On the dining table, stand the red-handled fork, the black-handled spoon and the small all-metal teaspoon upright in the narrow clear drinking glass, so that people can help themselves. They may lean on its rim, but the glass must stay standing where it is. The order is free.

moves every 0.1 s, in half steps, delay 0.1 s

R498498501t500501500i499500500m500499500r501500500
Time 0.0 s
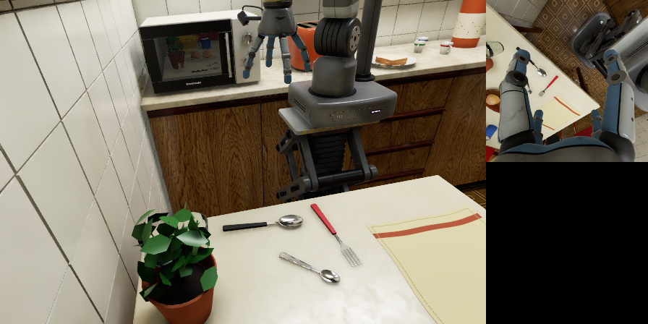C532 R515545416499600499598501520126t500427623i572500623m500572623r428500623e559471466

R497502497500502500500t500512500i488500500m500488500r512500500
R495506493500506500500
R491512484500510500500t500511499i490500499m500490499r510500499
R485522474500516500500t500507499i490500499m500490499r510500499
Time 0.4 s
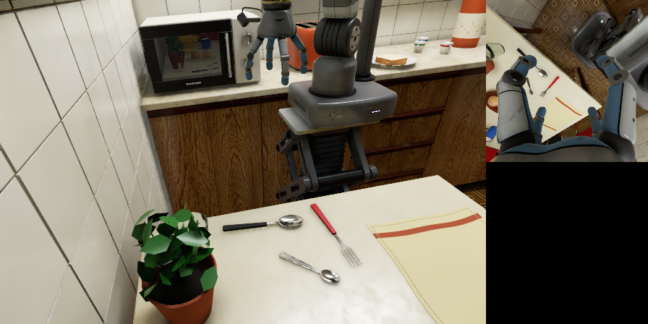C532 R515546415499600499598501518113t500437624i563500624m500563624r437500624e559471466

R479530463500520500500t500506500i489500500m500489500r511500500
R474534457500522500500t500505500i488500500m500488500r512500500
R473538455500522500500t500505500i488500500m500488500r512500500
R472540453500524500500t500506500i488500500m500488500r512500500
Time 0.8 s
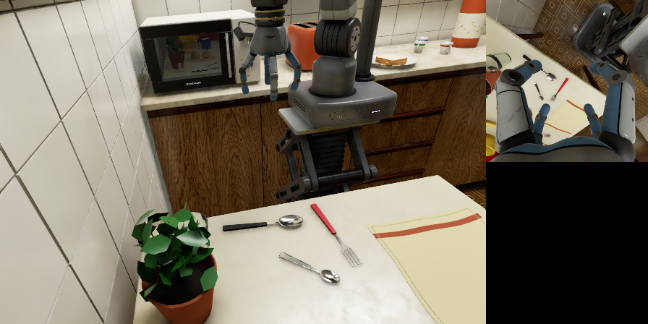C532 R511552407500600500600500504093t500445623i551500623m500551623r449500623e553473458

R472538453500524500500t500508500i488500500m500488500r512500500
R470538454498524501500t500509500i488500500m500488500r512500500
R470538454498522501500t500509500i488500500m500488500r512500500
R472538453500522500500t500511500i488500500m500488500r512500500
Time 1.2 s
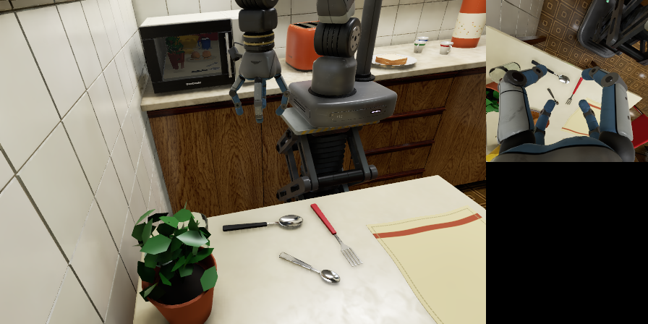C532 R505562397500600500599500486071t500454623i538500623m500538623r462500623e545479447

R472538453500524500500t500512500i495500500m500495500r505500500
R472538453498524501500t500512500i495500500m500495500r505500500
R473538455498524501500t500507500i498500500m500498500r502500500
R474540457498524501500t500507498i485500495m500485495r515500495
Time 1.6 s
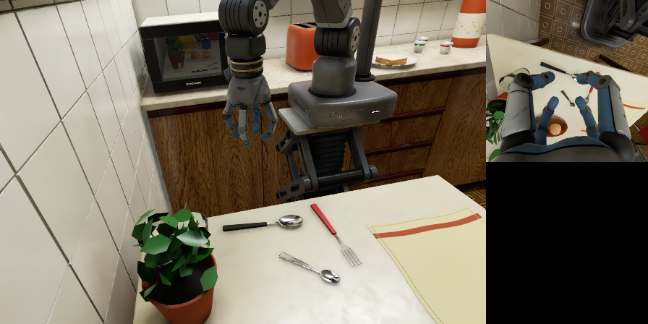C532 R498572385500600500594500467045t500469623i528500623m500528623r472500623e537488437

R476542458500524500500t500505500i499500500m500499500r501500500
R479544459501522502500t500509497i488500495m500488495r512500495
R482546460499522503500t500517493i481500490m500481490r519500490
R482548462498524501500t500499501i505500502m500505502r495500502
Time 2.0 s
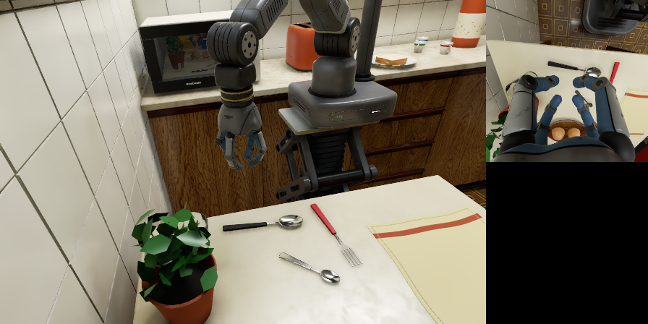C532 R493582375500600501587500450028t500477621i518500620m500518620r482500620e532499428

R484546466498522501500
R489542472500520500500
R492534480500516500500
R495524489498510501500
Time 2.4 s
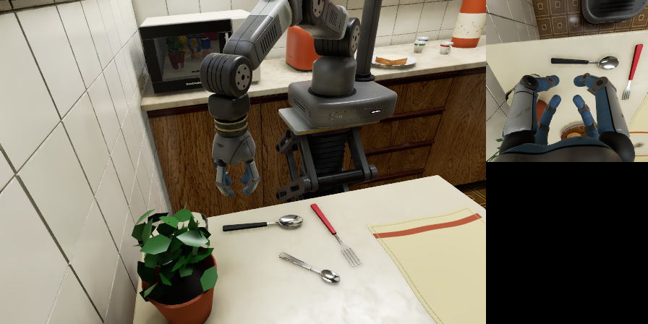C532 R490592368500600501578500437036t500475623i524500623m500524623r476500623e528512421

R498514496498506501500i501500500m500501500r499500500
R500506500
hold
hold
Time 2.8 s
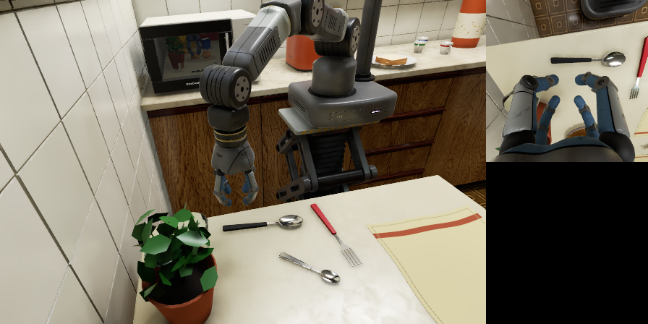C532 R490595367500600500575500434038t500474623i525500623m500525623r475500623e527516420

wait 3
R499496503
R500496504
hold
R501496502
hold
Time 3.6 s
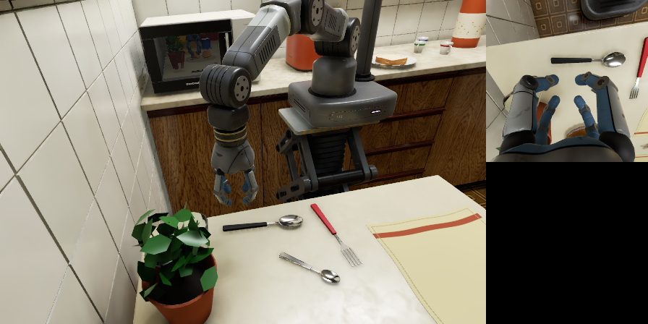C532 R489595367500600500575500434038t500474623i525500623m500525623r475500623e527516420

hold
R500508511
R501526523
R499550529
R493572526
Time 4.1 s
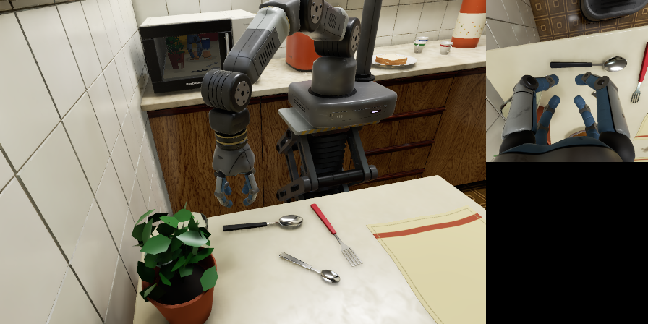C532 R489599370500600500575500434038t500474623i525500623m500525623r475500623e527515421

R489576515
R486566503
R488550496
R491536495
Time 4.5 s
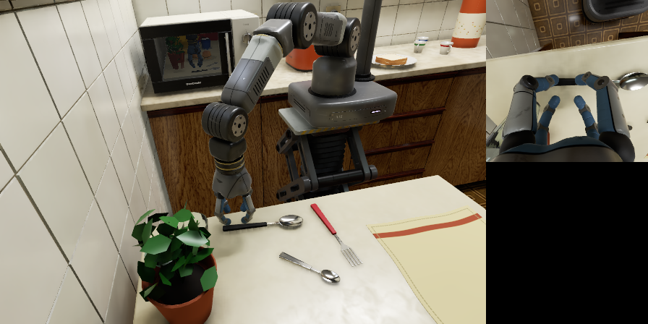C532 R487615372500600500575500434038t500474623i525500623m500525623r475500623e524523420

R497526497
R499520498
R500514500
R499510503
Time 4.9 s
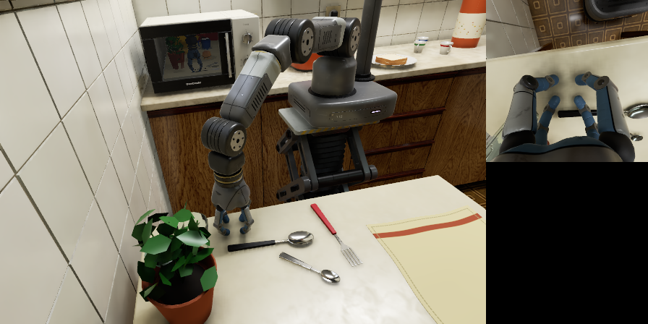C532 R486621371500600500575500434038t500474623i525500623m500525623r475500623e523530419

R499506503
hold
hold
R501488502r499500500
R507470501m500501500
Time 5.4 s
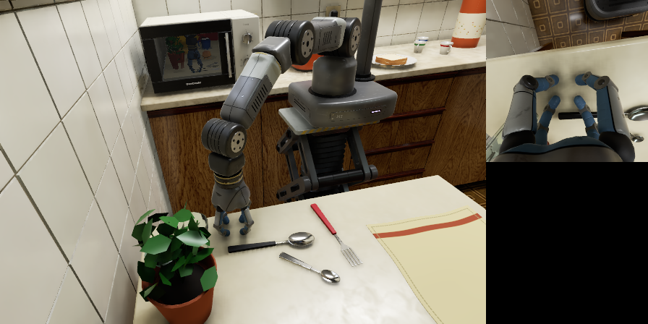C532 R486621371500600500575500434038t500474623i526500623m500525623r475500623e523531419

R530452499498500501500
R552448494496500500500
R556456477494500500500
R548466459493498499500
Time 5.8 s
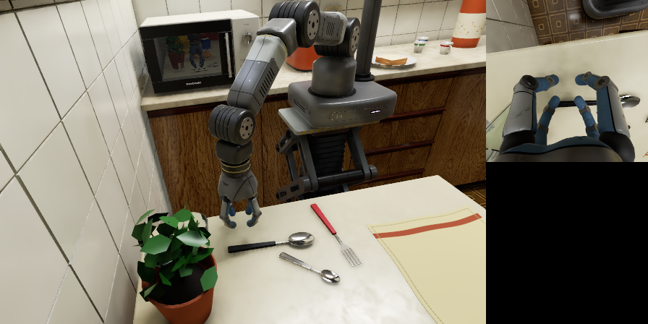C532 R492613370500600498575499434038t500474623i526500623m500526623r474500623e526520419

R520458449490496497500
R494446448490496497500
R491460463491496499500
R497482477491498499500
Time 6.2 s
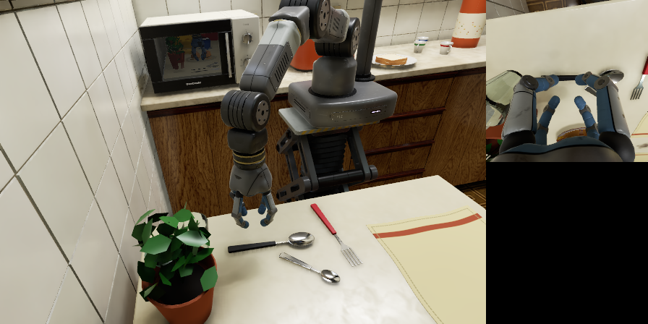C532 R497604359501600492577494436038t500474623i526500623m500526623r474500623e530519417

R502494488
R500498496498498501500
hold
hold
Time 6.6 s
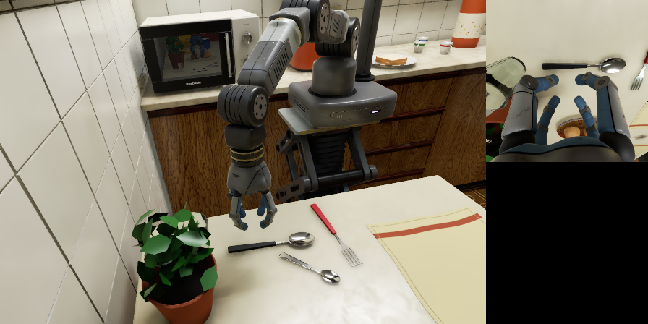C532 R497602356501599489577492437038t500474623i526500623m500526623r474500623e530520417

R501496502
hold
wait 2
R500514504
R497532508
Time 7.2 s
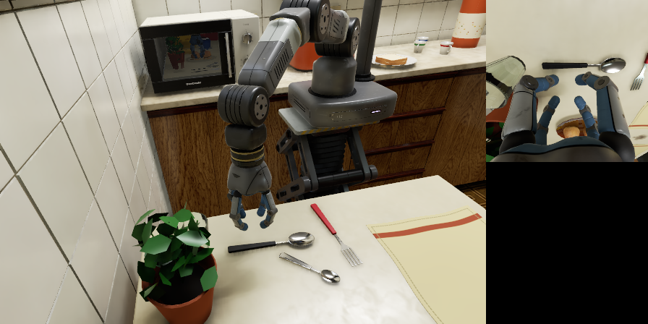C532 R497602356501599488578492438038t500474623i526500623m500526623r474500623e530520417

R493548505499502498500
R491554504
R487548501
R488538498
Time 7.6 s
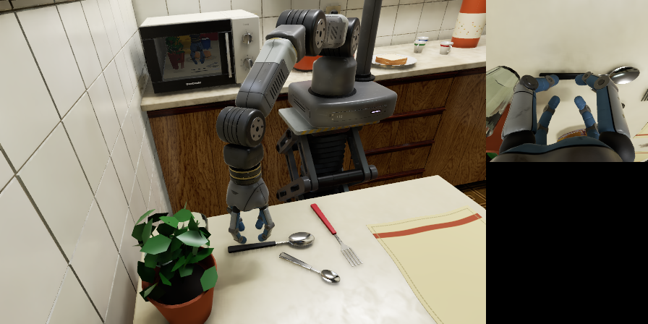C532 R495613356502599488577491437038t500474623i526500623m500526623r474500623e529526416

R490530497
R493522499
R496516502
R498512501
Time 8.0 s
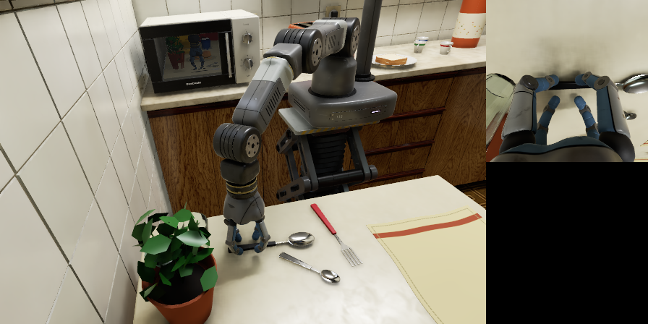C532 R494620356502599488577491437038t500474623i526500623m500526623r474500623e527535415

R500510500
R501508502
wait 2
R500502500t500504500i496500500m500495500r504500500
R501496502
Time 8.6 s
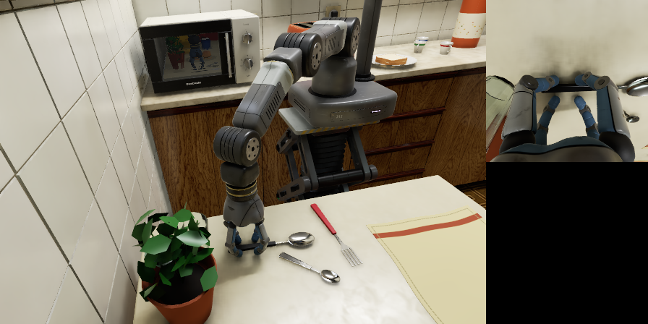C532 R493621356501599488577492437038t500475623i525500623m500526623r474500623e527537415

R501496502498500501500i495500500r504500500
Rt500504500i495500500m500495500r504500500
R501498502t500504500i496500500m500495500r504500500
Ri495500500m500495500r504500500
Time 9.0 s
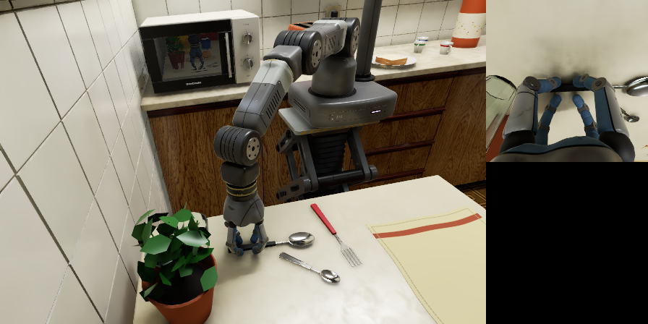C532 R493621356501599488577492437029t500479623i521500623m500521623r478500623e527536415

R500500500t500504500i495500500m500495500r505500500
Rt500504500i495500500m500495500r505500500
R501500502i501500500m500495500r499500500
Rt500503498i494500497m500494497r506500497
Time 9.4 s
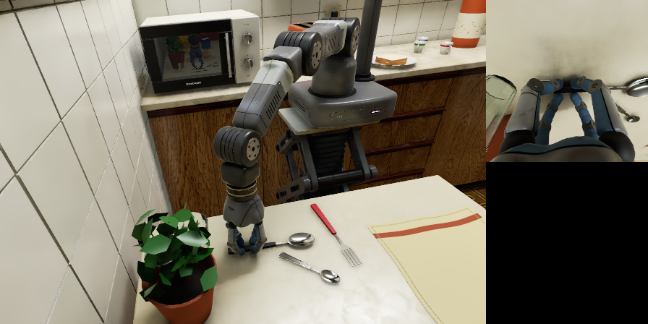C532 R493621355501599488577491437019t500484623i516500624m500516624r482500624e527537415

Rt500504497i491500495m500491495r509500495
Rm500492495r509500496
Ri492500497m500494497r506500498
Rt500504499i491500496m500494497r507500497
Rt500505498i489500495m500492496r509500496
Ri488500494m500491495r510500495
Rt500506498i486500494m500489495r512500495
Rt500507497i486500493m500487494r513500494
Rt500507496i485500492m500486493r514500493
R502492504t500508496i483500491m500485492r516500492
R502482504t500509495i482500490m500484490r517500491
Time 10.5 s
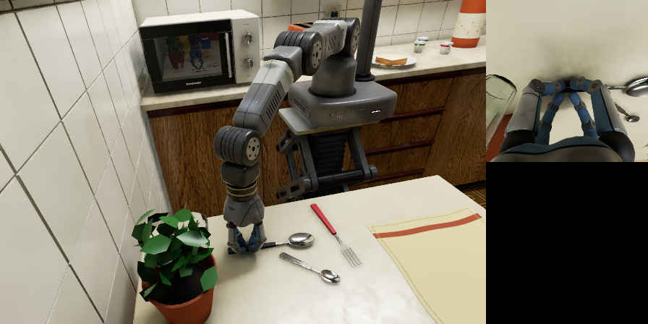C532 R493621355501599488577491437013t500487621i515500623m500514622r484500622e527536415

R503470503i482500489m500482489r517500490
R506462504500500504500t500511494i481500488m500481488r518500489
R506444504496498512500t500512493i479500487m500480487r519500488
R503426503493498520500i478500487m500479487r520500488
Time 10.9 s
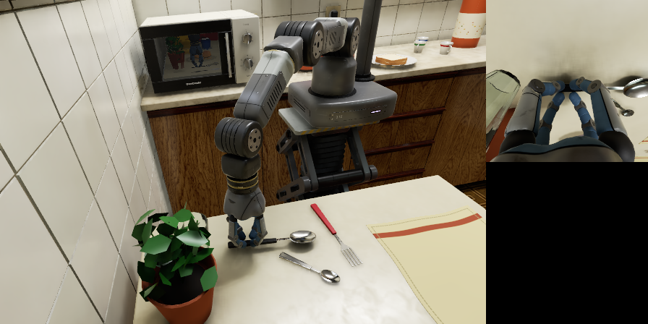C532 R494615356500599488577492437014t500486622i515500622m500514623r485500622e528530415

R497422499490498528500t500513492i477500485m500478485r522500486
R490430496489496532500t500514492i476500485m500477485
R482438492490496534500t500515491i475500483m500476483r524500484
R479444491491498536500i474500482m500475482r525500483
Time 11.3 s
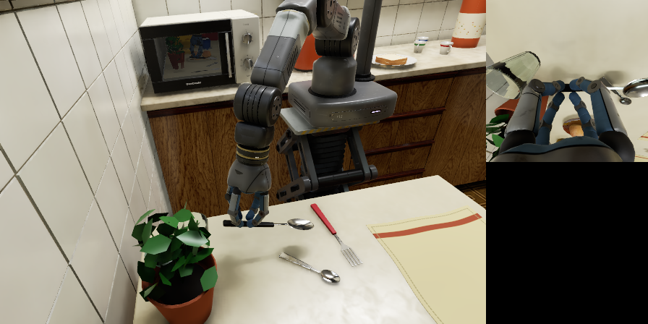C532 R493600355481596481579504439014t500486622i515500623m500514623r485500622e534511418

R477448492490498534500t500516489i473500481m500474481r526500482
R479450491489498532500t500517489i472500480m500473480r527500481
R478452494491498532500i471500479m500472479r528500480
R481452495493496531500
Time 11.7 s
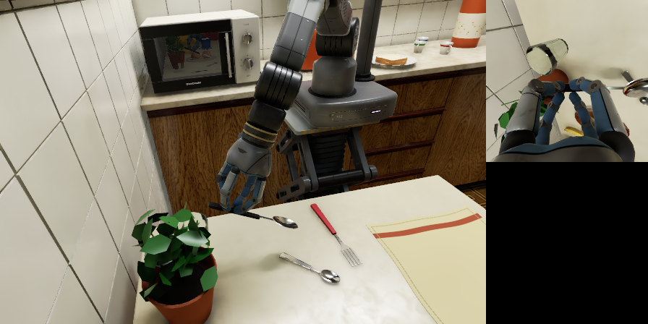C532 R488589352458587473577519439014t500486621i515500622m500514623r485500622e538503420

R481452495492496529500
R479452496492498529500
R476450495494498528500
R475450497495498530500
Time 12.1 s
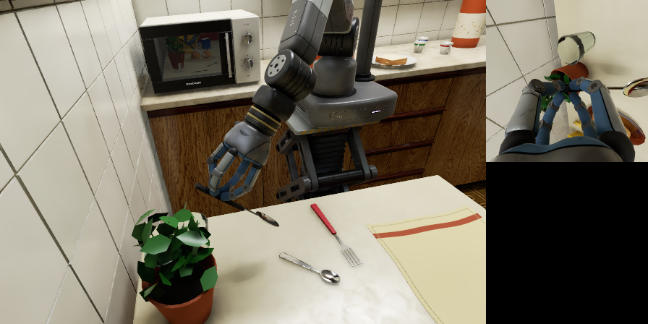C532 R483578351441574467573532440014t500486621i515500622m500514623r485500622e541499422

R474450500494498533500
R474450500492498533500
R470452501493498535500
R469458504495496536500
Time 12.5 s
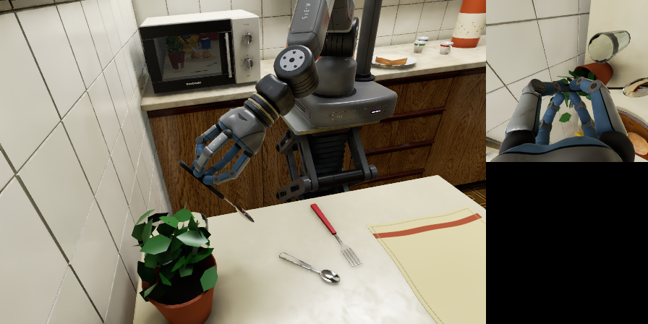C532 R477568350426557463565546439014t500486621i515500622m500514623r485500622e543497423

R468466507495496536500
R467472509495498536500
R468482511495500536500
R472492511496500534500
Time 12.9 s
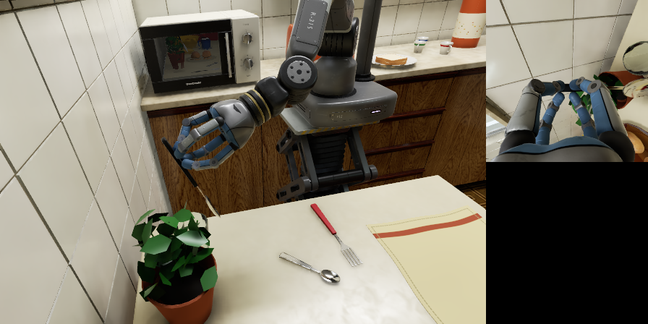C532 R471561350416537460554558439014t500486621i515500622m500514623r485500622e542498423

R479502506496498528500
R484510504497498519500
R491508504499500509500
R497504503500500504500
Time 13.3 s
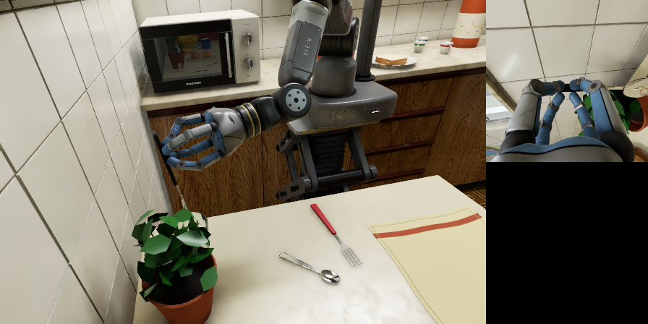C532 R465560352410515459540567438014t500486621i515500622m500514623r485500622e539504420

hold
hold
hold
R499512503502500499500
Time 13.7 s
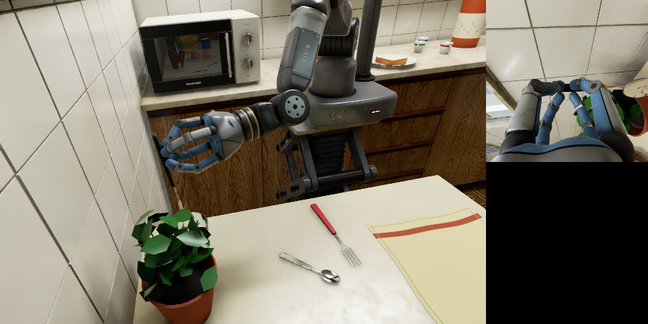C532 R465561352410513459538568438014t500486621i515500622m500514623r485500622e538505420

R499526503505500496500
R496544502505500491500
R491556499504500488500
R488560498504500483500
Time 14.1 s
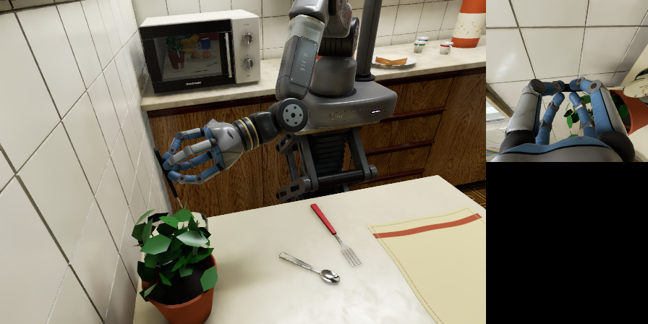C532 R464569352410518459541568440014t500486621i515500622m500514623r485500622e537508418

R488558498506500483500
R489550500505500485500
R492540501504500488500
R494530500503500490500
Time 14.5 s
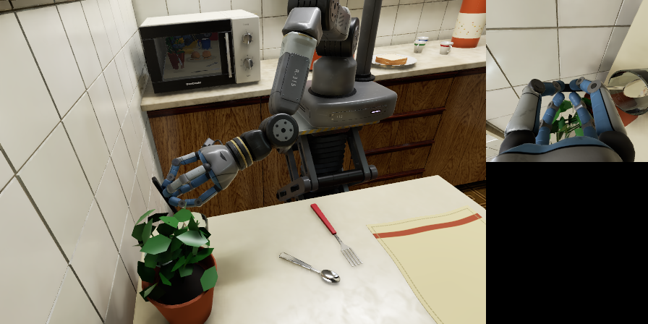C532 R462582351413530460549565442014t500486621i515500622m500514623r485500622e534514416

R496522500501500493500
R496514502500500496500
R496508502501500497500
hold
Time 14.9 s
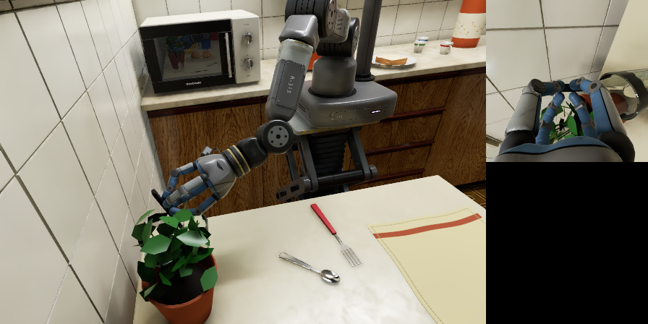C532 R461587351415534461552564443014t500486621i515500622m500514623r485500622e533517416

R501498502
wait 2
Ri472500480m500472480r527500481
Rt500511493i480500486m500480486r520500487
Rt500498499i497500496m500497496r503500497
Rt500489501i509500500m500510500r491500500
Rt500487502i512500501m500513501r488500501
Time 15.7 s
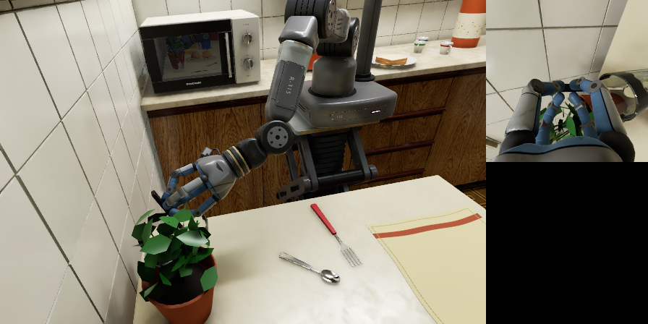C532 R461587351415535461552564443014t500486621i515500622m500514622r485500622e533518416

Rt500488502i512500502m500513502r487500502
Rt500496501i506500501m500507501r493500501
Rm500502501r498500501
hold
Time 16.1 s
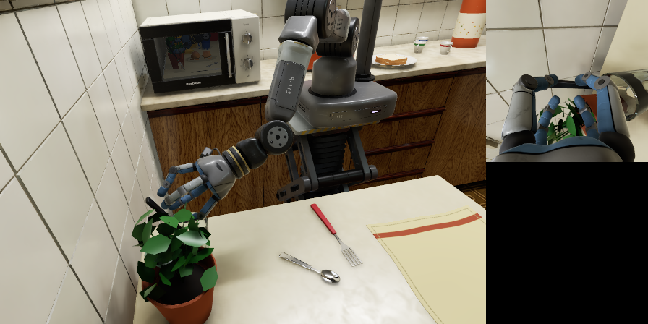C532 R461587351415535461552564443039t500473623i526500623m500526623r474500623e533518416

hold
hold
R516488508498500496500
R534476514497502493500
R551472514493506483500
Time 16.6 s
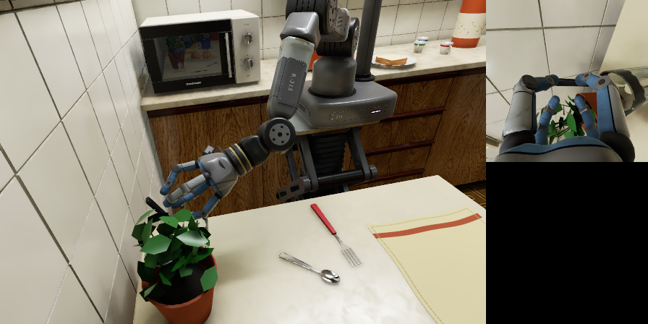C532 R463585352415536461553562442039t500474623i526500623m500526624r474500623e534516416

R558476511491508473500
R555486503490510470500
R547496498489512468500
R542502496491512467500
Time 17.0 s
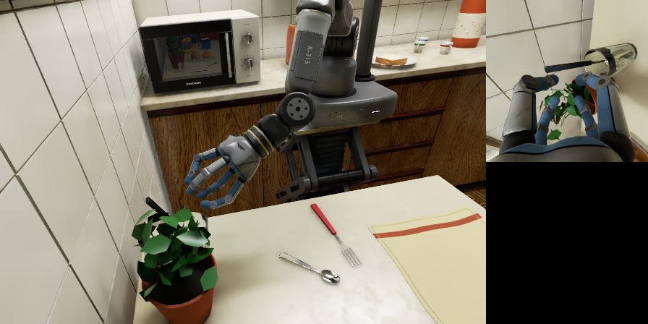C532 R475582353421549463559547435039t500474623i526500623m500526624r474500623e540506418

R539506495491514467500
R539510495492514469500
R541514494493514468500
R541514494493516468500
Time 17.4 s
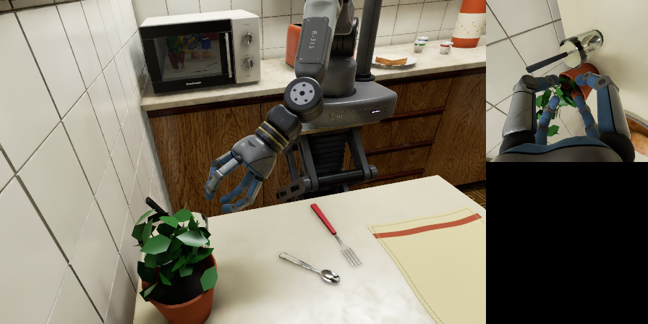C532 R484584352431565467561528426039t500474623i526500623m500526624r474500623e543503419

R542518496493516468500
R542520498496516469500
R545522499498516468500
R547522498498518468500
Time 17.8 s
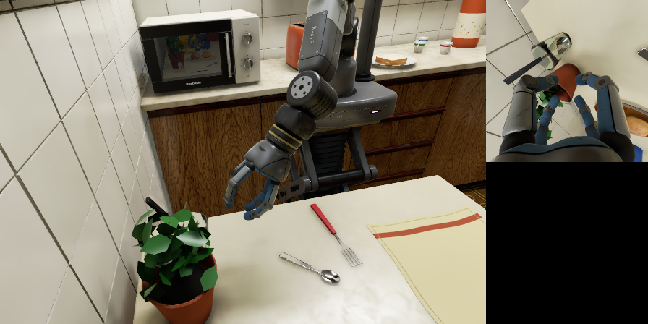C532 R494589350444578472557511418039t500474623i526500623m500526624r474500623e545503418

R545524499500518468500
R543522500500518468500
R540520499501518470500
R537516496502518469500
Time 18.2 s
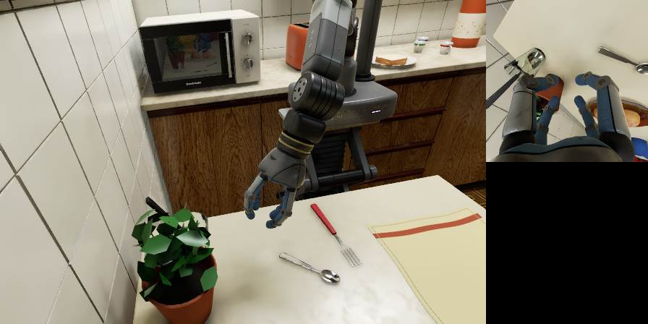C532 R504594350460589478546499411039t500474623i526500623m500526624r474500623e545505417

R533514495504518468500
R528512495506518467500
R524510495507518469500
R519510494508518471500
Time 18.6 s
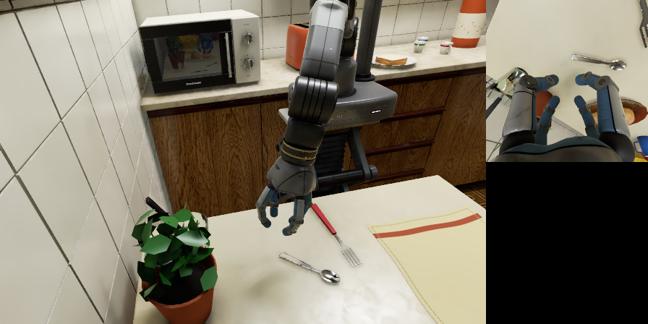C532 R511598348480597486532493406039t500474623i526500623m500526624r474500623e544510414

R515510494507518474500
R509512496506514478500
R506510498505508485500
R502506499501504493500
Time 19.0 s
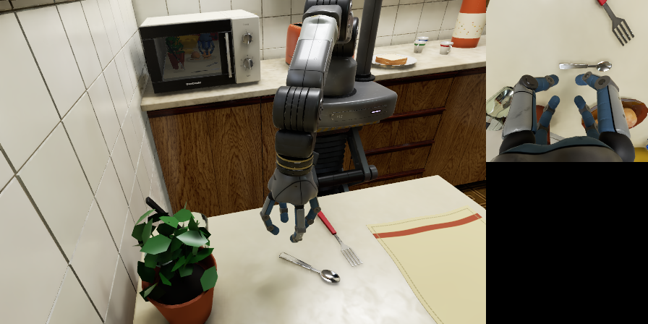C532 R514601347497600493520494402039t500474623i526500623m500526624r474500623e541519412

R500502500500502496500
R501500502499502498500
R499498503
hold
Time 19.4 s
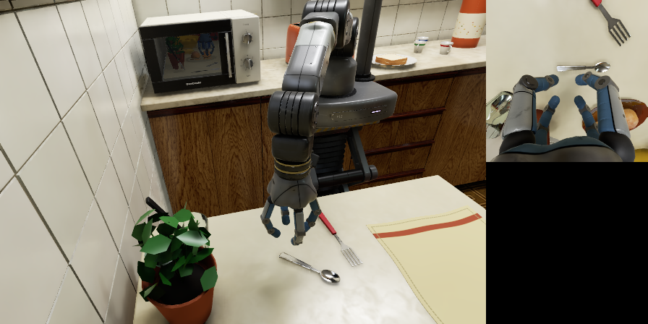C532 R515602347499600493518494402039t500474623i526500623m500526624r474500623e540522411

hold
hold
R502514506
R503530507
R500544506
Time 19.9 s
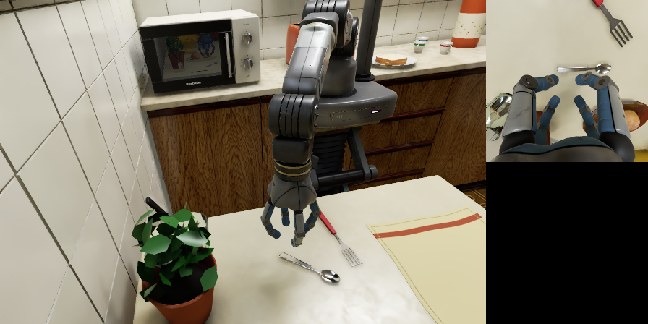C532 R515604347499600493518493402039t500474623i526500623m500526624r474500623e540522411

R500550504
R499546503
R499540498
R499530498
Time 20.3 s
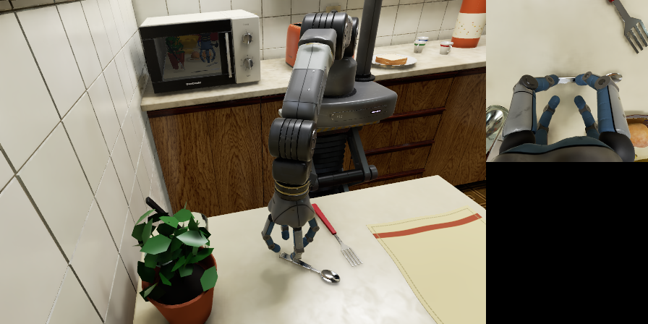C532 R515615348499600493518494402039t500474623i526500623m500526624r474500623e539528410

R500522500
R498516501
R498514501
R500510500
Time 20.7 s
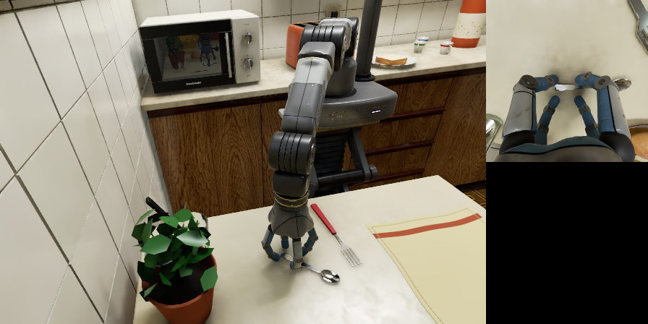C532 R515620347499600493518493402039t500474623i526500623m500526624r474500623e539534409

R501504502
R501502502
hold
hold
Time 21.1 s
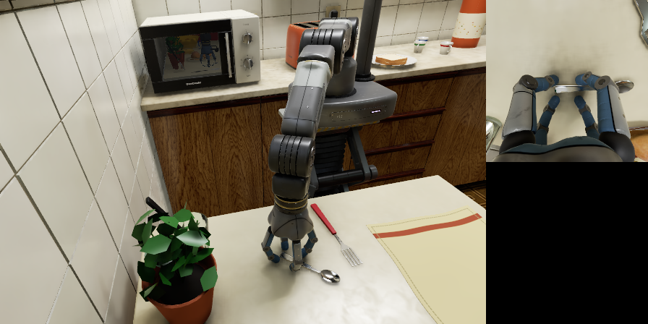C532 R515621347499600493518494402038t500474623i526500623m500526624r474500623e539535409

R501500502t500504501i496500501m500494500r506500500
R501498502
R500498500t500505500i495500500m500494499
Rt500506500i494500500m500493500r506500500
Rt500506500i494500500m500494500r506500500
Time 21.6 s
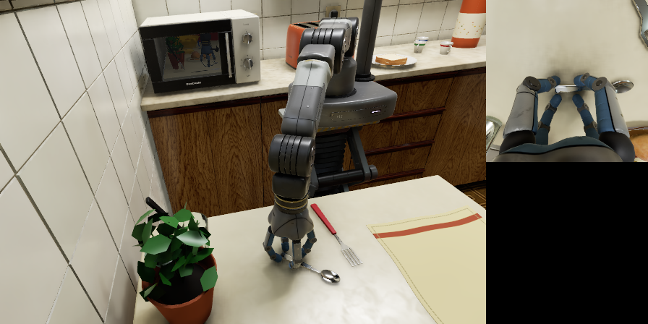C532 R515621348499600493518494402031t500477624i523500624m500522624r478500624e539535409

R501500502t500505500i494500500m500494500r506500500
Rt500506500i494500500m500494500r506500500
R501502502t500500499i494500499m500494499r501500499
Rt500502499i498500499m500497499r503500498
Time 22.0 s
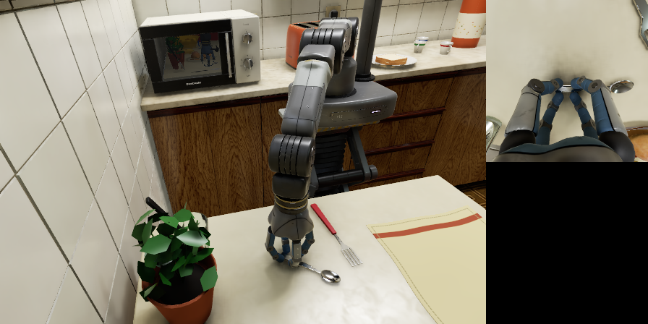C532 R515621347499600493518494402018t500483624i517500624m500515624r483500624e539535409

Rt500507496i490500495m500491495r512500494
Rt500508497i491500495
R499502503
Rt500506498i489500495m500490495r512500495
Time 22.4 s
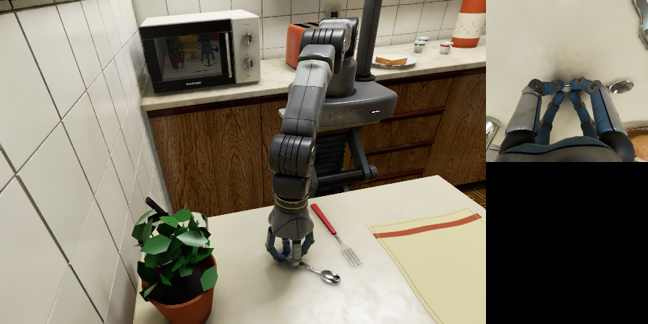C532 R515621347499600493518493402014t500486622i515500623m500513623r485500623e539535409

Rt500507497i488500494m500488494r513500494
Rt500508496i487500493m500487493r514500493
Rt500509496i485500492m500486492r516500492
Rt500510495i484500491m500484491r517500491
Ri483500491r518500491
Rt500511494i481500490m500482489r520500489
R499494503t500512494i480500489m500481489
R499482503t500513493i479500488m500480488r522500488
R500466504499498503500t500514493i478500487m500478487r523500487
R499452507499496507500t500515492i477500486m500477485r524500485
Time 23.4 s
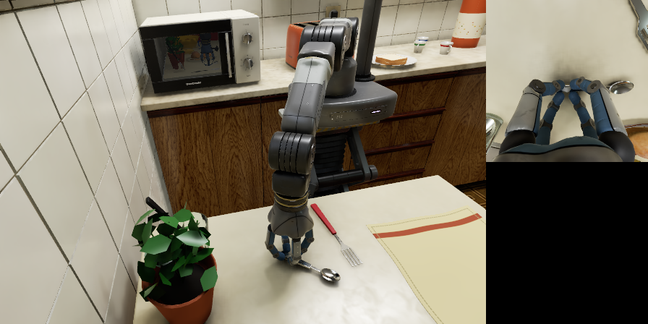C532 R515619347499600493518494402014t500486623i515500623m500513623r485500624e539534409

R494440507495488515500t500515491i476500485m500476484r525500484
R489436505495482524500t500516490i475500484m500475483r526500483
R484442502494480528500t500517490i474500483m500474482r527500482
R479452502495480530500t500518489i473500482m500473481r528500481
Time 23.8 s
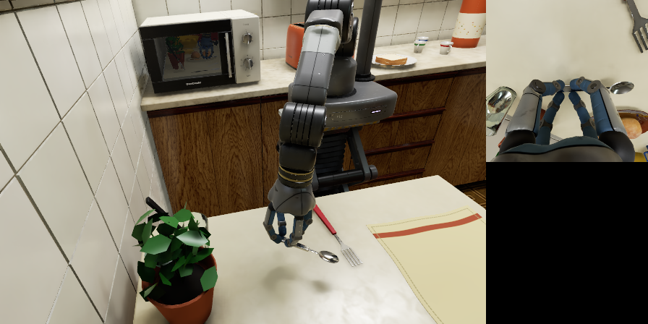C532 R513608348488599490527493404014t500486623i515500623m500513623r485500624e541520411

R477460501497480529500i472500481m500472480r529500480
R478466500498480531500t500519488i471500480m500471479r530500479
R478468500498480533500t500520487i470500478m500470477r531500477
R477468501498480533500
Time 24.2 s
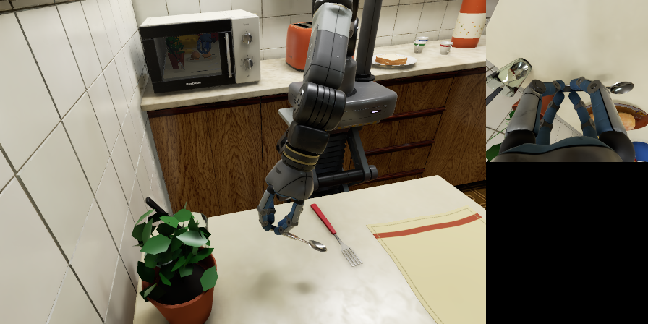C532 R507598348466592483544500410014t500486623i515500623m500513623r485500624e545511414

R474468500500482532500
R474468500500484532500
R474470500502484532500
R473468502503484533500
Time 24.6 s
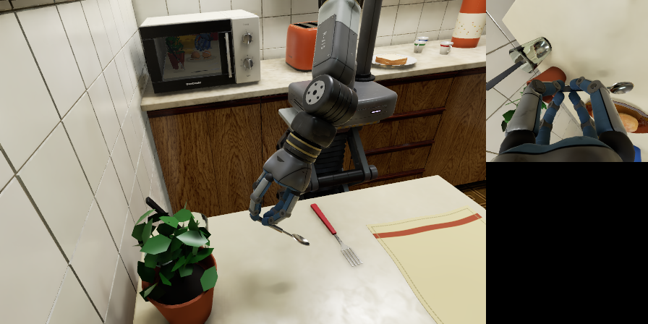C532 R502591347448582477555512417014t500486623i515500623m500513623r485500624e548506415

R471466503504484535500
R471464503504486535500
R469464504504488535500
R469464504504488535500
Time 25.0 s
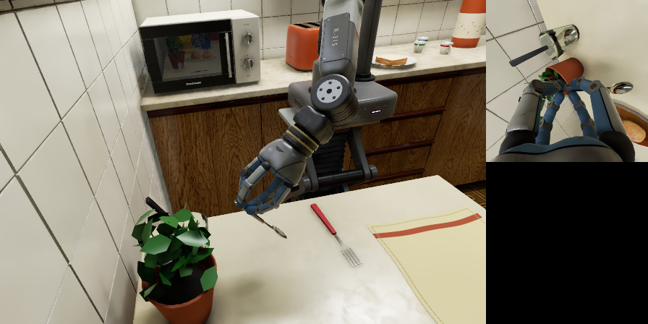C532 R495584347431567472559528424014t500486623i515500623m500513623r485500624e549504416

R468464507504488535500
R466466512504490535500
R465468514504492537500
R463468515504494537500
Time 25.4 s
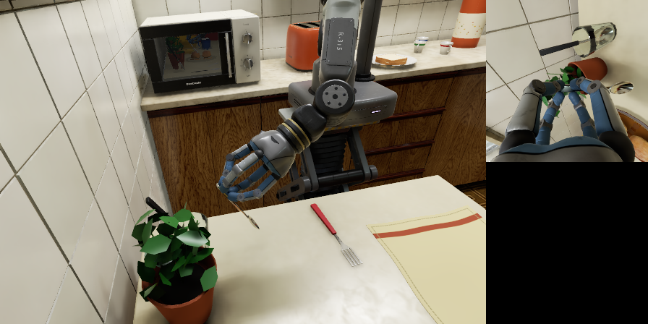C532 R488577349418548468555546430014t500486623i515500623m500513623r485500624e549503417

R462472518502494538500
R458476519502496538500
R456482520504498535500
R457488517503498533500
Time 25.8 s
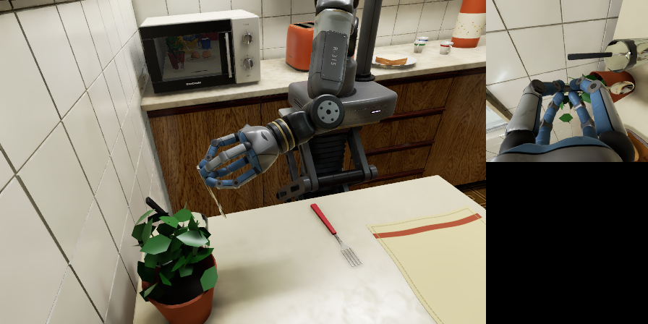C532 R479571352409525465542561433014t500486623i515500623m500513623r485500624e546505416

R463498511502498527500
R472508505503498518500
R484508502502500510500
R493502503
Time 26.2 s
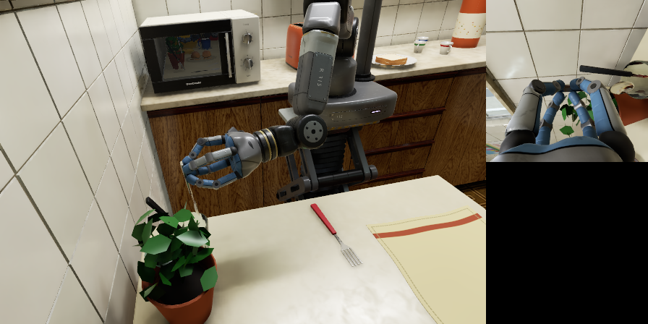C532 R471571354407509464532570435014t500486623i515500623m500513623r485500624e541511415

R497498503499500503500
hold
hold
R500512500501500502500
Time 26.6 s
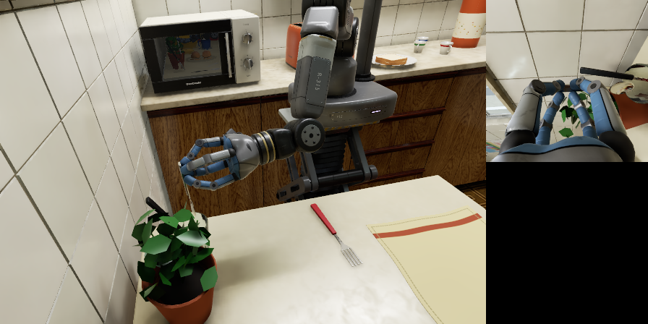C532 R471571354407508465530570435014t500486623i515500623m500513623r485500624e540513414

R500526500503500503500
R502542499
R503554503
R503558503
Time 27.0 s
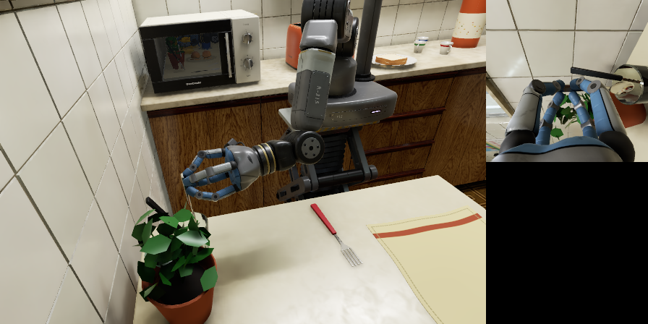C532 R471577354407507465529571436014t500486623i515500623m500513623r485500624e540518412

R503554503501500497500
R501546502
R501536502501500497500
R501526502
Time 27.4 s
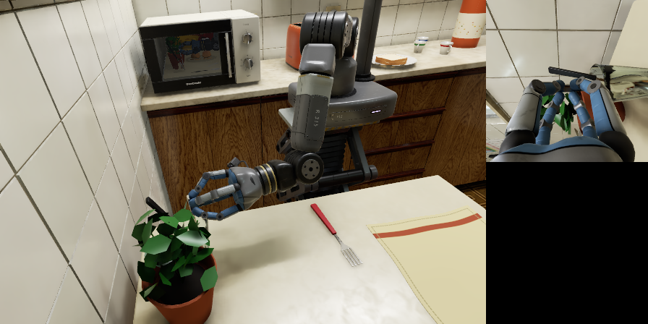C532 R471590354407508465530571437014t500486623i515500623m500513623r485500624e539528410

R501520502
R499514503
R499508503
hold
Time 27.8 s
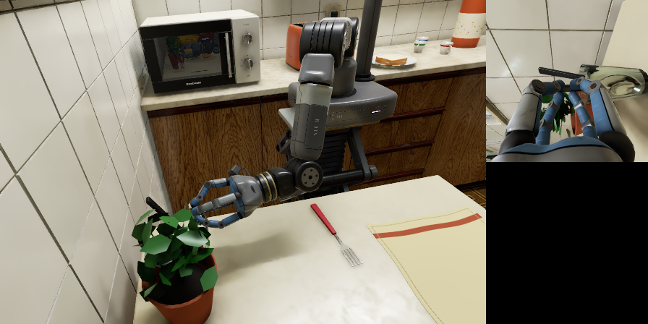C532 R471595354407509465530571437014t500486623i515500623m500513623r485500624e539532409

hold
R498500501t500518489i472500481m500473480r529500480
R498498501t500507495i486500491m500487491r515500490
R499496503t500493500i504500498m500506498r496500498
Rt500488501i510500500m500513500r489500500
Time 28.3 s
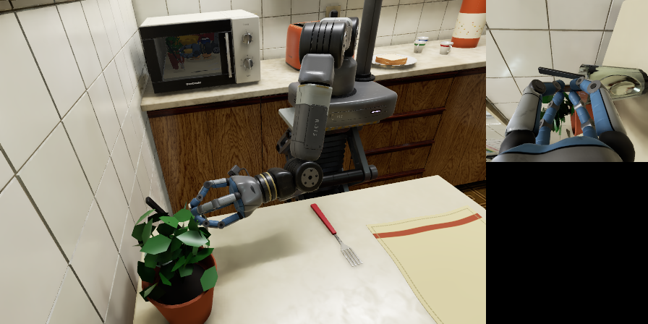C532 R471595354407509465530571437014t500486622i515500623m500513623r485500624e539532409

Rt500487501i512500500m500514500r487500500
Rt500492501i513500502m500511501r490500501
Rt500498500i513500502m500504501r496500500
Ri513500502
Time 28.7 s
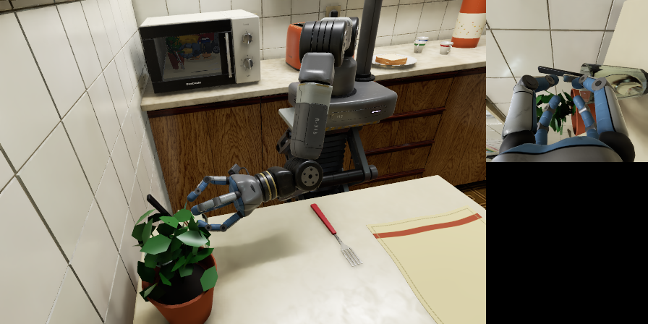C532 R471594354407509465530571437038t500473623i520500621m500525623r475500623e539532409

Rt500501500i513500502
R498504501499500498500i513500502m500499500
R498506501i513500503
R502506504
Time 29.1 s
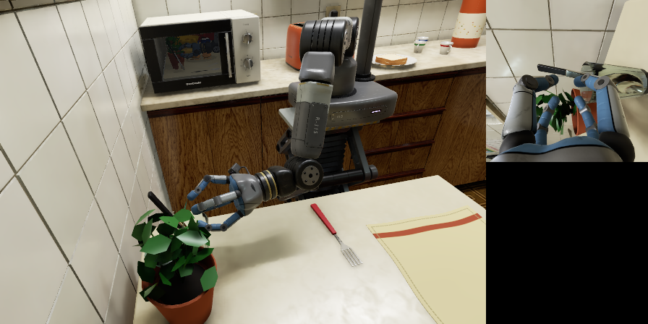C532 R472593354407509465530571437039t500474623i523500622m500526623r474500623e539531409

R517500510498500494500i513500503
R535494516494500490500
R549490519487502479500
R555486523484504472500i503500501
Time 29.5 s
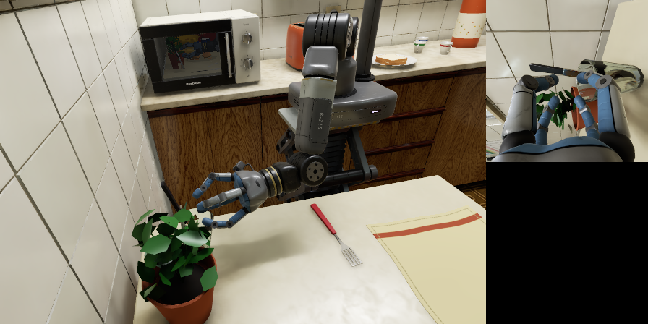C532 R475593356407512465533569436038t500474623i531500624m500526623r474500623e541527409

R552486522485506467500i494500499
R543492521485506467500i491500498
R537496517485508467500i492500498
R535498516484510466500i495500499
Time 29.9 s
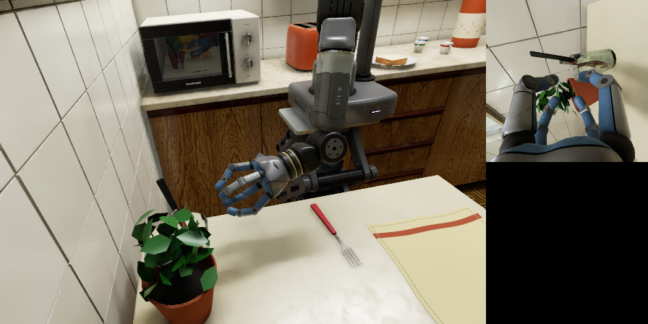C532 R487592360410529466544552427038t500474623i531500624m500526623r474500623e547514411

R532498515485510467500
R529498514486512467500
R529498514486514467500
R530500516487514469500
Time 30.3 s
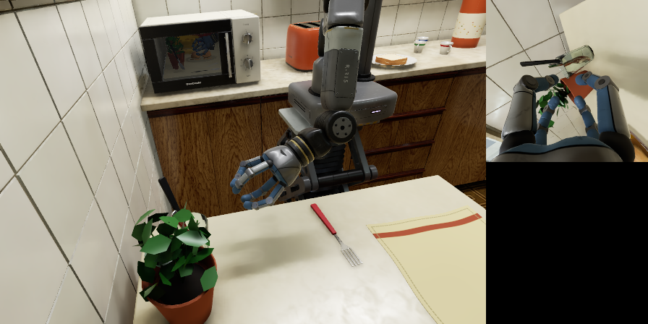C532 R494592363417547469549532419038t500474623i526500623m500526623r474500623e550505415

R532500515487514469500
R532500515487516469500
R532500515490518470500
R532500515492520469500
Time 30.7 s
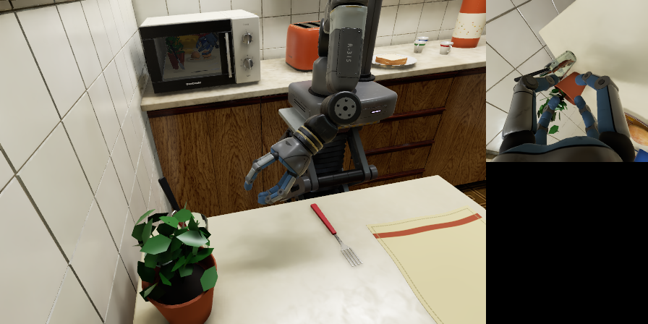C532 R501593366426561472545514412038t500474623i526500623m500526623r474500623e552499419

R533502517492520469500
R533502517490520470500
R533502517492522471500
R535502518492522471500
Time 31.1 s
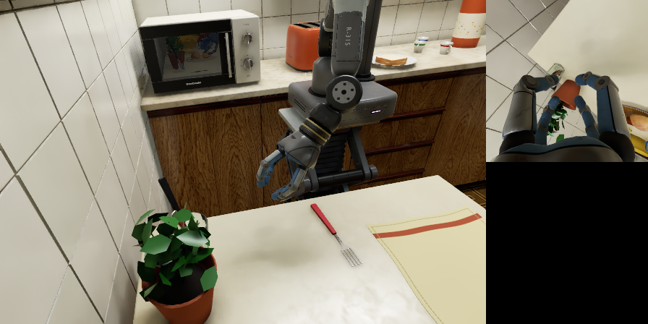C532 R509594369440576477531496405038t500474623i526500623m500526623r474500623e553494422

R535500518492522471500
R535502518495524472500
R535502516497526471500
R535502516498526473500
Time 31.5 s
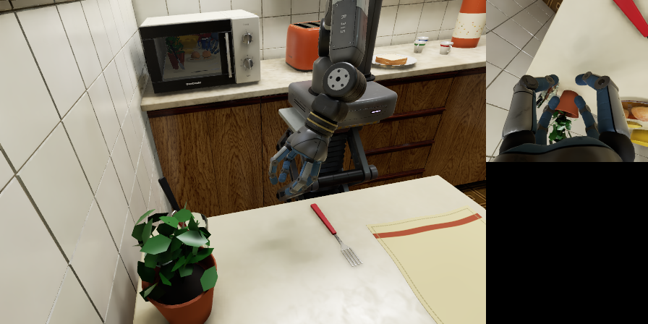C532 R518594373454587482512487402038t500474623i526500623m500526623r474500623e554491425

R533502517498526473500
R533502517499526472500
R533502517499526472500
R532504515500528474500
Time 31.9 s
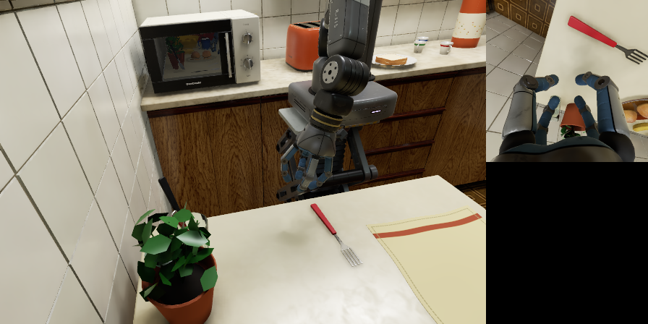C532 R524595375467594488493485401038t500474623i526500623m500526623r474500623e554489427

R530504516503528475500
R529506514505528474500
R528508515505528476500
R525510514504528479500
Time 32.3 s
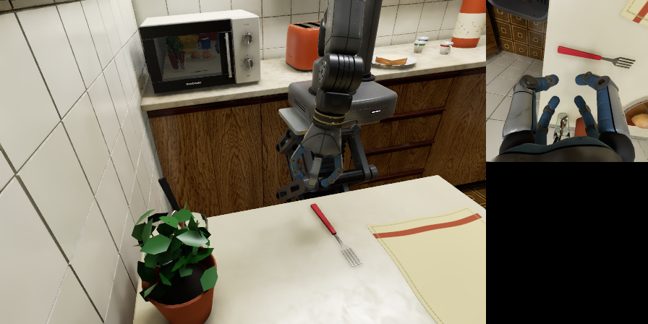C532 R533597379486599495467491406038t500474623i526500623m500526623r474500623e553489427

R516510508504522483500
R509510505504514488500
R503506503501506493500
R501502502501504497500
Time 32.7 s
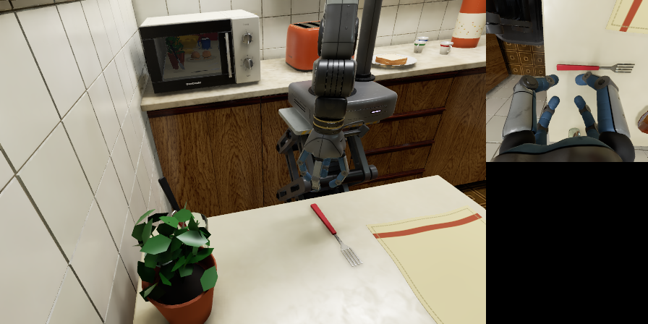C532 R537599381497600499452498412038t500474623i526500623m500526623r474500623e551491426

hold
R499498503
hold
hold
R498516501499500498500
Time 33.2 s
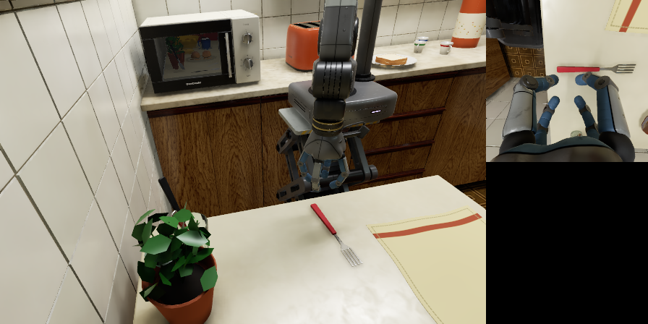C532 R537600381499600500450500413038t500474623i526500623m500526623r474500623e551492425

R500536500
R500550500
R500556500
R498554501
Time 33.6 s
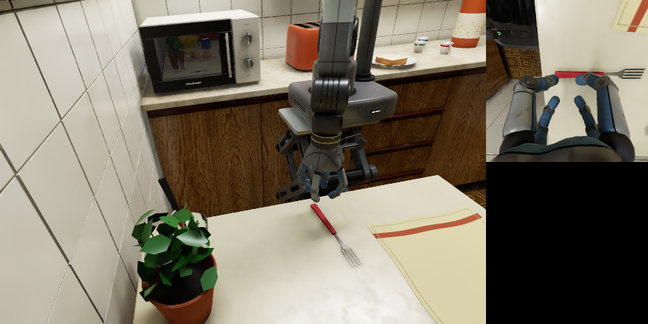C532 R537609381500600500450500413038t500474623i526500623m500526623r474500623e549496422

R498544501
R500532500
R501524502
R499518503
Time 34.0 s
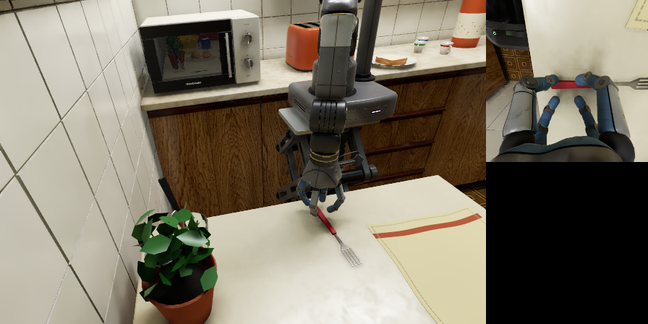C532 R537618380500600500450500413038t500474623i526500623m500526623r474500623e548503417

R499514503
R500510500
R500506500
hold
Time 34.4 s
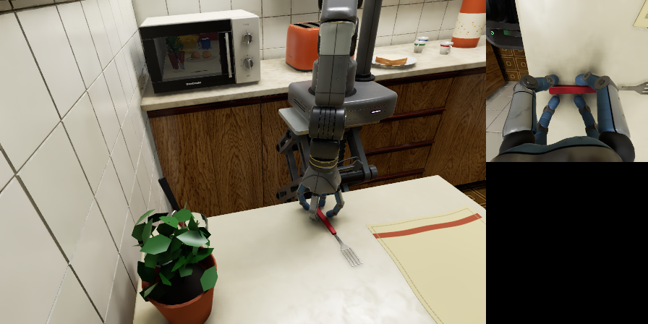C532 R537621380500600500450500413038t500474623i526500623m500525623r474500623e548505416

hold
R499500503t500505500i496500500m500496500r504500500
R499498503
Rt500505500i495500500m500496500r504500500
Rt500505500i495500500m500496500r504500500
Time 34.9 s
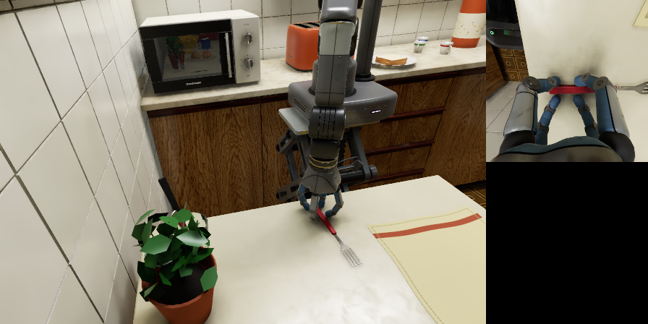C532 R537621380500600500450500413031t500478623i523500623m500523623r477500623e547505416

Rt500505500i495500500m500496500r504500500
Rt500505500i495500500m500496500r504500500
R501500502t500505500i495500500m500496500r505500500
Rt500500499i495500500m500495500r499500500
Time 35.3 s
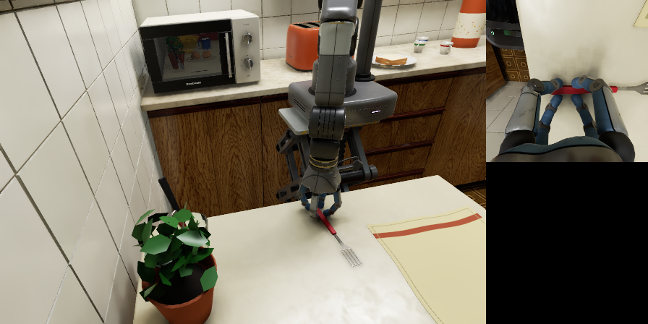C532 R537621380500600500450500413023t500483623i518500623m500519623r480500623e547505416

Rt500499500i497500500m500501500r499500500
Rt500509495i489500494m500488494r513500494
R499502503t500518491i478500487m500478487r525500487
Rt500523486i470500478m500470479r531500479
Ri472500480m500471481r529500481
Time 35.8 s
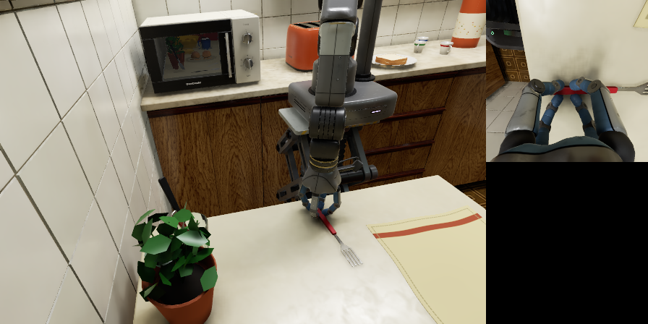C532 R537621380500600500450500413017t500486622i514500622m500516622r482500622e548505416

Rt500520488
Rr529500481
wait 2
R501494502
R499482503
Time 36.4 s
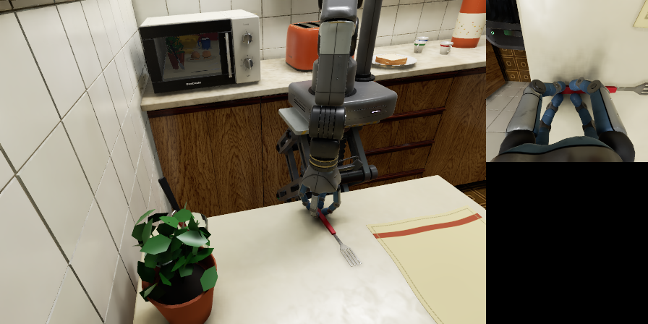C532 R537621381500600500450500413015t500488621i514500622m500516622r483500622e548505416

R496466500499496503500
R493452499499492507500
R488442496497484514500
R478436494496478521500
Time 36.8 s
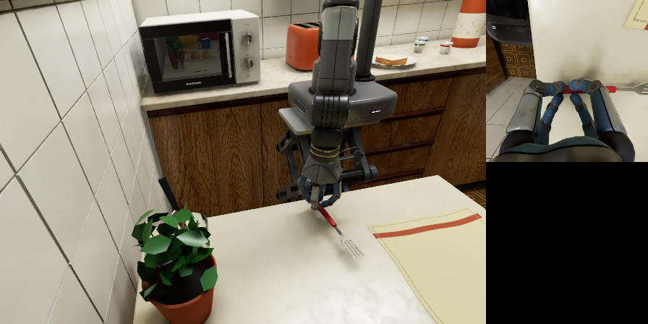C532 R536615380498600500453499412015t500488621i514500622m500516622r483500622e549501418

R473442492495474524500
R472450490496474523500
R470458491499474524500
R468462489500474526500
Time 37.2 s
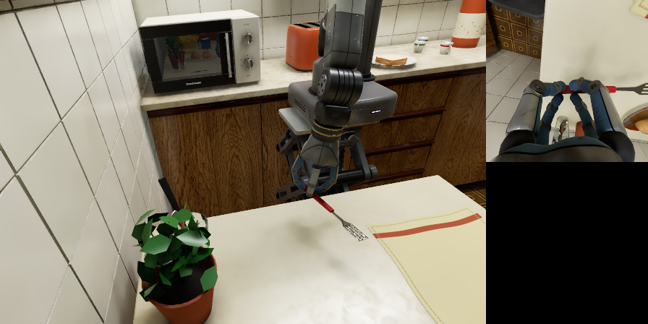C532 R531602378482598494471489405015t500488621i514500622m500516622r483500622e552493424

R467466488500474526500
R468468489500474526500
R466468490502474527500
R465468488504476526500
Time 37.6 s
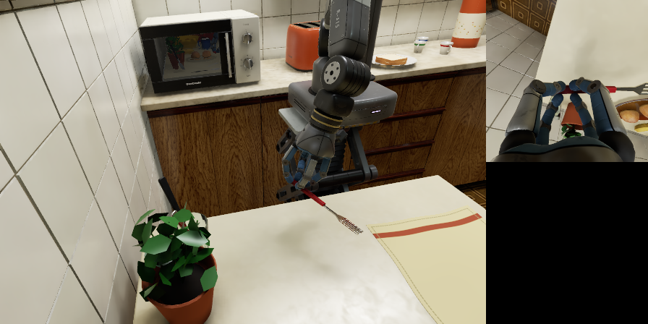C532 R524595375465593489493486401015t500488621i514500622m500516622r483500622e554490426

R464468486505478528500
R464468486505476528500
R464468486505476528500
R462466485507478527500
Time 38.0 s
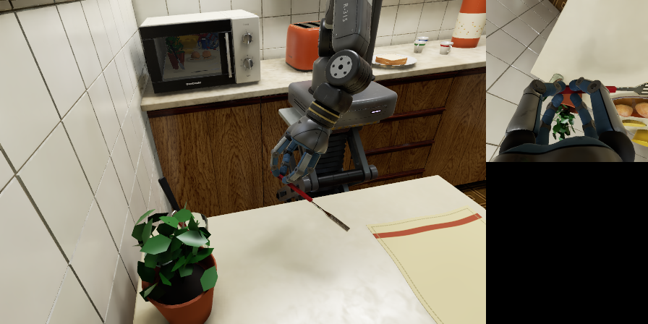C532 R516588372449585485513490401015t500488621i514500622m500516622r483500622e555489427

R460466486509480529500
R460466486509480529500
R459466484509480529500
R457466485510482530500
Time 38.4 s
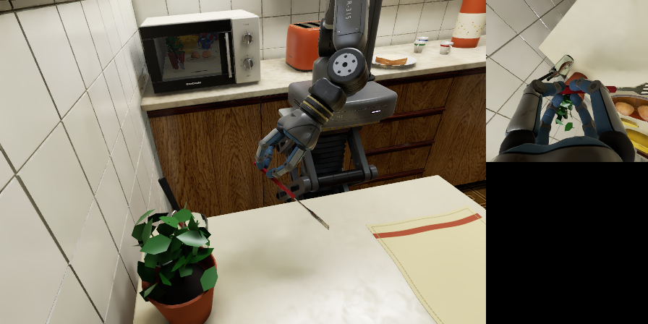C532 R506580368434572480532503405015t500488621i514500622m500516622r483500622e554489427

R457466485512482530500
R456464483512484530500
R455464484513484531500
R455464484515484531500
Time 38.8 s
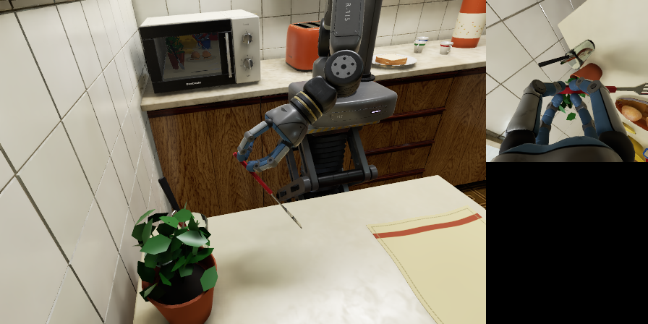C532 R496573364422557476542520411015t500488621i514500622m500516622r483500622e553491425

R455464484515486531500
R452462483515488531500
R454464482515490531500
R453466485517490530500
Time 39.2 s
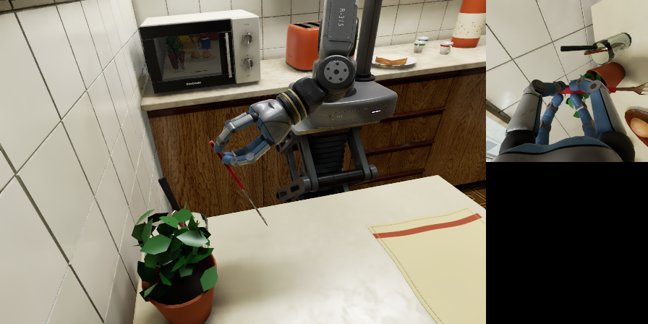C532 R485565359413541473544540419015t500488621i514500622m500516622r483500622e550494424

R453468485517490530500
R452470483517492530500
R449476482517494532500
R452482483517494530500
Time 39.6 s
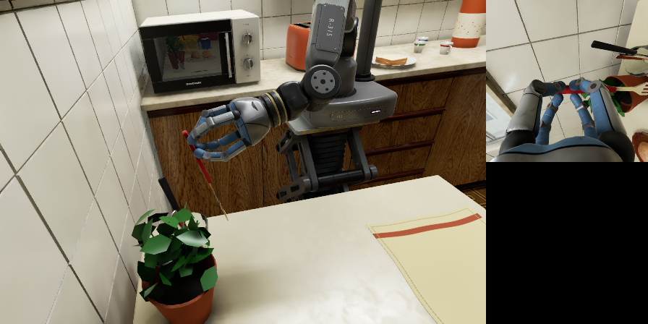C532 R475558355407524472537559429015t500488621i514500622m500516622r483500622e546498421

R461492488512496523500
R472502494508498514500
R484504498503498507500
R494500500502500504500
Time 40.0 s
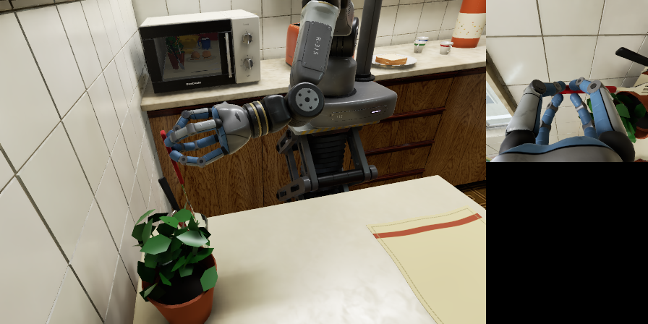C532 R467557353405512471529570435015t500488621i514500622m500516622r483500622e542505418

R498498501501500502500
hold
hold
R498510501
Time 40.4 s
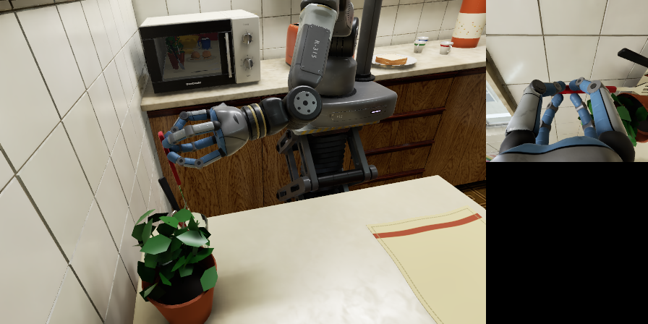C532 R466557352405511471528571436015t500488621i514500622m500516622r483500622e541506418

R498526501501500497500
R496544500502500495500
R493554499503500490500
R491558499504500488500
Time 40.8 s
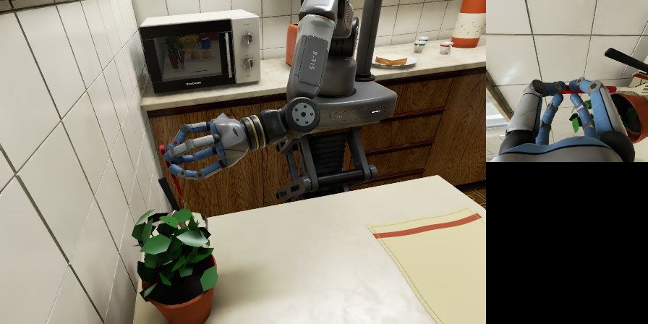C532 R466565352405514471530571436015t500488621i514500622m500516622r483500622e540509416

R491556499504500488500
R491548499503500490500
R492538501501500493500
R496528500
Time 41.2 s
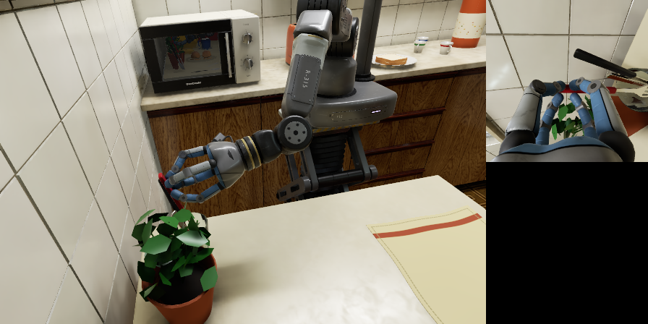C532 R464577351407522471536570438015t500487622i514500622m500516622r483500622e538516414

R498520501501500497500
R498512501501500497500
R499510503
hold
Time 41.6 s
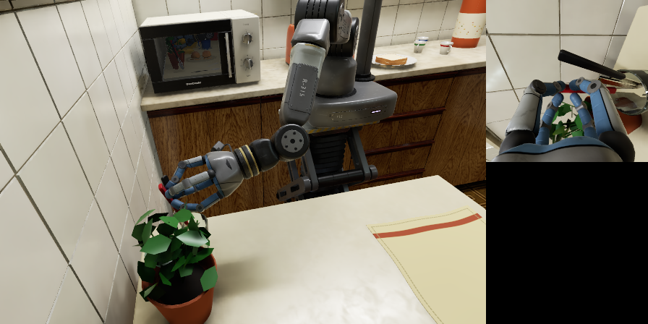C532 R463581351407525472537570439015t500487622i514500622m500516622r483500622e537520413

hold
hold
Rt500515490i477500484m500476484r525500484
Rt500499497i494500494m500493494r507500494
Rt500480501i517500500m500515500r485500500
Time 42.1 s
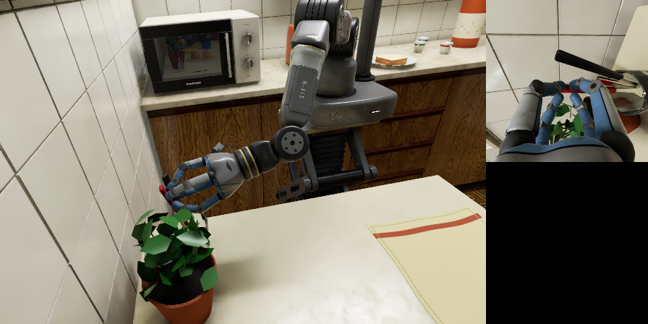C532 R463582351407525472537570439015t500487622i514500622m500516622r483500622e537520413

Rt500477502i526500501m500524501r477500501
Rt500475502i528500502m500526502r475500502
Rt500487501i516500501m500516501r485500501
Rm500506500r494500500
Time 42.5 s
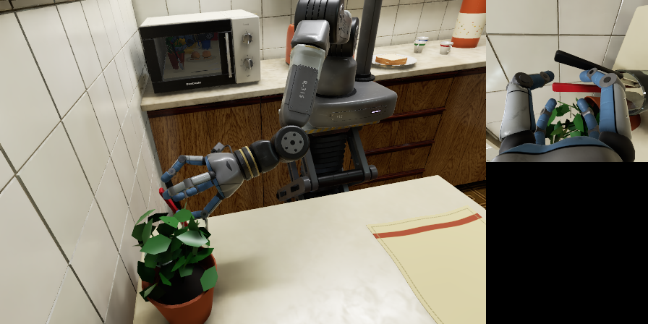C532 R463582351407525472537570439060t500463623i537500623m500537623r463500623e537520413

Rt500499500i501500500
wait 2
R501496502
R503494503
R510490504
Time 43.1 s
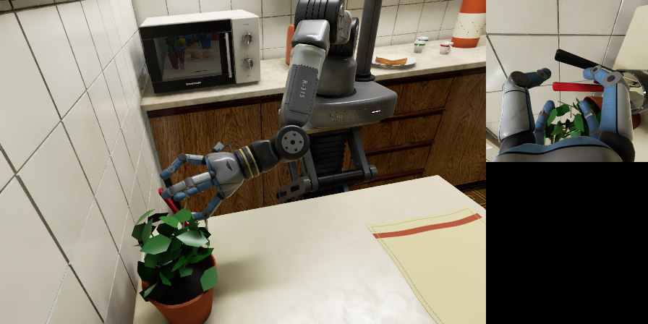C532 R463582351407525472537570439066t500460623i540500623m500540623r460500623e537520413

R516488508
R523484510
R529478512
R538472515
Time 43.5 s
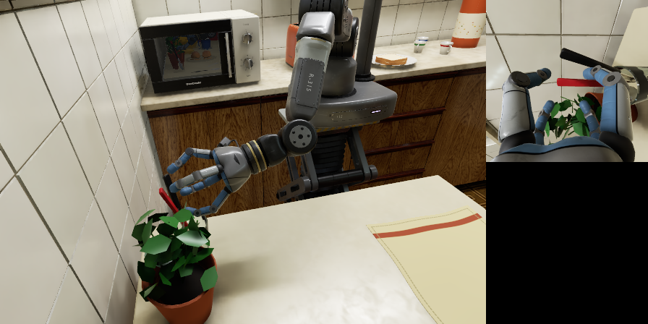C532 R467579353407525472537570439066t500460623i540500623m500540623r460500623e539516413

R548462517
R555454519
R558448520
R548450517
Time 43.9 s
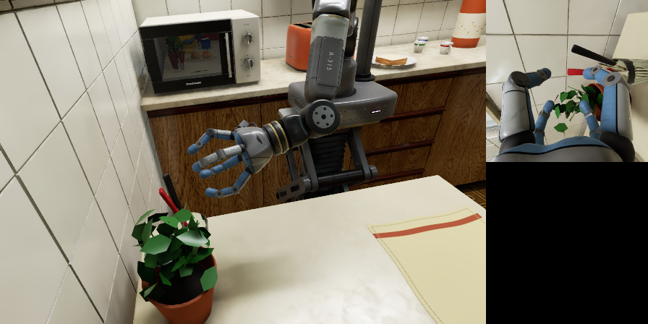C532 R478571356407525471537569439066t500460623i540500623m500540623r460500623e545507416

R533458512
R520474507
R508488503
hold
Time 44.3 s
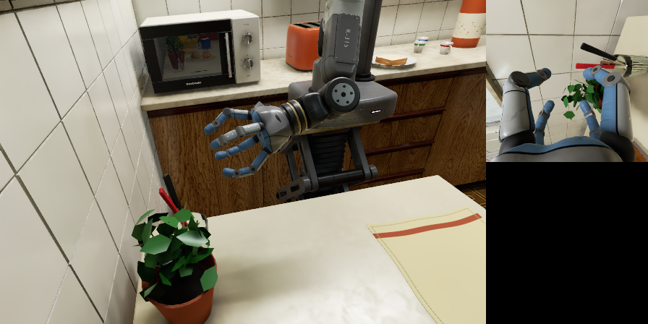C532 R485563358407525472537570439066t500460623i540500623m500540623r460500623e550499419

hold
hold
hold
hold
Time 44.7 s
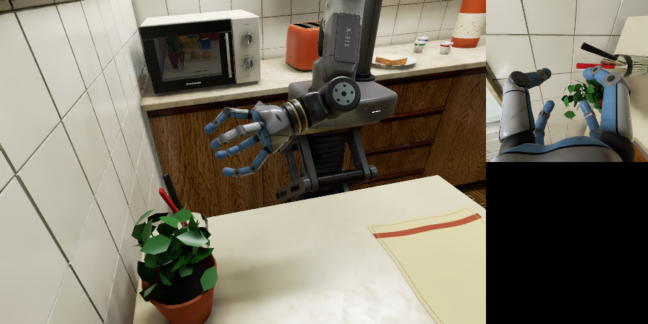C532 R485563358407525472537570439066t500460623i540500623m500540623r460500623e550498419

hold
hold
hold
hold
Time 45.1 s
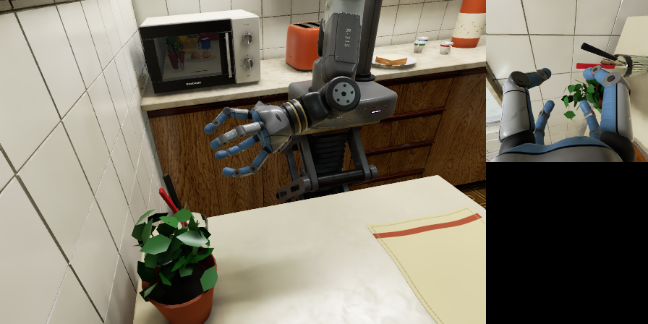C532 R485563358407525472537570439066t500460623i540500623m500540623r460500623e550499419

done
